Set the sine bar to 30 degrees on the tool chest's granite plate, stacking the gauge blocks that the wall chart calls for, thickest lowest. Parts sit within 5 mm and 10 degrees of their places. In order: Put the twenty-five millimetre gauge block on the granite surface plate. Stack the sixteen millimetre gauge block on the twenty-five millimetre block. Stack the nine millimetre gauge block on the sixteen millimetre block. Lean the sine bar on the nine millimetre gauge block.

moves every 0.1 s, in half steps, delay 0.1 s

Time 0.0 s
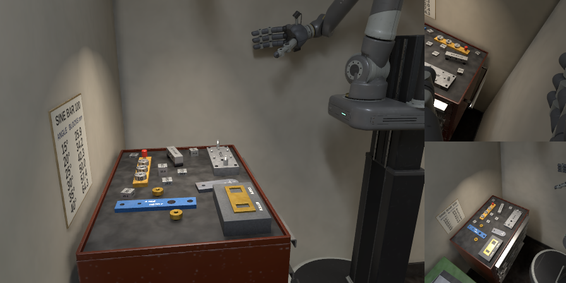C517 R556502598408529474466470589152t500408676i530590678m500590678r470590678e649427540

hold
Ri500503499r500503499
Ri500513494r500513494
Ri500520490r500520490
Ri500528482r500528482
Ri500522485r500522485
Ri500515489r500515489
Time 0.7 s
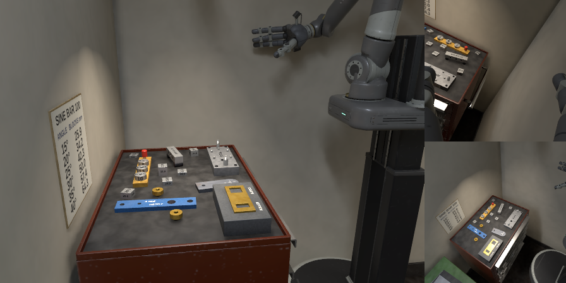C517 R556502598408529474466470589152t500407676i530613666m500590678r470613666e649427539

Ri500508494r500508494
hold
Rt500501500m500499500
R489504494499500497500t500509500m500491500
R476510485500500496500t500512500m500488500
R456518472499502493500t500511500m500489500
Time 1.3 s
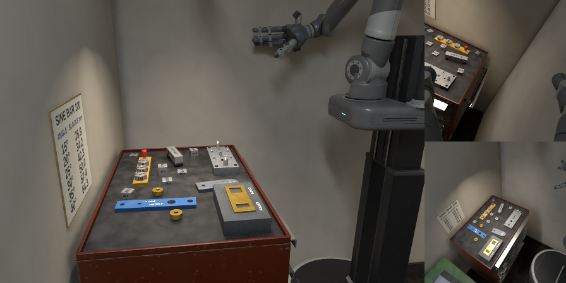C517 R556502598408529474466470589152t500408676i530624658m500589678r470624658e649427539

R435528460498502487500t500509499m500490499
R425534455497502485500t500508499m500489499
R422542451497504485500t500507500m500489500
R426550448499506486500t500507500m500488500
R428556448499506486500t500507500m500487500
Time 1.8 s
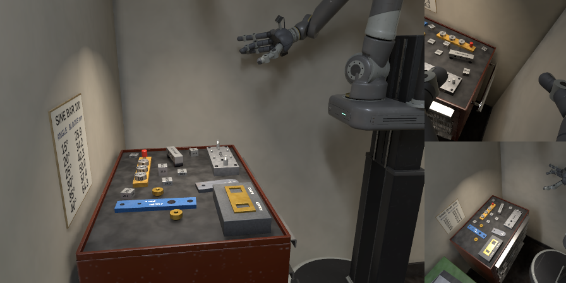C517 R538511587412539475464477590121t500425676i530624658m500569678r470624658e648426540

R431560451499504486500t500507500m500488500
R433564457499504486500t500508500m500488500
R437570461499504486500t500508499m500488500
R440574460499504486500t500509500m500488500
R443578462498504487500t500510500m500488500
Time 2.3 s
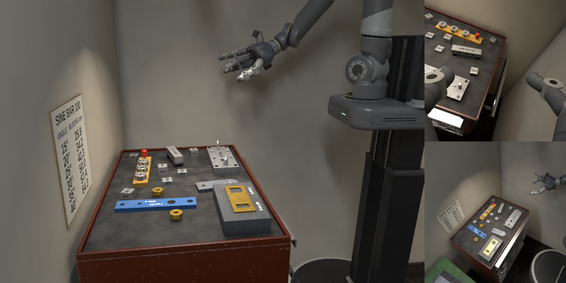C517 R519528574417551477464483592094t500434676i530624658m500551678r470624658e638425552

R447582467498504487500t500510500m500488500
R453586470499502488500t500510500m500488500
R456590472499502488500t500509500m500495500
R458592473498504487500t500511500m500495500e408538564
R458592473499504490500t500512500m500496500
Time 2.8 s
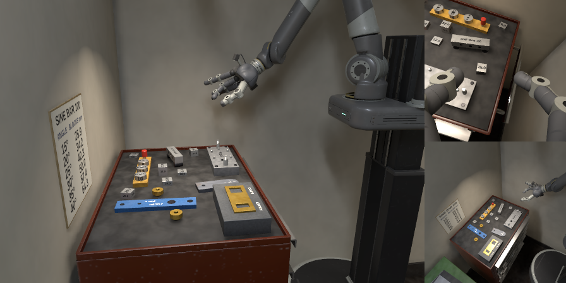C517 R505551565423560478464489593065t500447676i530624658m500535678r470624658e616430572

R458592473499502490500t500512500
R458592473499502488500t500512500
R460588474499504488500t500503499m500494499
R463582476499504490500t500511497i500498502m500481494r500498502e419552499
R471566482499502493500t500502500i500501499m500499500r500501499e438546501
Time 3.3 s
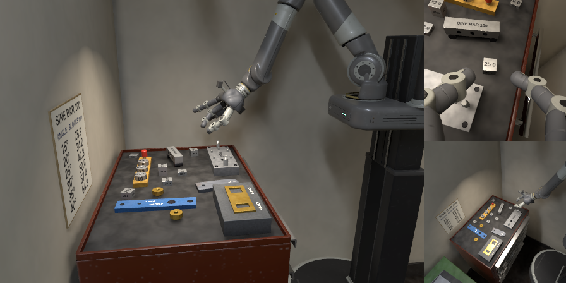C517 R494577557429567478466495594046t500462676i530624658m500531678r470624658e590443579

R481548490501502494500t500510498i500499501m500491497r500499501e456532497
R489526494t500501501i500502498m500511503r500502498e476518494
Rt500501501e491506495
R500500500500500500500
Ri500503497r500503497
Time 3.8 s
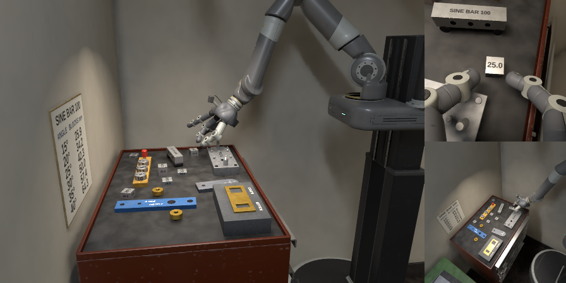C517 R489588554432571479467496594036t500467675i530623659m500527677r470623659e579451579

hold
R493504496
R481510494e483512489
R473518492e473516479
R473526492e468522478
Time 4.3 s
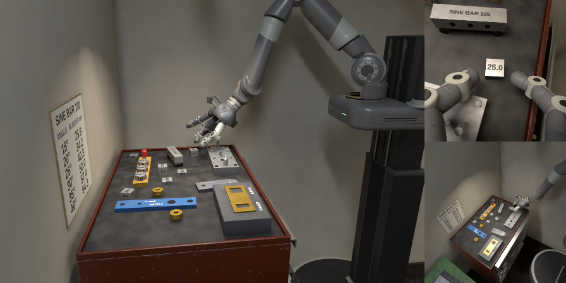C517 R487589553432570479467496594041t500467676i530622659m500531678r470622659e577452578

R479526493
R488524498500502500500
R496516500
hold
hold
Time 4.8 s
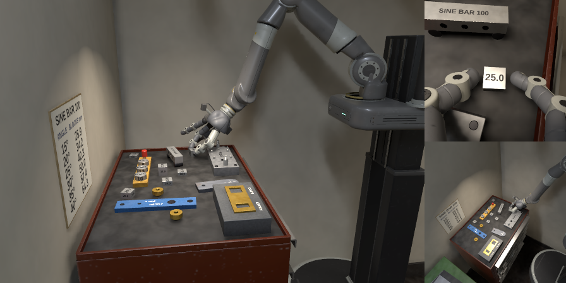C517 R482595552432571479467496594041t500467676i530622659m500531678r470622659e571457575

Rt500501500i500502498m500499500r500502498
R500498500t500505500m500495500
R500498500
Rt500505500m500495500
Rt500505500m500495500
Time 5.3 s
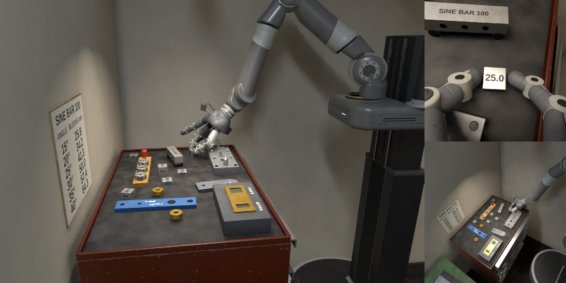C517 R482595552432571479467496594033t500470676i530621660m500527678r470621660e571457575

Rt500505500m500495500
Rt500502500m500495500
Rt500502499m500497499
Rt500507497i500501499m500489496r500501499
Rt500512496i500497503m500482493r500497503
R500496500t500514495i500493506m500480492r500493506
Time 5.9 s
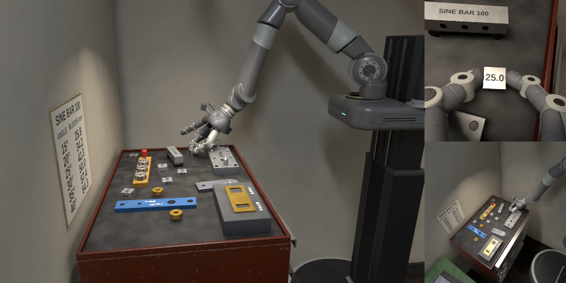C517 R482595552432571479467496594026t500473676i530621660m500523678r470621660e571457575

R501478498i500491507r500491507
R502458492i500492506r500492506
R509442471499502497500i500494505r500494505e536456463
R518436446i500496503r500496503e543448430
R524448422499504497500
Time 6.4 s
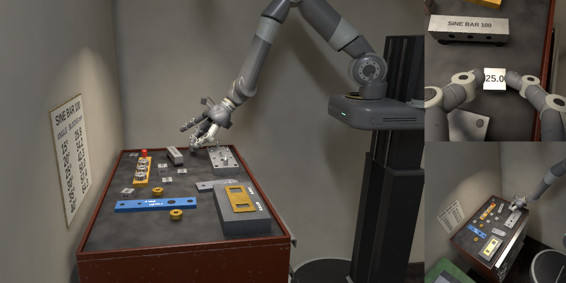C517 R483587549433571479468497595024t500475675i530611668m500522677r470611668e576451571

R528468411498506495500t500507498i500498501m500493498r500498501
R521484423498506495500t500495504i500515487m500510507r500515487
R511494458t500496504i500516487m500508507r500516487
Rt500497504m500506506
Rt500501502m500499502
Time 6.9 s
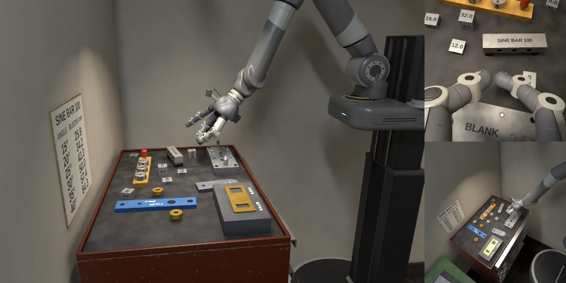C517 R489579530434573481472499596005t500483674i530618662m500511676r470618662e584443553

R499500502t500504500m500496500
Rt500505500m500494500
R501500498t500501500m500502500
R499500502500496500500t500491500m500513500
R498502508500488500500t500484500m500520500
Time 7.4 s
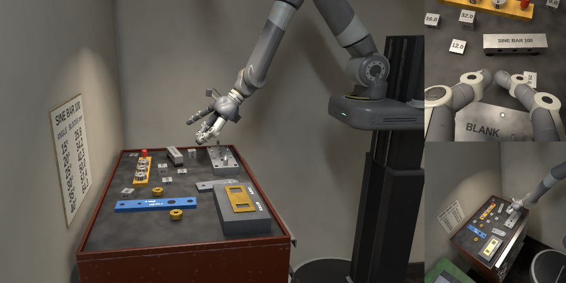C517 R489579530434573481472499596000t500485676i530624657m500509678r470624657e584443553

R495504513500480500500t500485500e490508547
R492504519501474498500e489512562
R493506517501472498500e490516574
R493506517501472498500e492522582
R494506515498474499500
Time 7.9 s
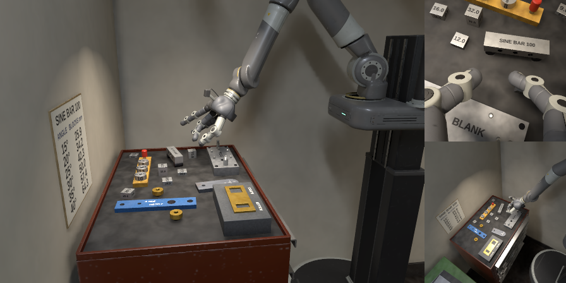C517 R487580533439574470454498589035t500470676i530624657m500528678r470624657e581446566

R495504513498478499500
R496502512500482500500
R494500511500484500500
R495500509500484500500
R493502512500482500500
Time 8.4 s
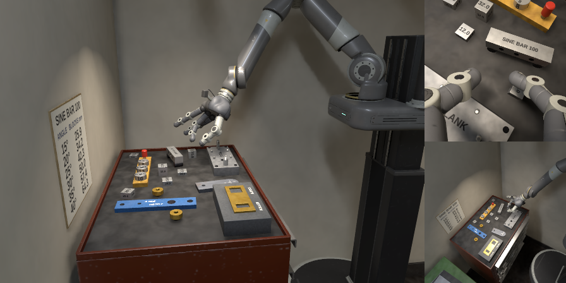C517 R486581537447574459437498578037t500469676i530624657m500529678r470624657e581453587

R492506514500476500500
R492508514501468498500
R492506519501466498500
R490506522501466498500
R490506522501466498500
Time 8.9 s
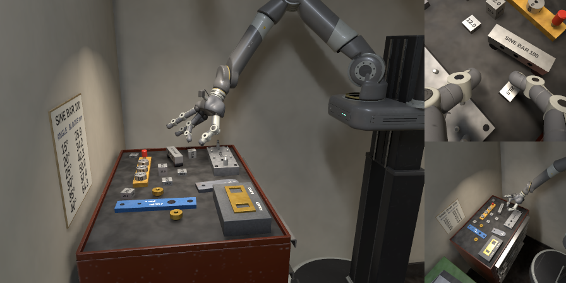C517 R484582540459574447420498560037t500469676i530624657m500529678r470624657e577456585

R490508519501464498500
R490508519503464499500
R490506519503466499500
R490506519500466500500
R490506519500466500500
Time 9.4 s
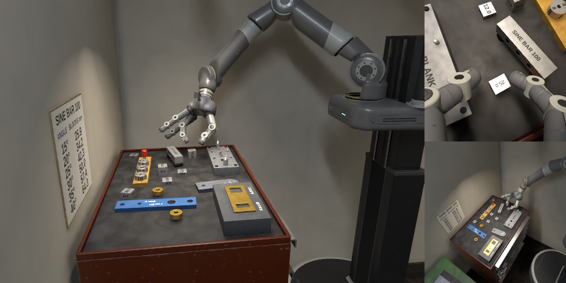C517 R482584546479576438405499530037t500469676i530624657m500529678r470624657e569465586

R488506518501466498500
R489506517501466498500
R491506516501470498500
R492506514501474498500
R493504510500480500500
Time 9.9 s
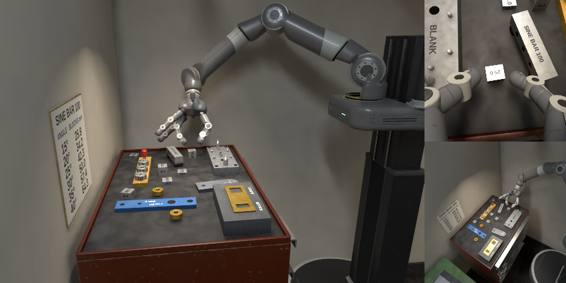C517 R479586551501576435400500498037t500469676i530624657m500529678r470624657e561478587

R494502506500488500500
R498500504500494500500
hold
hold
R499512493
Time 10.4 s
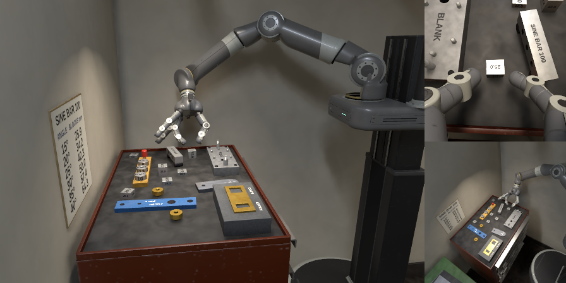C517 R478586553508576436401500487037t500469676i530624657m500529678r470624657e557484587

R501524485
R501532482
R500534484
R501530489
R500522496
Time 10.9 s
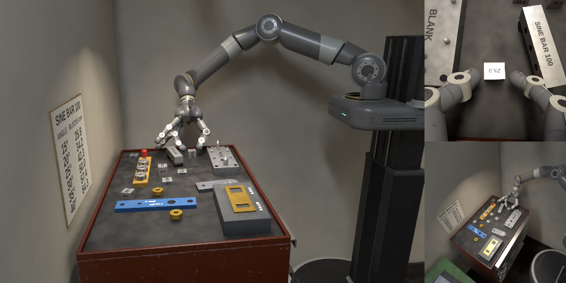C517 R478593549508576436401500487037t500469676i530624657m500529678r470624657e556487586

R499512497
hold
hold
hold
R501500503t500504500m500495500
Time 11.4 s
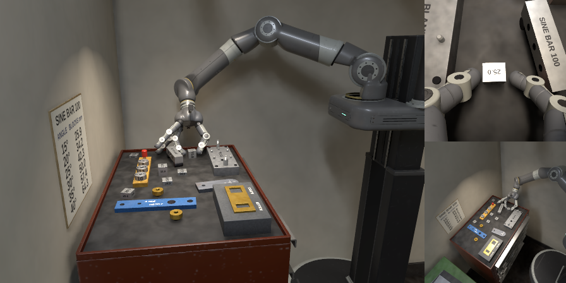C517 R478596548508576436401500487037t500469676i530624657m500529678r470624657e555489586

Rt500505500m500494500
Rt500505500
R502500501t500505500m500494500
Rt500499500m500498500
Rt500505498i500498502m500491497r500498502
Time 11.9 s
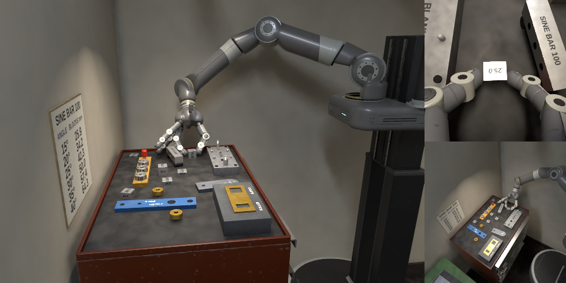C517 R479596549508576436401500487027t500473676i530624657m500524679r470624657e555489586

Rt500510497i500493506m500484494r500493506
R500498500t500514495m500479491
R500478500i500492506m500480492r500492506
R501454498t500514495i500492506m500480492r500492506
R500424496501504498500i500492506r500492506
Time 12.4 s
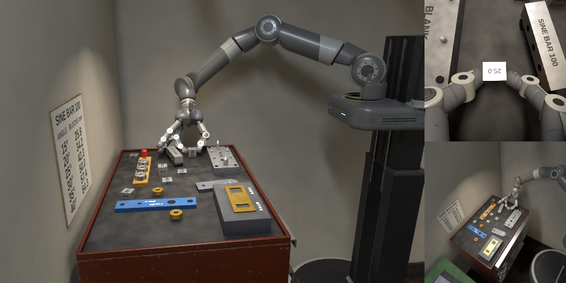C517 R478593549508576436401500488024t500474676i530616664m500522678r470616664e555487586

R502404492501508494500i500492505r500492505
R504396484501516485500i500492505r500492505
R507402479502522479500i500492505r500492505
R510420473502526476500i500492505r500492505
R511438467500528475500i500492504r500492504
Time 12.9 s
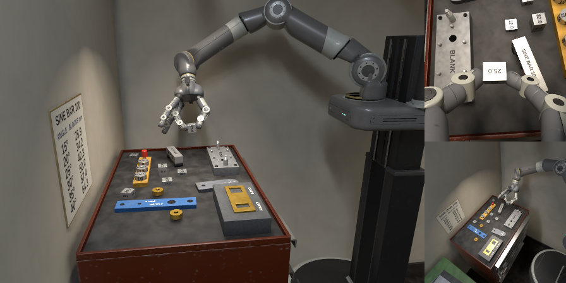C517 R480568545508577436401512502024t500474675i530605671m500522678r470605671e562472582

R512456465500528475500
R514470462502528476500
R513480459502528476500i500496502r500496502
R514486458502528476500
R516490458502528476500
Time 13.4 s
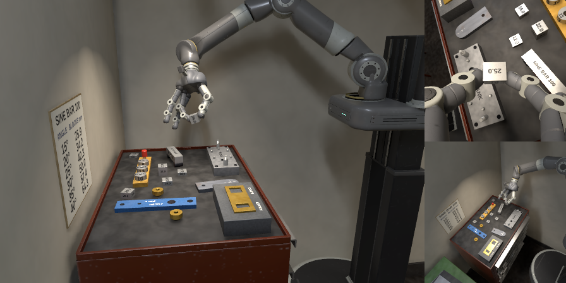C517 R483558534508576435411534529024t500474675i530597675m500522678r470597675e566463574

R516494458502528476500
R515494456502528476500
R515496456502528476500
R515494456501528478500
R516496458501528478500
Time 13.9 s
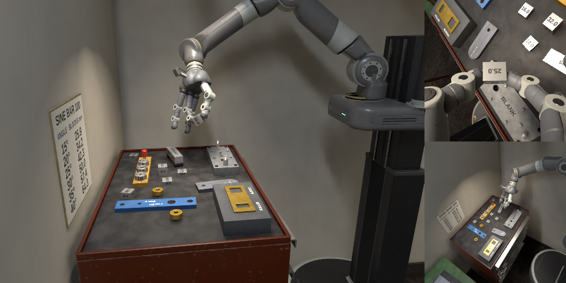C517 R488557522508575435433552552024t500474675i530595677m500522678r470595677e569458566

R517496457502528476500
R515496456502528476500
R515496456502528476500
R516496458502528476500
R516498458502528476500
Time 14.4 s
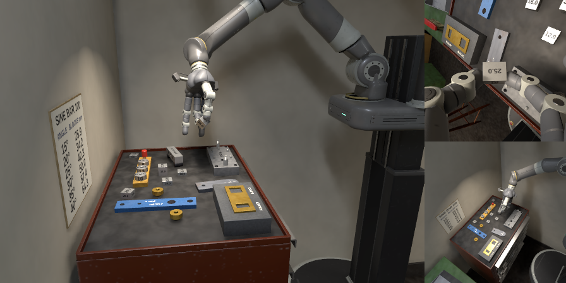C517 R492556510507575434463563568024t500474675i530595677m500522678r470595677e572454558

R515498456502528476500
R515500456502528476500
R515500456501528478500
R516500458502528479500
R517502457503528477500
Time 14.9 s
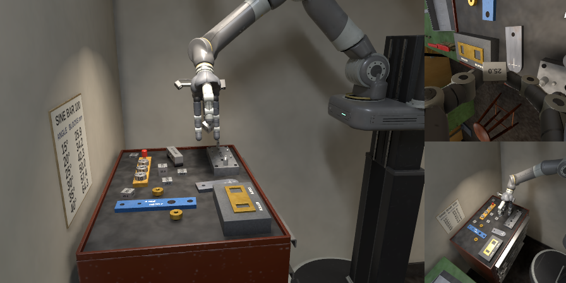C517 R496556498506574434498567575024t500474675i530595677m500522678r470595677e574451550

R517504457502528476500
R514504458502528476500
R514504458502528476500
R517506457502528476500
R517508457502530476500
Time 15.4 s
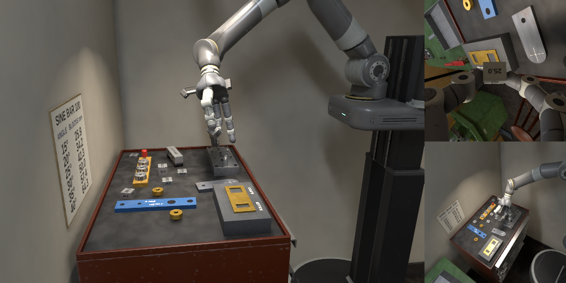C517 R501558486506575434534561572024t500474675i530595677m500522678r470595677e577450542

R514508458501530478500
R516512458502528476500
R516514458502528476500
R514516458503528477500
R513516459503528477500
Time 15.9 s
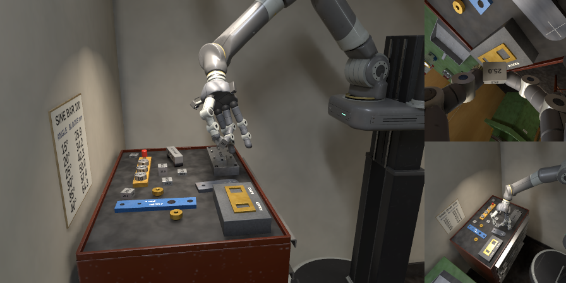C517 R505561474505575434566548558024t500474675i530595677m500522678r470595677e579450535

R515518460502528476500
R514522462501528478500
R514526462501528478500
R516528463502528476500
R513530464502530476500
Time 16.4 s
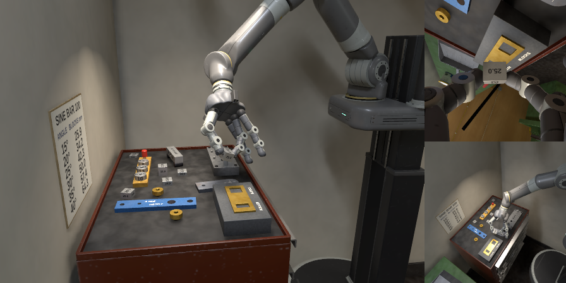C517 R509568463504575434588529538024t500474675i530595677m500522678r470595677e580452527

R512534465503530477500
R513536468502526479500
R512536470502524480500
R507536479501518485500
R504530488499510493500
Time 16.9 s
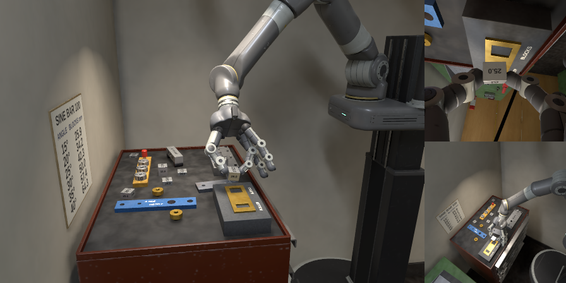C517 R512578454504576435599508514024t500474675i530595677m500522678r470595677e579457518

R502518496499504497500
hold
hold
hold
hold
R503504499
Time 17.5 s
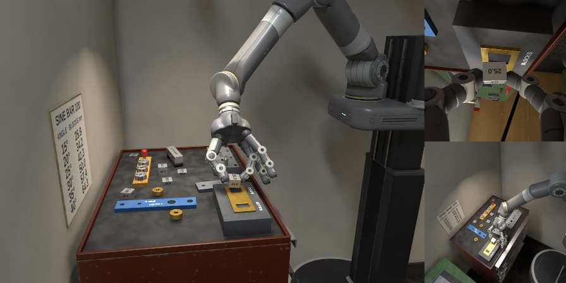C517 R512581453503576435599505511024t500474675i530595677m500522678r470595677e578459517

R504510497497498501500
R504510497
R500506500
R501504503
R502504501
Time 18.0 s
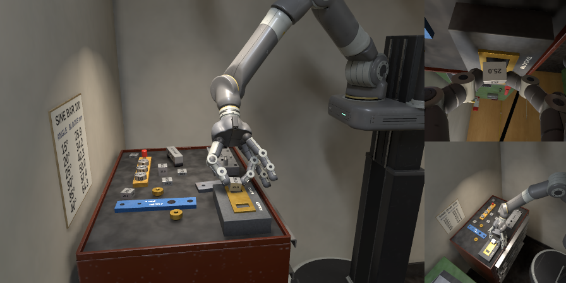C517 R513583452504575434599506512024t500474675i530595677m500522678r470595677e576460517

R503504495
R506502489
R509498491
R510500499498500499500
R504502500494500494500
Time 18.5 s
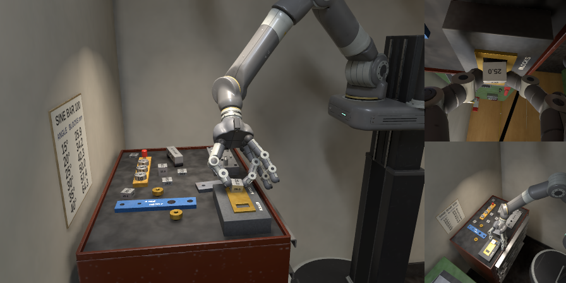C517 R514584451504575434599506512024t500474675i530595677m500522678r470595677e577460516

R500504500490500490500
R499506502486500488500
R499508502486500488500
R499508502486500488500
R499506502488500489500
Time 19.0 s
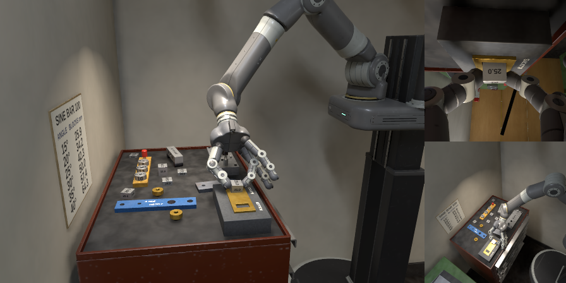C517 R514586452510568427599498512024t500474675i530595677m500522678r470595677e571464519

R499504502492500493500
R499504502
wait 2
Rt500510498i500501499m500484495r500501499
Rt500495504i500509495m500504504r500509495
Rt500463508i500517491m500530507r500517491
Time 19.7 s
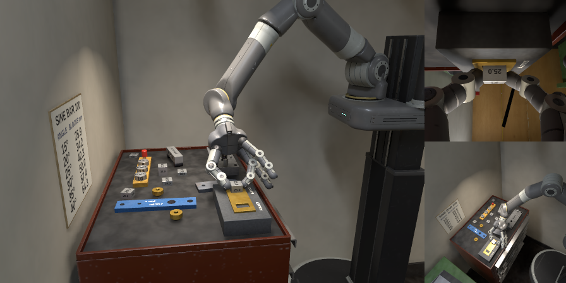C517 R513586452513563424599494512024t500474675i530595676m500522678r470595677e568468521

Rt500446505i500524485m500559503r500524485
R498502499t500442498i500516489m500556500r500516489
R496506503501500498500t500462495i500514489m500542493r500514489
R497502501t500476493i500509493m500521494r500509493
Rm500510496
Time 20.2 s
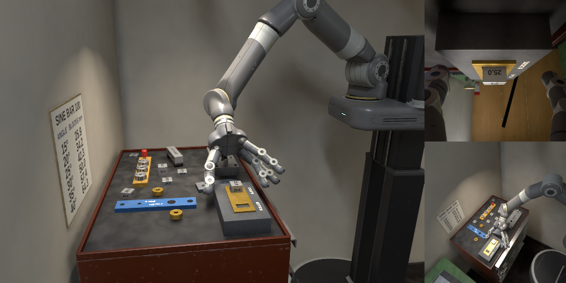C517 R513587452513563424599494512138t500420681i530618662m500580682r470618662e567468521

Rt500492497
R497490501501498503500t500504498m500493499
R494474503504496505500t500509499m500489500
R489468508509490509500m500489500
R482474513514484517500t500508499m500489500
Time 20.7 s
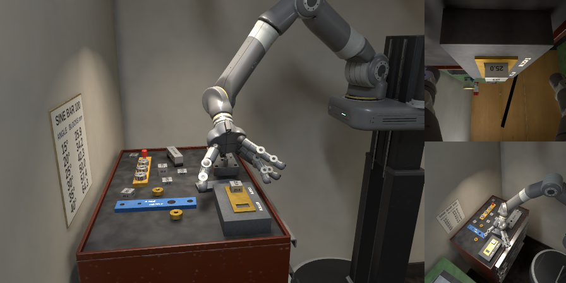C517 R512584452513565425599495513145t500415677i530625657m500583679r470625657e568467521

R475484513516480520500t500507499m500489500
R472492514517480523500t500507499m500489499
R471496516519478524500t500507499m500490499
R473496517519478524500t500507500m500489500
R471498516517480523500t500507500m500488500
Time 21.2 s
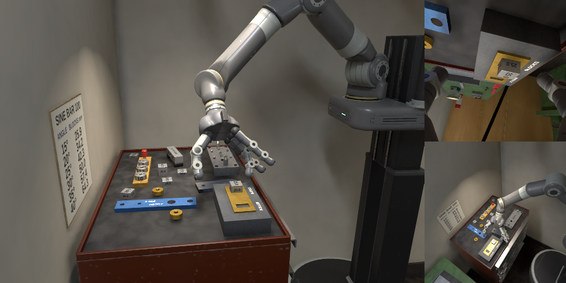C517 R506580457512577438594511532118t500426676i530625657m500566678r470625657e572464519

R472498514517480523500t500508500m500487500
R473498517519478524500t500509500m500488500
R474498515519478524500t500509500m500488496
R474500515519480524500t500509500m500488491
R473500517519480524500t500509500m500487486
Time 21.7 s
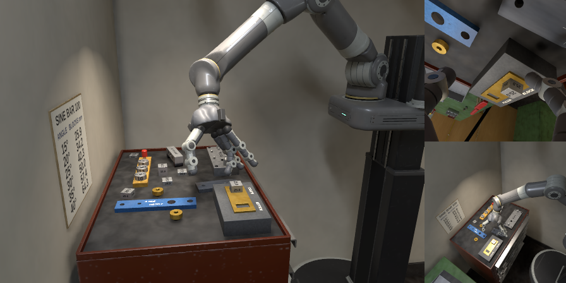C517 R498580461504588454581524554090t500436676i530625657m500549677r470625657e574464515

R473498517519480524500t500510500m500488486
R473498517519480524500t500510500m500489491
R474498515519478524500t500510498m500497496
R474500515519480524500t500511491m500498498
R475500516517480523500t500512486m500497499
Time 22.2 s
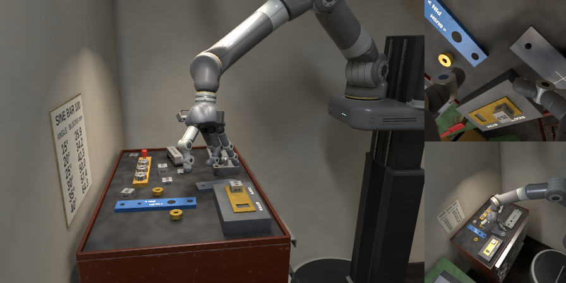C517 R489580466491595469561529573059t500449676i530625657m500531661r470625657e577463510

R474500518517478523500t500512484
R473498517519478524500t500511488
R474500518519480524500t500509493
R475500516519480524500t500501503m500498500
R474500518519480524500t500497506i500497502m500493498r500497502
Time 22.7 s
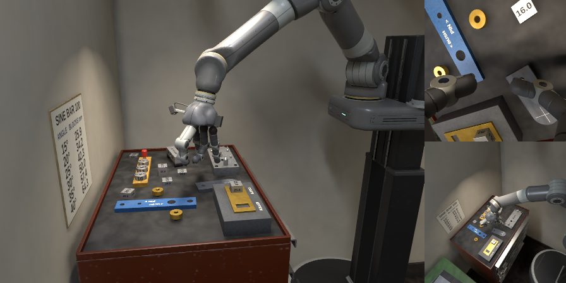C517 R482580471475595482538527589038t500467658i530625657m500528660r470625657e581463507

R474500518519480524500t500498501i500499500m500500501r500499500
R474502518518480526500t500501497i500501499m500501500r500501499
R474502518518478526500
R475500516517478523500t500503498m500502500
R473500517517480523500t500503499
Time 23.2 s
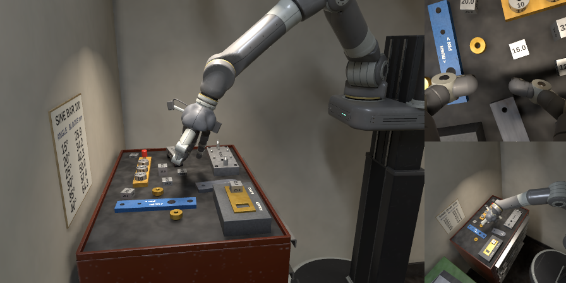C517 R474580476456589491513517598037t500467658i530625657m500527660r470625657e584463503

R473504520519480524500
R474508518519478524500t500502500
R474512518519478524500
R474526518517480523500
R477544517515482522500
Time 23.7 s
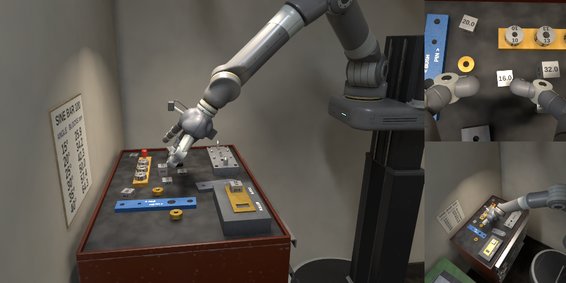C517 R466581481439579494490499599035t500470658i530625657m500528660r470625657e584465501

R482552516511486517500
R488546509507492513500
R495530504
R500514500
R500502500500500500500
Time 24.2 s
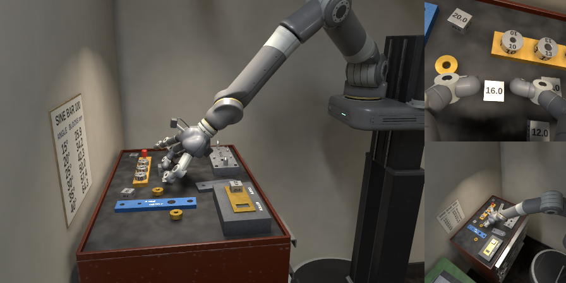C517 R461592484429570494480488597035t500470658i530625657m500528660r470625657e580474497

hold
hold
R499512502
R501524503
R499528502
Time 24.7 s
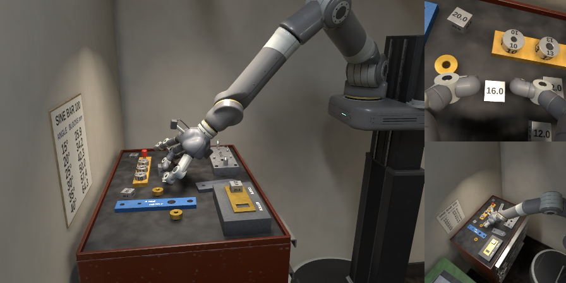C517 R461594484429570494480488597035t500470658i530625657m500528660r470625657e579475497

R500522500
R503514499
hold
hold
hold
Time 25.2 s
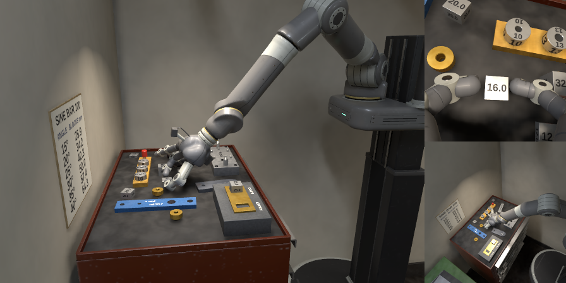C517 R461599484429570494480488597035t500470658i530625657m500528660r470625657e578478496

hold
Rt500504500m500496500
Rm500495500
R498500499t500504500
Rt500504500m500495500
Rm500501500
Rt500503500m500501500
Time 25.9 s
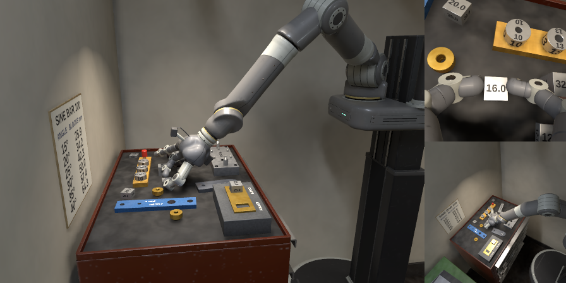C517 R461599484429570494480488597025t500474658i530625657m500523660r470625657e578478496

Rt500499500m500499500
Rt500500498i500497503m500494498r500497503
Rt500501498i500493506m500493498r500493506
Ri500493506r500493506
Rt500503499i500492506r500492506
Ri500492506r500492506
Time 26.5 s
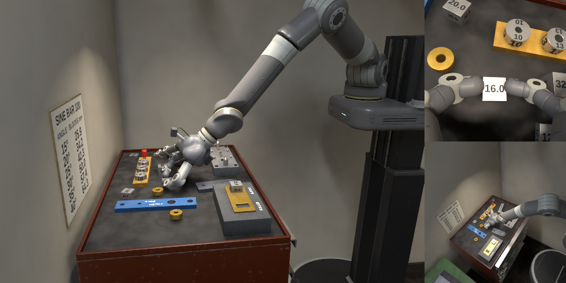C517 R461599484429570494480488597023t500474657i530620661m500521659r470620661e578478496

Ri500492506m500495498r500492506
Ri500492505r500492505
R500500500t500504498i500492505m500493497r500492505
Rt500505498i500492505m500492497r500492505
Ri500492505m500491496r500492505
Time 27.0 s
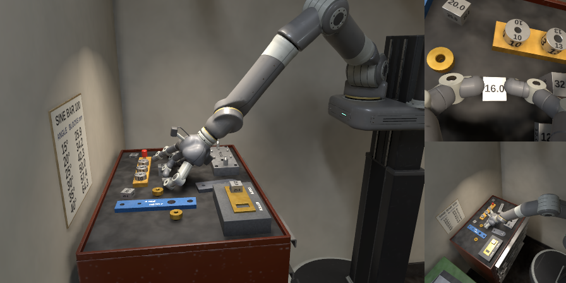C517 R461598484429570494480488597023t500475657i530608669m500521660r470612667e578478495

Rt500506498i500492504m500490496r500492505
R501498498t500507497m500489494r500492505
R508484493i500496502m500489495r500492505
R521468486t500508497i500496502m500488494r500492505
R542450473498502499500r500492505
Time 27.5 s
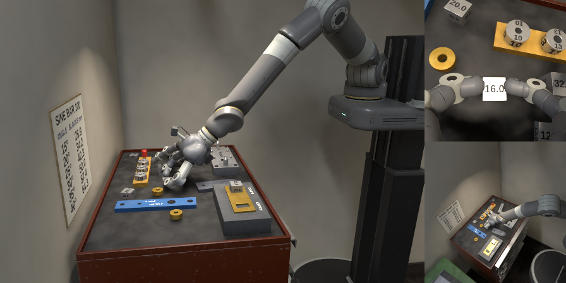C517 R462597483429570494480487597022t500475658i530598675m500521660r470606670e579477495

R561444458497504496500t500507497m500490495r500493503
R576450448497506496500m500488495r500496502
R582460445497506496500t500508496i500499500m500488494r500498501
R584468441497506496500r500497501
R587472440497506496500r500497501
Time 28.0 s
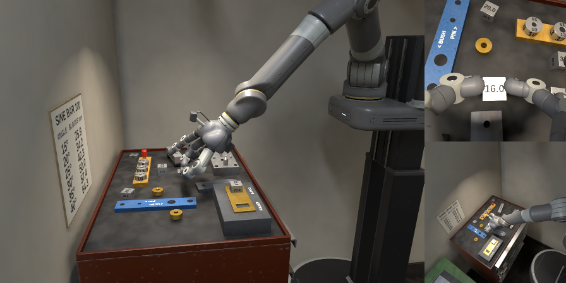C517 R479584472431572494482491598022t500475658i530595676m500521660r470598675e598467487

R587472440497506496500
R585474439497506496500
R581480444497504496500
R573488449496504498500
R553500465498504499500
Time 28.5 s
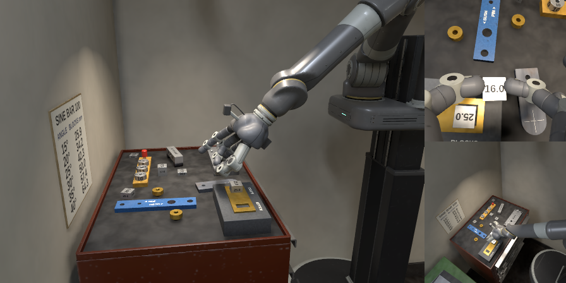C517 R503578456433574495487494599022t500475658i530594676m500521660r470595676e625466478

R533510477
R515510490
hold
R500500500499500497500
hold
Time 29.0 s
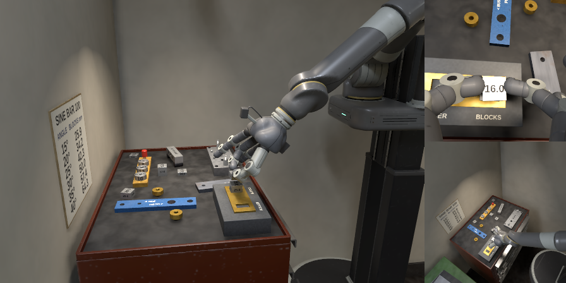C517 R511579450433574496488495599022t500475658i530594676m500521660r470595676e634469474

R500498500500500500500
hold
hold
R498506499500506500500e506514489
R500510496500510500500e513530480
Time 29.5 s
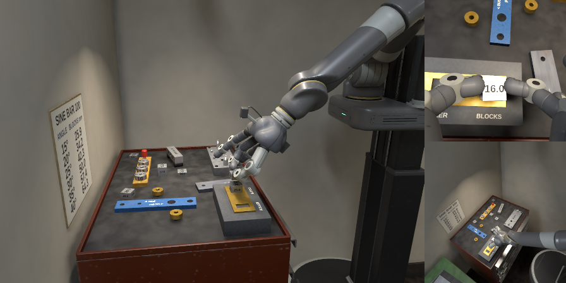C517 R511579450434575496489495599022t500475658i530594676m500521660r470595676e634468474

R503510495502508501500e511524483
R501506498e502512492
R498506504e497506496
R498508504e496504498
Re498502499
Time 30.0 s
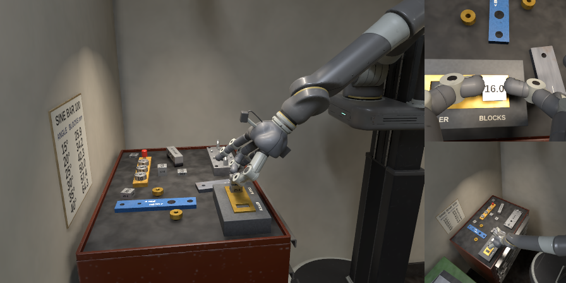C517 R511581450433575500494495600022t500475658i530594676m500521660r470595676e636473471

hold
R502500501
hold
Rt500506498m500490496
R500502500t500502499m500497498
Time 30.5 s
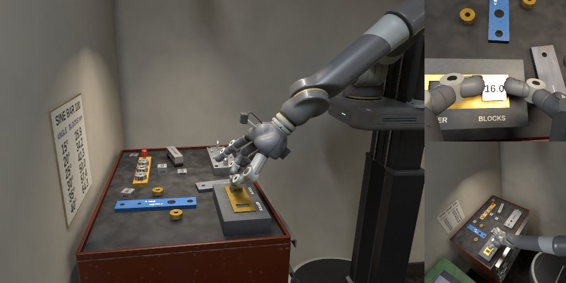C517 R511582450433575500494495600022t500475658i530594676m500521660r470595676e636474471

Rt500499500m500501500
Rt500498500m500502500
Rt500496500m500504500
Rt500495500m500505500
Rt500495500i500514492m500507500r500514492
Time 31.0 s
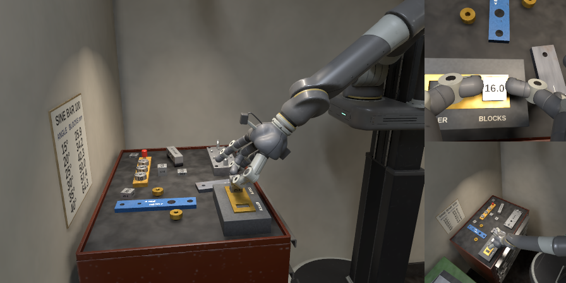C517 R511582450433575500494495600027t500473658i530594676m500523660r470595676e636474471

Rt500497500i500520489m500504500r500517491
Ri500522487r500517490
R499496502i500514490r500515490
R496482507i500511491r500513490
R487468516499500497500i500508493r500511492
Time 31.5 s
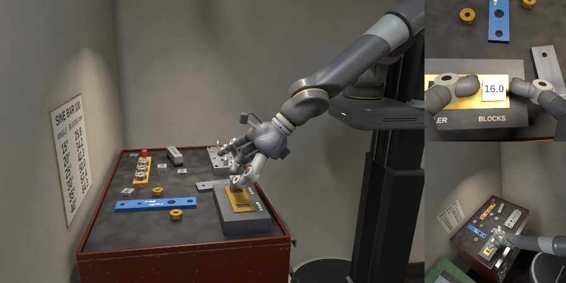C517 R511582450433575500494495600035t500469658i530616664m500528660r470613666e636474471

R465470540500502496500i500506496
R441484566500506496500i500503498r500503497
R430498578500506496500i500501499r500501499
R431502581502504496500
R432502584502504496500
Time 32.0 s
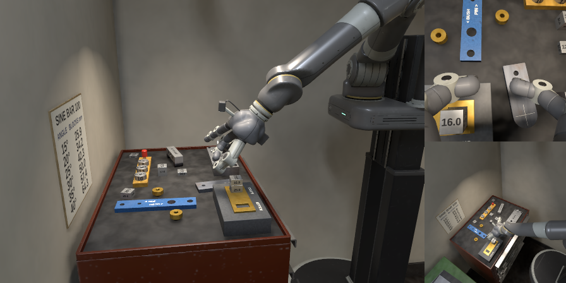C517 R498577465436577503497494600035t500469658i530624658m500528660r470624657e623467477

R430504583501506494500
R428504582501506494500
R430504583500506496500
R430504583500506496500
R430504583500504496500
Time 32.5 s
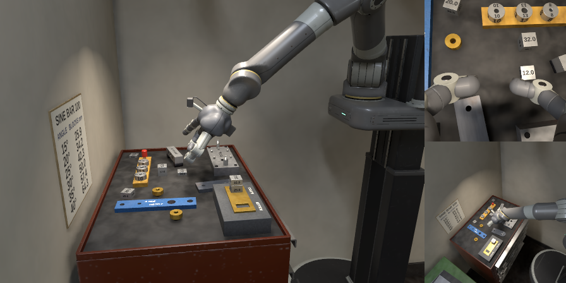C517 R478578488440580507503493600035t500469658i530624657m500528660r470625657e601464487

R430504583502504496500
R430504583503506495500
R430504583501506494500
R430504583500506496500
R430504583500506496500
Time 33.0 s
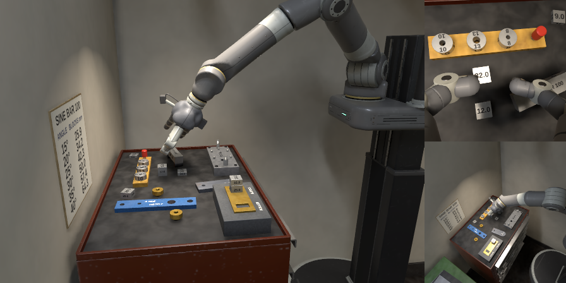C517 R458580511445583512507491599035t500469658i530624657m500528660r470625657e581468500

R430502583500504496500
R431504581502504496500
R430504583502506496500
R428506582501506498500
R432514579499504497500
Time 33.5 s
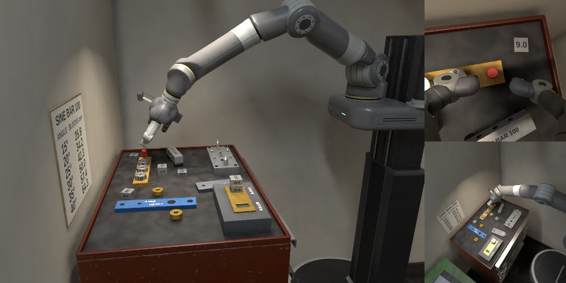C517 R438581533450585516512489599035t500469658i530624657m500528660r470625657e564479513

R443538567499504497500
R456556551501504498500
R472556530
R484540516
R496518507
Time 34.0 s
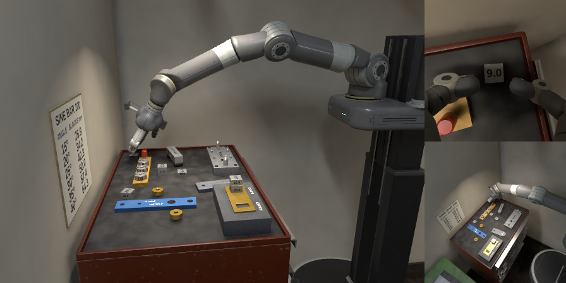C517 R426593548453586518515488598035t500469658i530624657m500528660r470625657e551497526

R500504500
hold
hold
R492512502
R484524505
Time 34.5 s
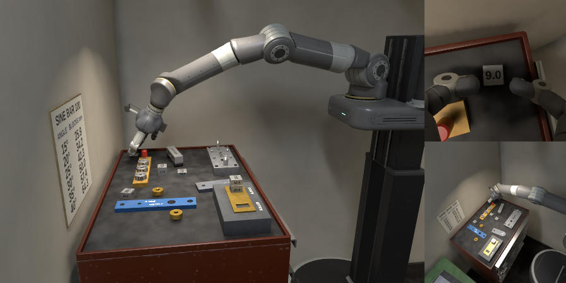C517 R425594548452586518515488598035t500469658i530624657m500528660r470625657e550499527

R484530505
R489526503
R497514501500500500500
hold
hold
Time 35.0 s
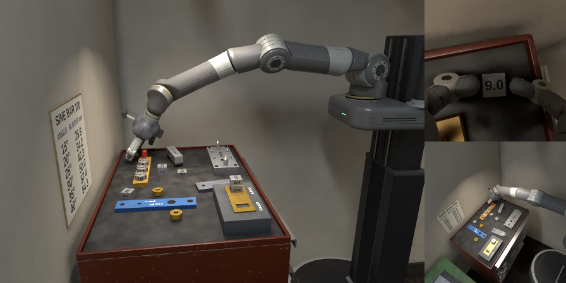C517 R422600549452586518515488598035t500469658i530624657m500528660r470625657e548507529

Rt500504500m500496500
Rt500505500m500495500
Rm500495500
R499502502t500504500m500495500
Rm500495500
Rt500503500m500495500
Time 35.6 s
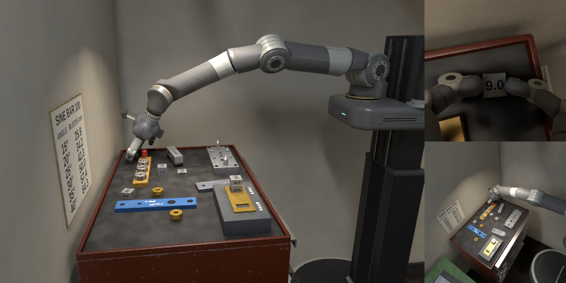C517 R422600549452586518515488598026t500474658i530624657m500523660r470625657e548507529

Rt500503500m500499500
Rt500500499i500499501m500497498r500499501
Rt500502498i500496504m500493496r500493506
Rt500504497i500493506m500490495
Rt500503499i500492506m500493497r500492506
Rt500501499i500492506m500496498r500492506
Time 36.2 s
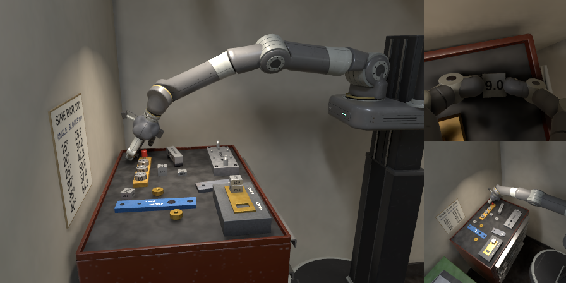C517 R422600549452586518515488598023t500474657i530621660m500520660r470620661e548507529

Ri500492506r500492506
Ri500492505r500492505
Ri500492505r500492505
Rt500503499i500492505m500495498r500494504
Rr500494503
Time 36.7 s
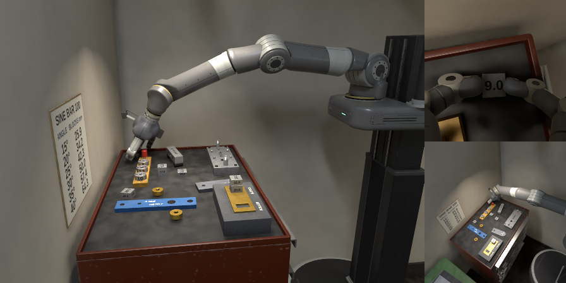C517 R422600549452586518515488598023t500474657i530610668m500520660r470609668e548507529

hold
R501496498
R504480497
R507460492
R518436480500498500500
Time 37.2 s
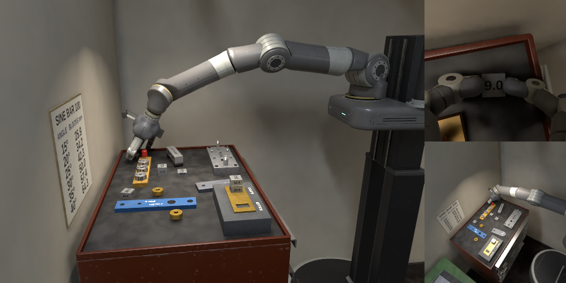C517 R423599549452586518515488598022t500474657i530604672m500520660r470602672e548506529

R532424467i500498501
R546430450500496500500t500504499i500496502m500494498r500498502
R557448437498496499500i500494503m500493497r500496503
R564468428498496499500t500505498i500494503m500492496r500494503
R569482423499496497500t500506498i500495502m500491496
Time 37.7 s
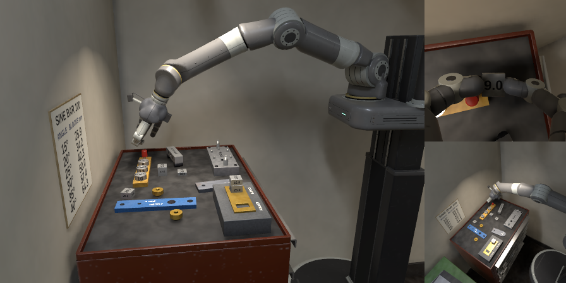C517 R432582538451586515512489599022t500474658i530601673m500520660r470601673e558486519

R571490423499494497500t500506497m500490495
R571492423498494499500i500498501r500498501
R569494423498496499500t500507497i500499501
R569492423499496497500
R569492423499494497500t500506497m500491496
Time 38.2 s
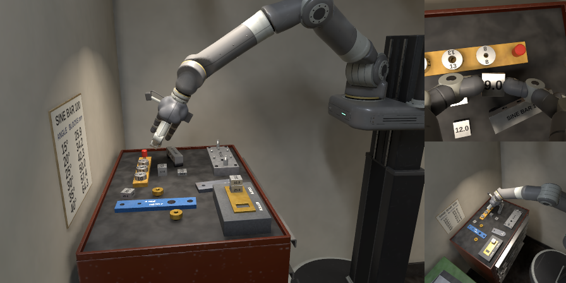C517 R452579517451586512507491599022t500474658i530596676m500520660r470595676e573472507

R570494422498494499500t500507497m500490496
R570494422498496499500
R569492423498496499500
R569492423498494499500m500489495
R569492423499494497500
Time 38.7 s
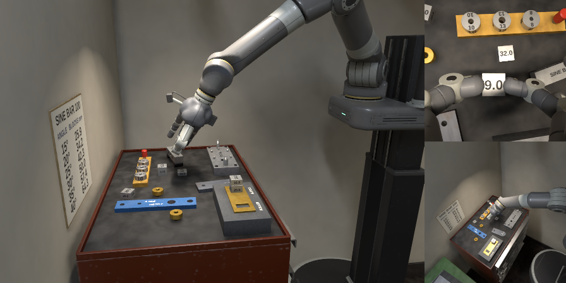C517 R472577495450586508502492600022t500475658i530595676m500520661r470595676e589464496

R569492423499494497500
R570494422498494499500
R569494423498496499500
R569492423498496499500
R569494423498494499500
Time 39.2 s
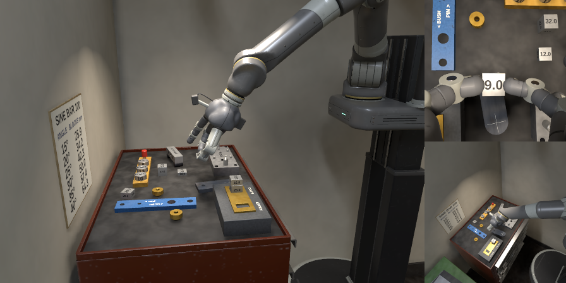C517 R491575474451587504496494600022t500475658i530595676m500520661r470595676e606460488

R569496423498494499500
R564498432500496500500
R556504439500496500500
R540512456498496499500
R523516474
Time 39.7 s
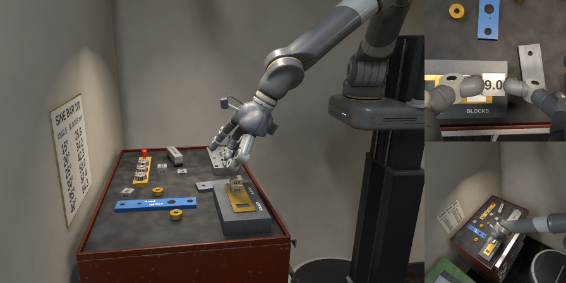C517 R509574454451587501492495599022t500475658i530595676m500520661r470595676e622461482

R508512489
hold
hold
R501498503
R500500500501500498500
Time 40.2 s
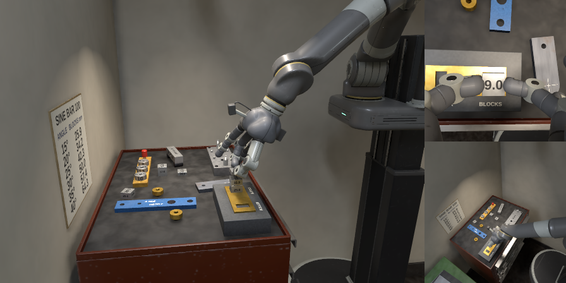C517 R513577450451587499491495599022t500475658i530595676m500520661r470595676e623462481

R499504497501502494500
R497510496501504489500e474506502
R498510499502502492500
R499508502
R502506501
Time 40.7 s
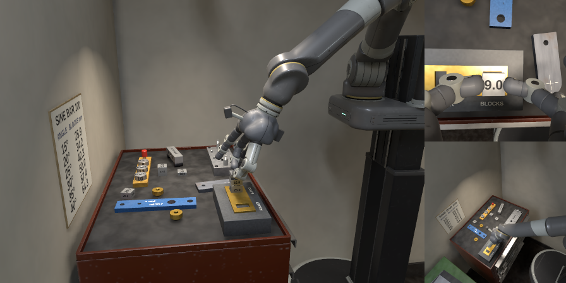C517 R512578450456590502492494600022t500475658i530595676m500520661r470595676e620463481

R500506500
hold
R500502500
hold
hold
R500502500t500503498m500494497
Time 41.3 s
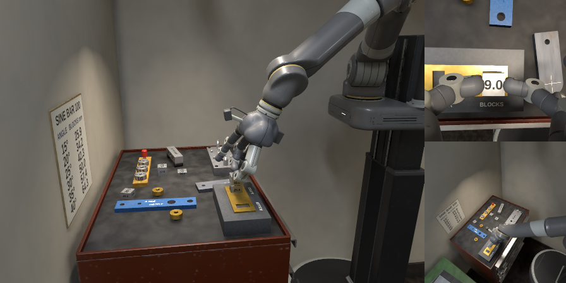C517 R512580450456590501492494600022t500474658i530595676m500520661r470595676e619464480

R500504500t500500501m500499500
Rt500498500m500502500
Rt500497500m500503500
Rt500495500m500505500
Rt500494500i500508496m500508500r500509496
Rt500497500i500517491r500517491
Ri500519489r500520488
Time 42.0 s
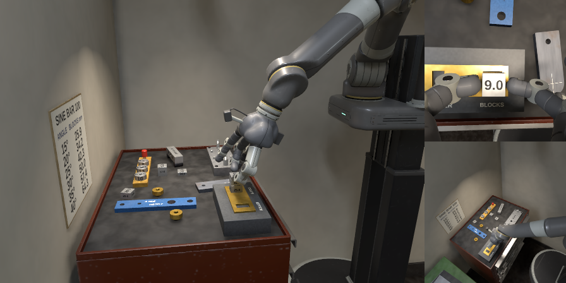C517 R512580450456590501492494600033t500470658i530598675m500526661r470599675e619464480

Ri500516489m500501500r500519487
R499496502t500498500i500513490m500502500r500514490
R496484512t500492503i500511491m500510506r500510492
R489470524499498502500t500488512m500514516
R476462548498496504500t500477517m500524516r500502498
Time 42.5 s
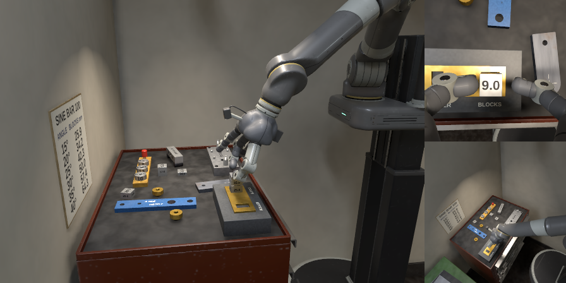C517 R512578451456590501492494599044t500466659i530621660m500533664r470622659e619463481

R465466572497494505500t500474514i500502498m500527511r500503497
R458480586497492505500t500471508m500529504
R457496593497490505500t500469503m500527501
R456506594496492507500t500478500r500504496
R458508591496492507500
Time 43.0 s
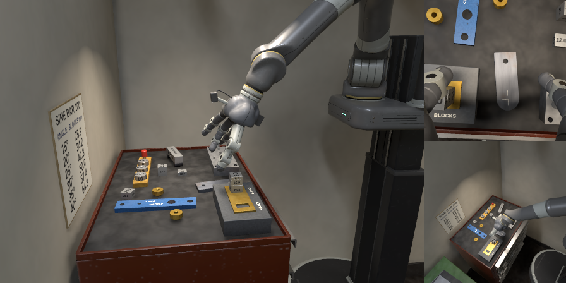C517 R501572472451587496485496599124t500426677i530624657m500574679r470622660e611452494

R461508581496492507500
R465508572497494505500
R468508567497494505500
R470508563497494505500
R471506562497494505500
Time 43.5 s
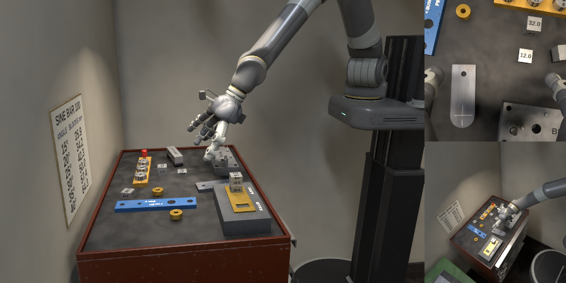C517 R490575493447584490478498598136t500419676i530624657m500579678r470622659e596446513

R472508560498494504500
R471506557498494504500
R471506557495494504500
R473506558495494504500
R472506560497494505500
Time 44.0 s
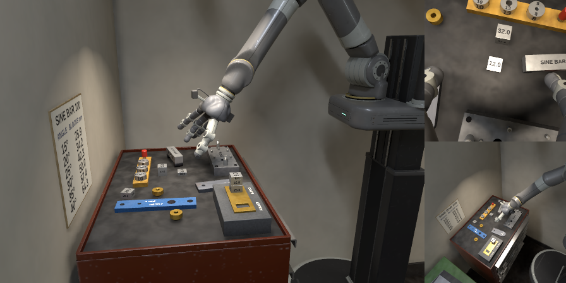C517 R482577509444581485473499596137t500418676i530624657m500579678r470622659e584446534

R469508561497494505500
R469510561497494505500
R468512567497494505500
R468514571497494505500
R470518563495494504500
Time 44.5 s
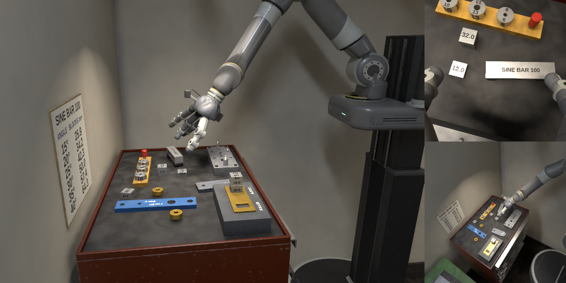C517 R473579526441578480467499594137t500418676i530624657m500579678r470622659e576450558

R478522545496496503500e483530566
R488518526498498504500e488522535
R496510507e494510515
Re498502504
R501500503
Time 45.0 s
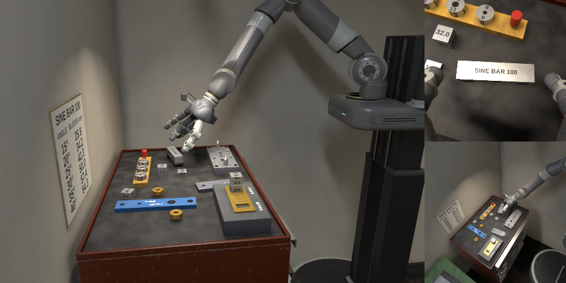C517 R469583535440576477464500593137t500418676i530624657m500579678r470622659e572456573

hold
R498504499
R490512497
R484520496
R484526496
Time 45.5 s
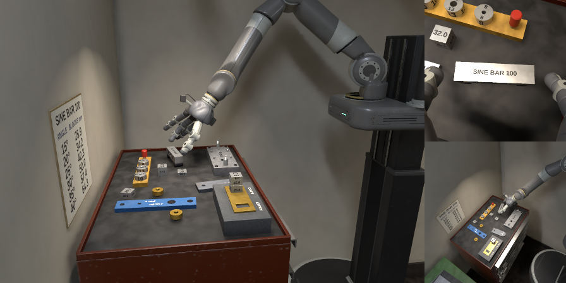C517 R468585535440576477464500593137t500418676i530624657m500579678r470622659e571457573

R488526496
R495524497
R496514500
R499506502
hold
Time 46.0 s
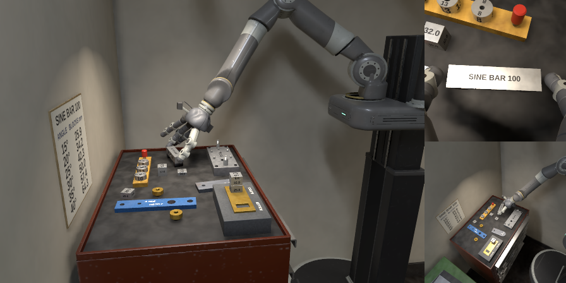C517 R465591534440576477464500593137t500418676i530624657m500579678r470622659e566462572

hold
R500500500
Rt500506500m500496500r500503497
R500502500
Rm500496500
R501500498m500496500r500503497
Rt500501500m500496500
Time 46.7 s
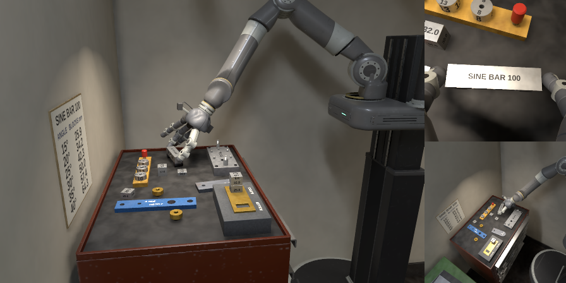C517 R465591534440576477465500593127t500424676i530624657m500575678r470621660e566462572

Rt500501500m500496500
Rt500503500m500496500
Rt500503500m500496500
R500500500t500503500m500501500
Ri500500501m500495501
Rt500510501i500496504m500481501r500501499
Rt500519502i500493506m500467500r500497502
Rt500522502i500493506m500464500r500494505
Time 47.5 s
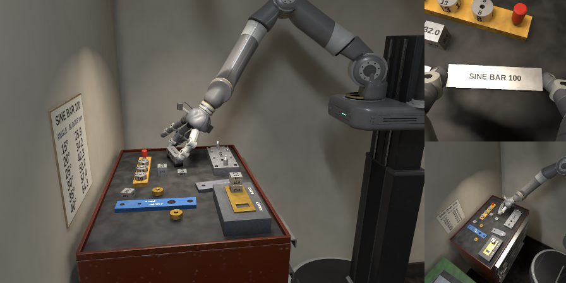C517 R465591534440576477465500593120t500427676i530624657m500570678r470620661e566462572

Rt500524501i500492506m500464499r500493505
R502492496i500492506r500495504
R507476488503500499500i500492506r500496503
R511452476504502500500i500492505r500495503
R517426459506504501500i500492505r500497502
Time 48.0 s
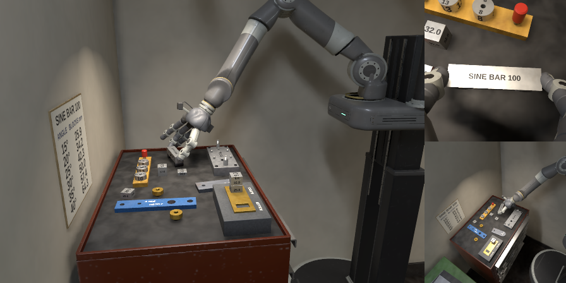C517 R466590533440577478465500593117t500428676i530612667m500569678r470611668e567461570

R526422453509504500500i500492505
R527438451509504500500i500492505m500464499r500497502
R522456455509504500500i500492504r500497502
R521462457509504500500
R521468457507504499500
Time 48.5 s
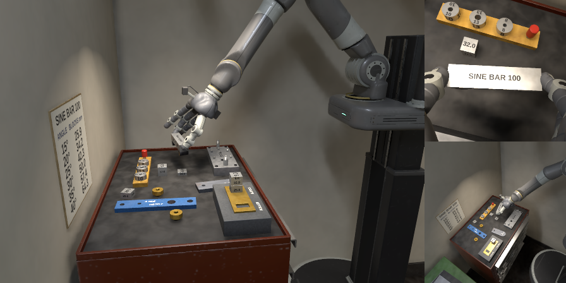C517 R472575521440578485468493594117t500428676i530601674m500568678r470606672e579448548

R524476456507504499500i500496501
R523482458509504500500
R521482457509504500500t500523501r500501499
R522482455509504500500
R525484454509504500500e541508424
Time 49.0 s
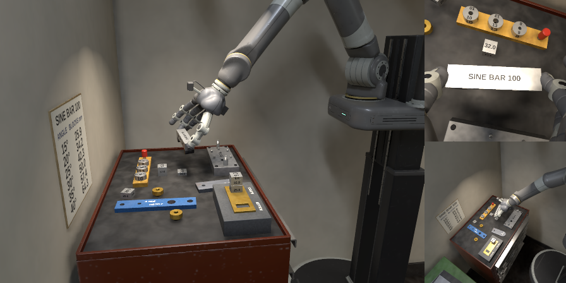C517 R478569509440579492471487595117t500428676i530594676m500568678r470605672e589445525

R526486453509504500500r500498501e543510430
R527486451509504500500r500496502e543514430
R530484441512504499500e549516426
R533482434512506499500r500496502e552520428
R536480424513506500500e556524430
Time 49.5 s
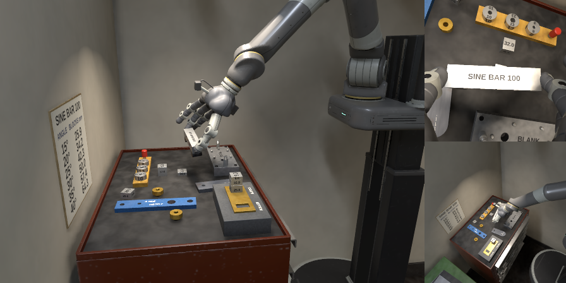C517 R485566495440580501474479594117t500427676i530594676m500568679r470602673e602448506

R543478416516508500500r500496502e562530427
R545476408516508500500
R547478405516508500500
R548480408516508500500
R547478409516506500500
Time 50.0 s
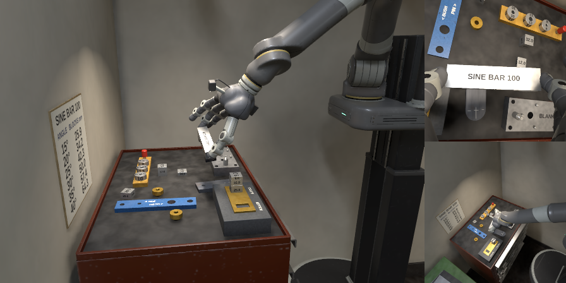C517 R497561472441579516481467592117t500427676i530594676m500568679r470598675e618456488

R545482408516506500500r500498500
R544488410516508500500
R541502415516508500500
R536518424513506500500r500498501
R532532437510504499500
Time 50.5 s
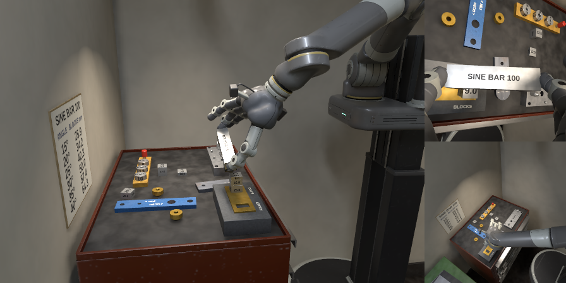C517 R509559447443576532487453587117t500427676i530594676m500567679r470596675e627470474

R524540452508502498500
R519542465507502499500
R513538475
R508526486502500501500
R504508497
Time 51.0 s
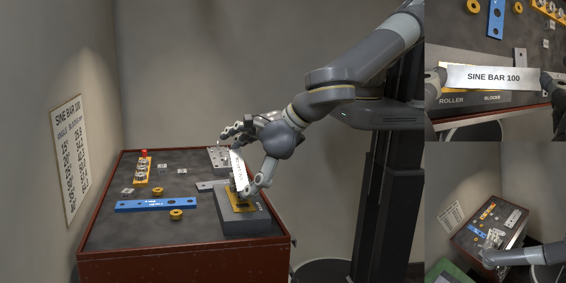C517 R516570434445573540489446584117t500427676i530594676m500567679r470594676e626485466

R502498501
hold
hold
hold
R502494501
R502492501
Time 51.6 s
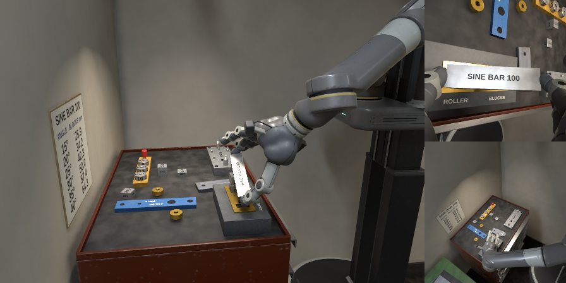C517 R516572434445573540489446584117t500427676i530594676m500567679r470594676e626487466

hold
R502494501
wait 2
R501500503
R503506504
R503508504
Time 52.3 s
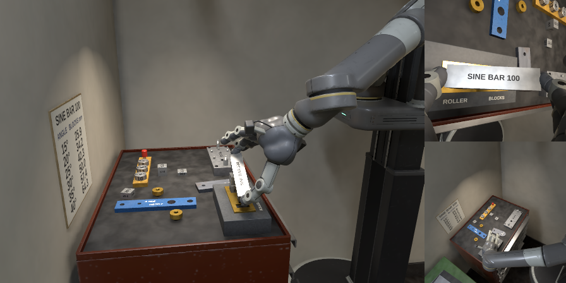C517 R516572434445573540489446584117t500427676i530594676m500567679r470594676e626487466

R502504501
R502502501
R500502500
R497500501
R496498500
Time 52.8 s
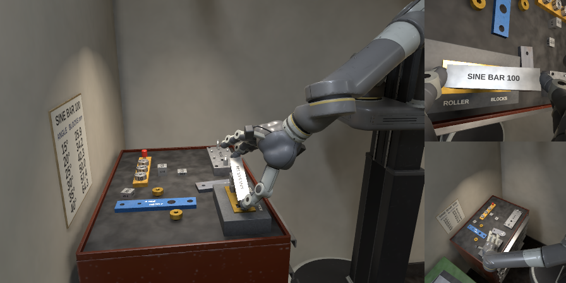C517 R516575434445573540490446584117t500427676i530594676m500567679r470594676e626488465

R496496500
R496496500
R499496502499498506500
R504500505498494512500
R509500505497494514500
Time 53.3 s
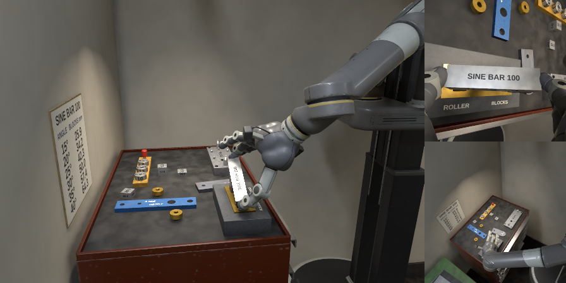C517 R515575434442572539490447584117t500427676i530594676m500567679r470594676e626489465

R507500504497494514500
R506500506500492513500
R506502506498494512500
R506502506495498509500
R504502505496500503500
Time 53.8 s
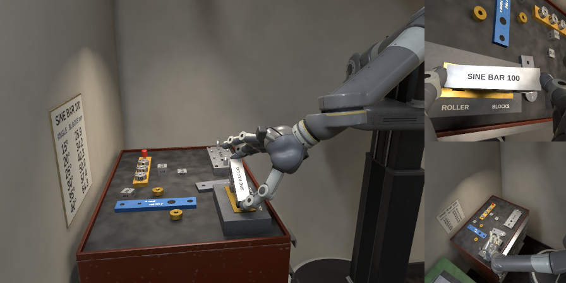C517 R516576435432566533490448585117t500427676i530594676m500567679r470594676e636488464

R503500504
R503500504500500500500
hold
hold
R500504504t500519502m500475500
Rt500506501m500491501
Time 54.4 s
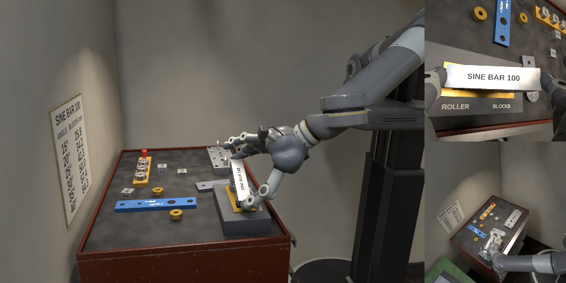C517 R517576435431566531490450586117t500427676i530594676m500567679r470594676e638487464

R501504503t500499500m500501500
Rt500498500m500502500
Rt500497500m500503500
Rt500496500m500503500
Rt500493500i500514493m500509500r500515492
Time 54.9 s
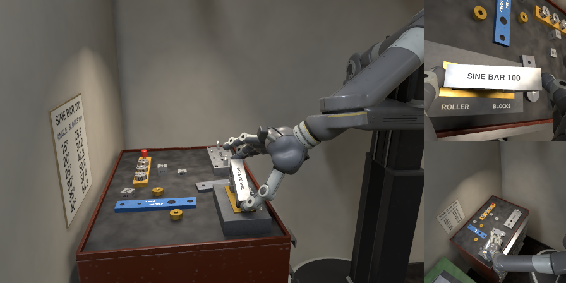C517 R517577436431566531491450586123t500424676i530594676m500570678r470594676e638488464

Rt500495500i500520489r500517491
R500500500t500498500r500517490
Rt500499500i500518488r500516489
Rr500514489
R500502500t500499500i500509493r500511491
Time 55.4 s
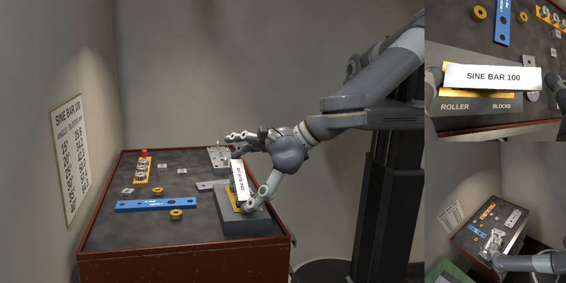C517 R517577436431566531491450586136t500419676i530615665m500579679r470613666e637488464

Ri500504496
Rt500498499i500502498r500503498
R506496497t500497499i500503497r500502499
R516484491i500505496
R527470487
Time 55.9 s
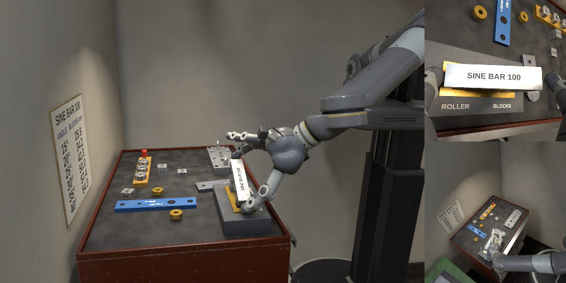C517 R517577435431566531490450586136t500419676i530621660m500579679r470625657e638487464

R534460487t500499500i500503497
R538448489t500501500
R538434493t500501500
R538422498
R536414501e524446531
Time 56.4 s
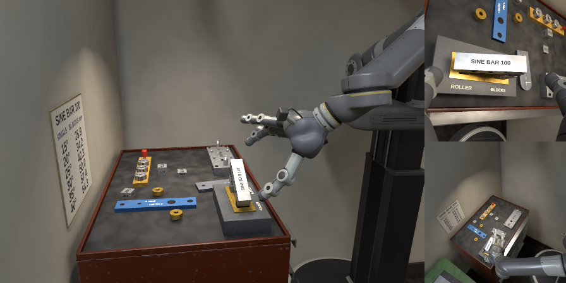C517 R526564432431566531490450586137t500418676i530625657m500579679r470625657e645480468

R536416501
R531422501
R525438500
R518458501
R509476500
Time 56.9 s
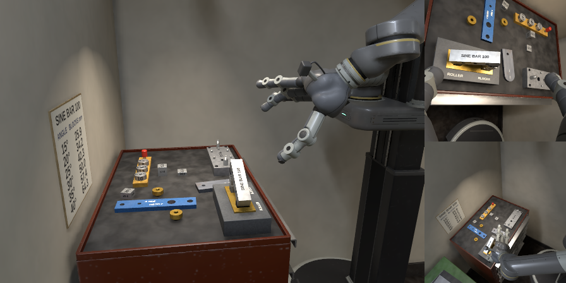C517 R536543432431566530490450586137t500418676i530625657m500579679r470625657e652467476

R502490501
hold
hold
hold
hold
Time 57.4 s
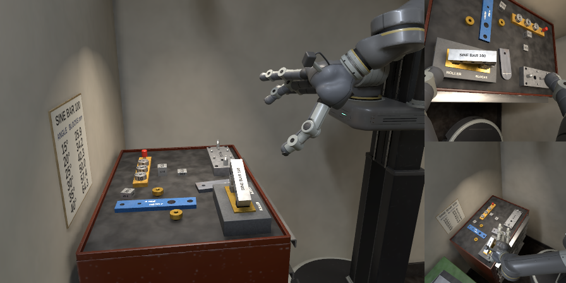C517 R537540432431566531491450586137t500418676i530625657m500579679r470625657e653466477

hold
hold
hold
hold
hold
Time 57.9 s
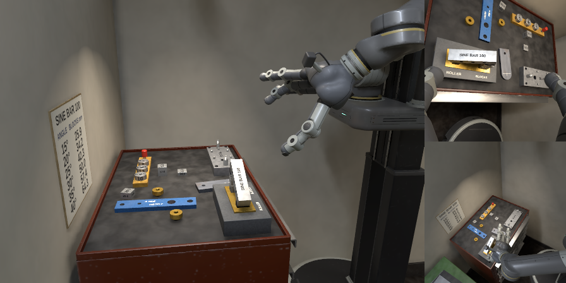C517 R537540432431566531491450586137t500418676i530625657m500579679r470625657e653466477

hold
hold
hold
hold
hold
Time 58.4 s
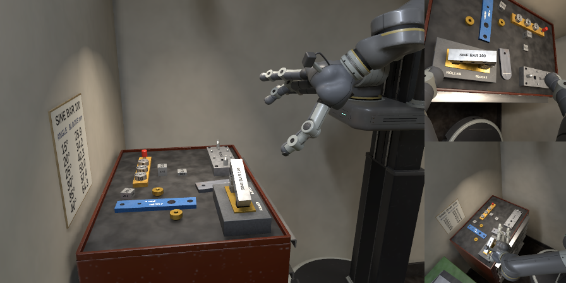C517 R537540432431566531491450586137t500418676i530625657m500579679r470625657e653466477

done
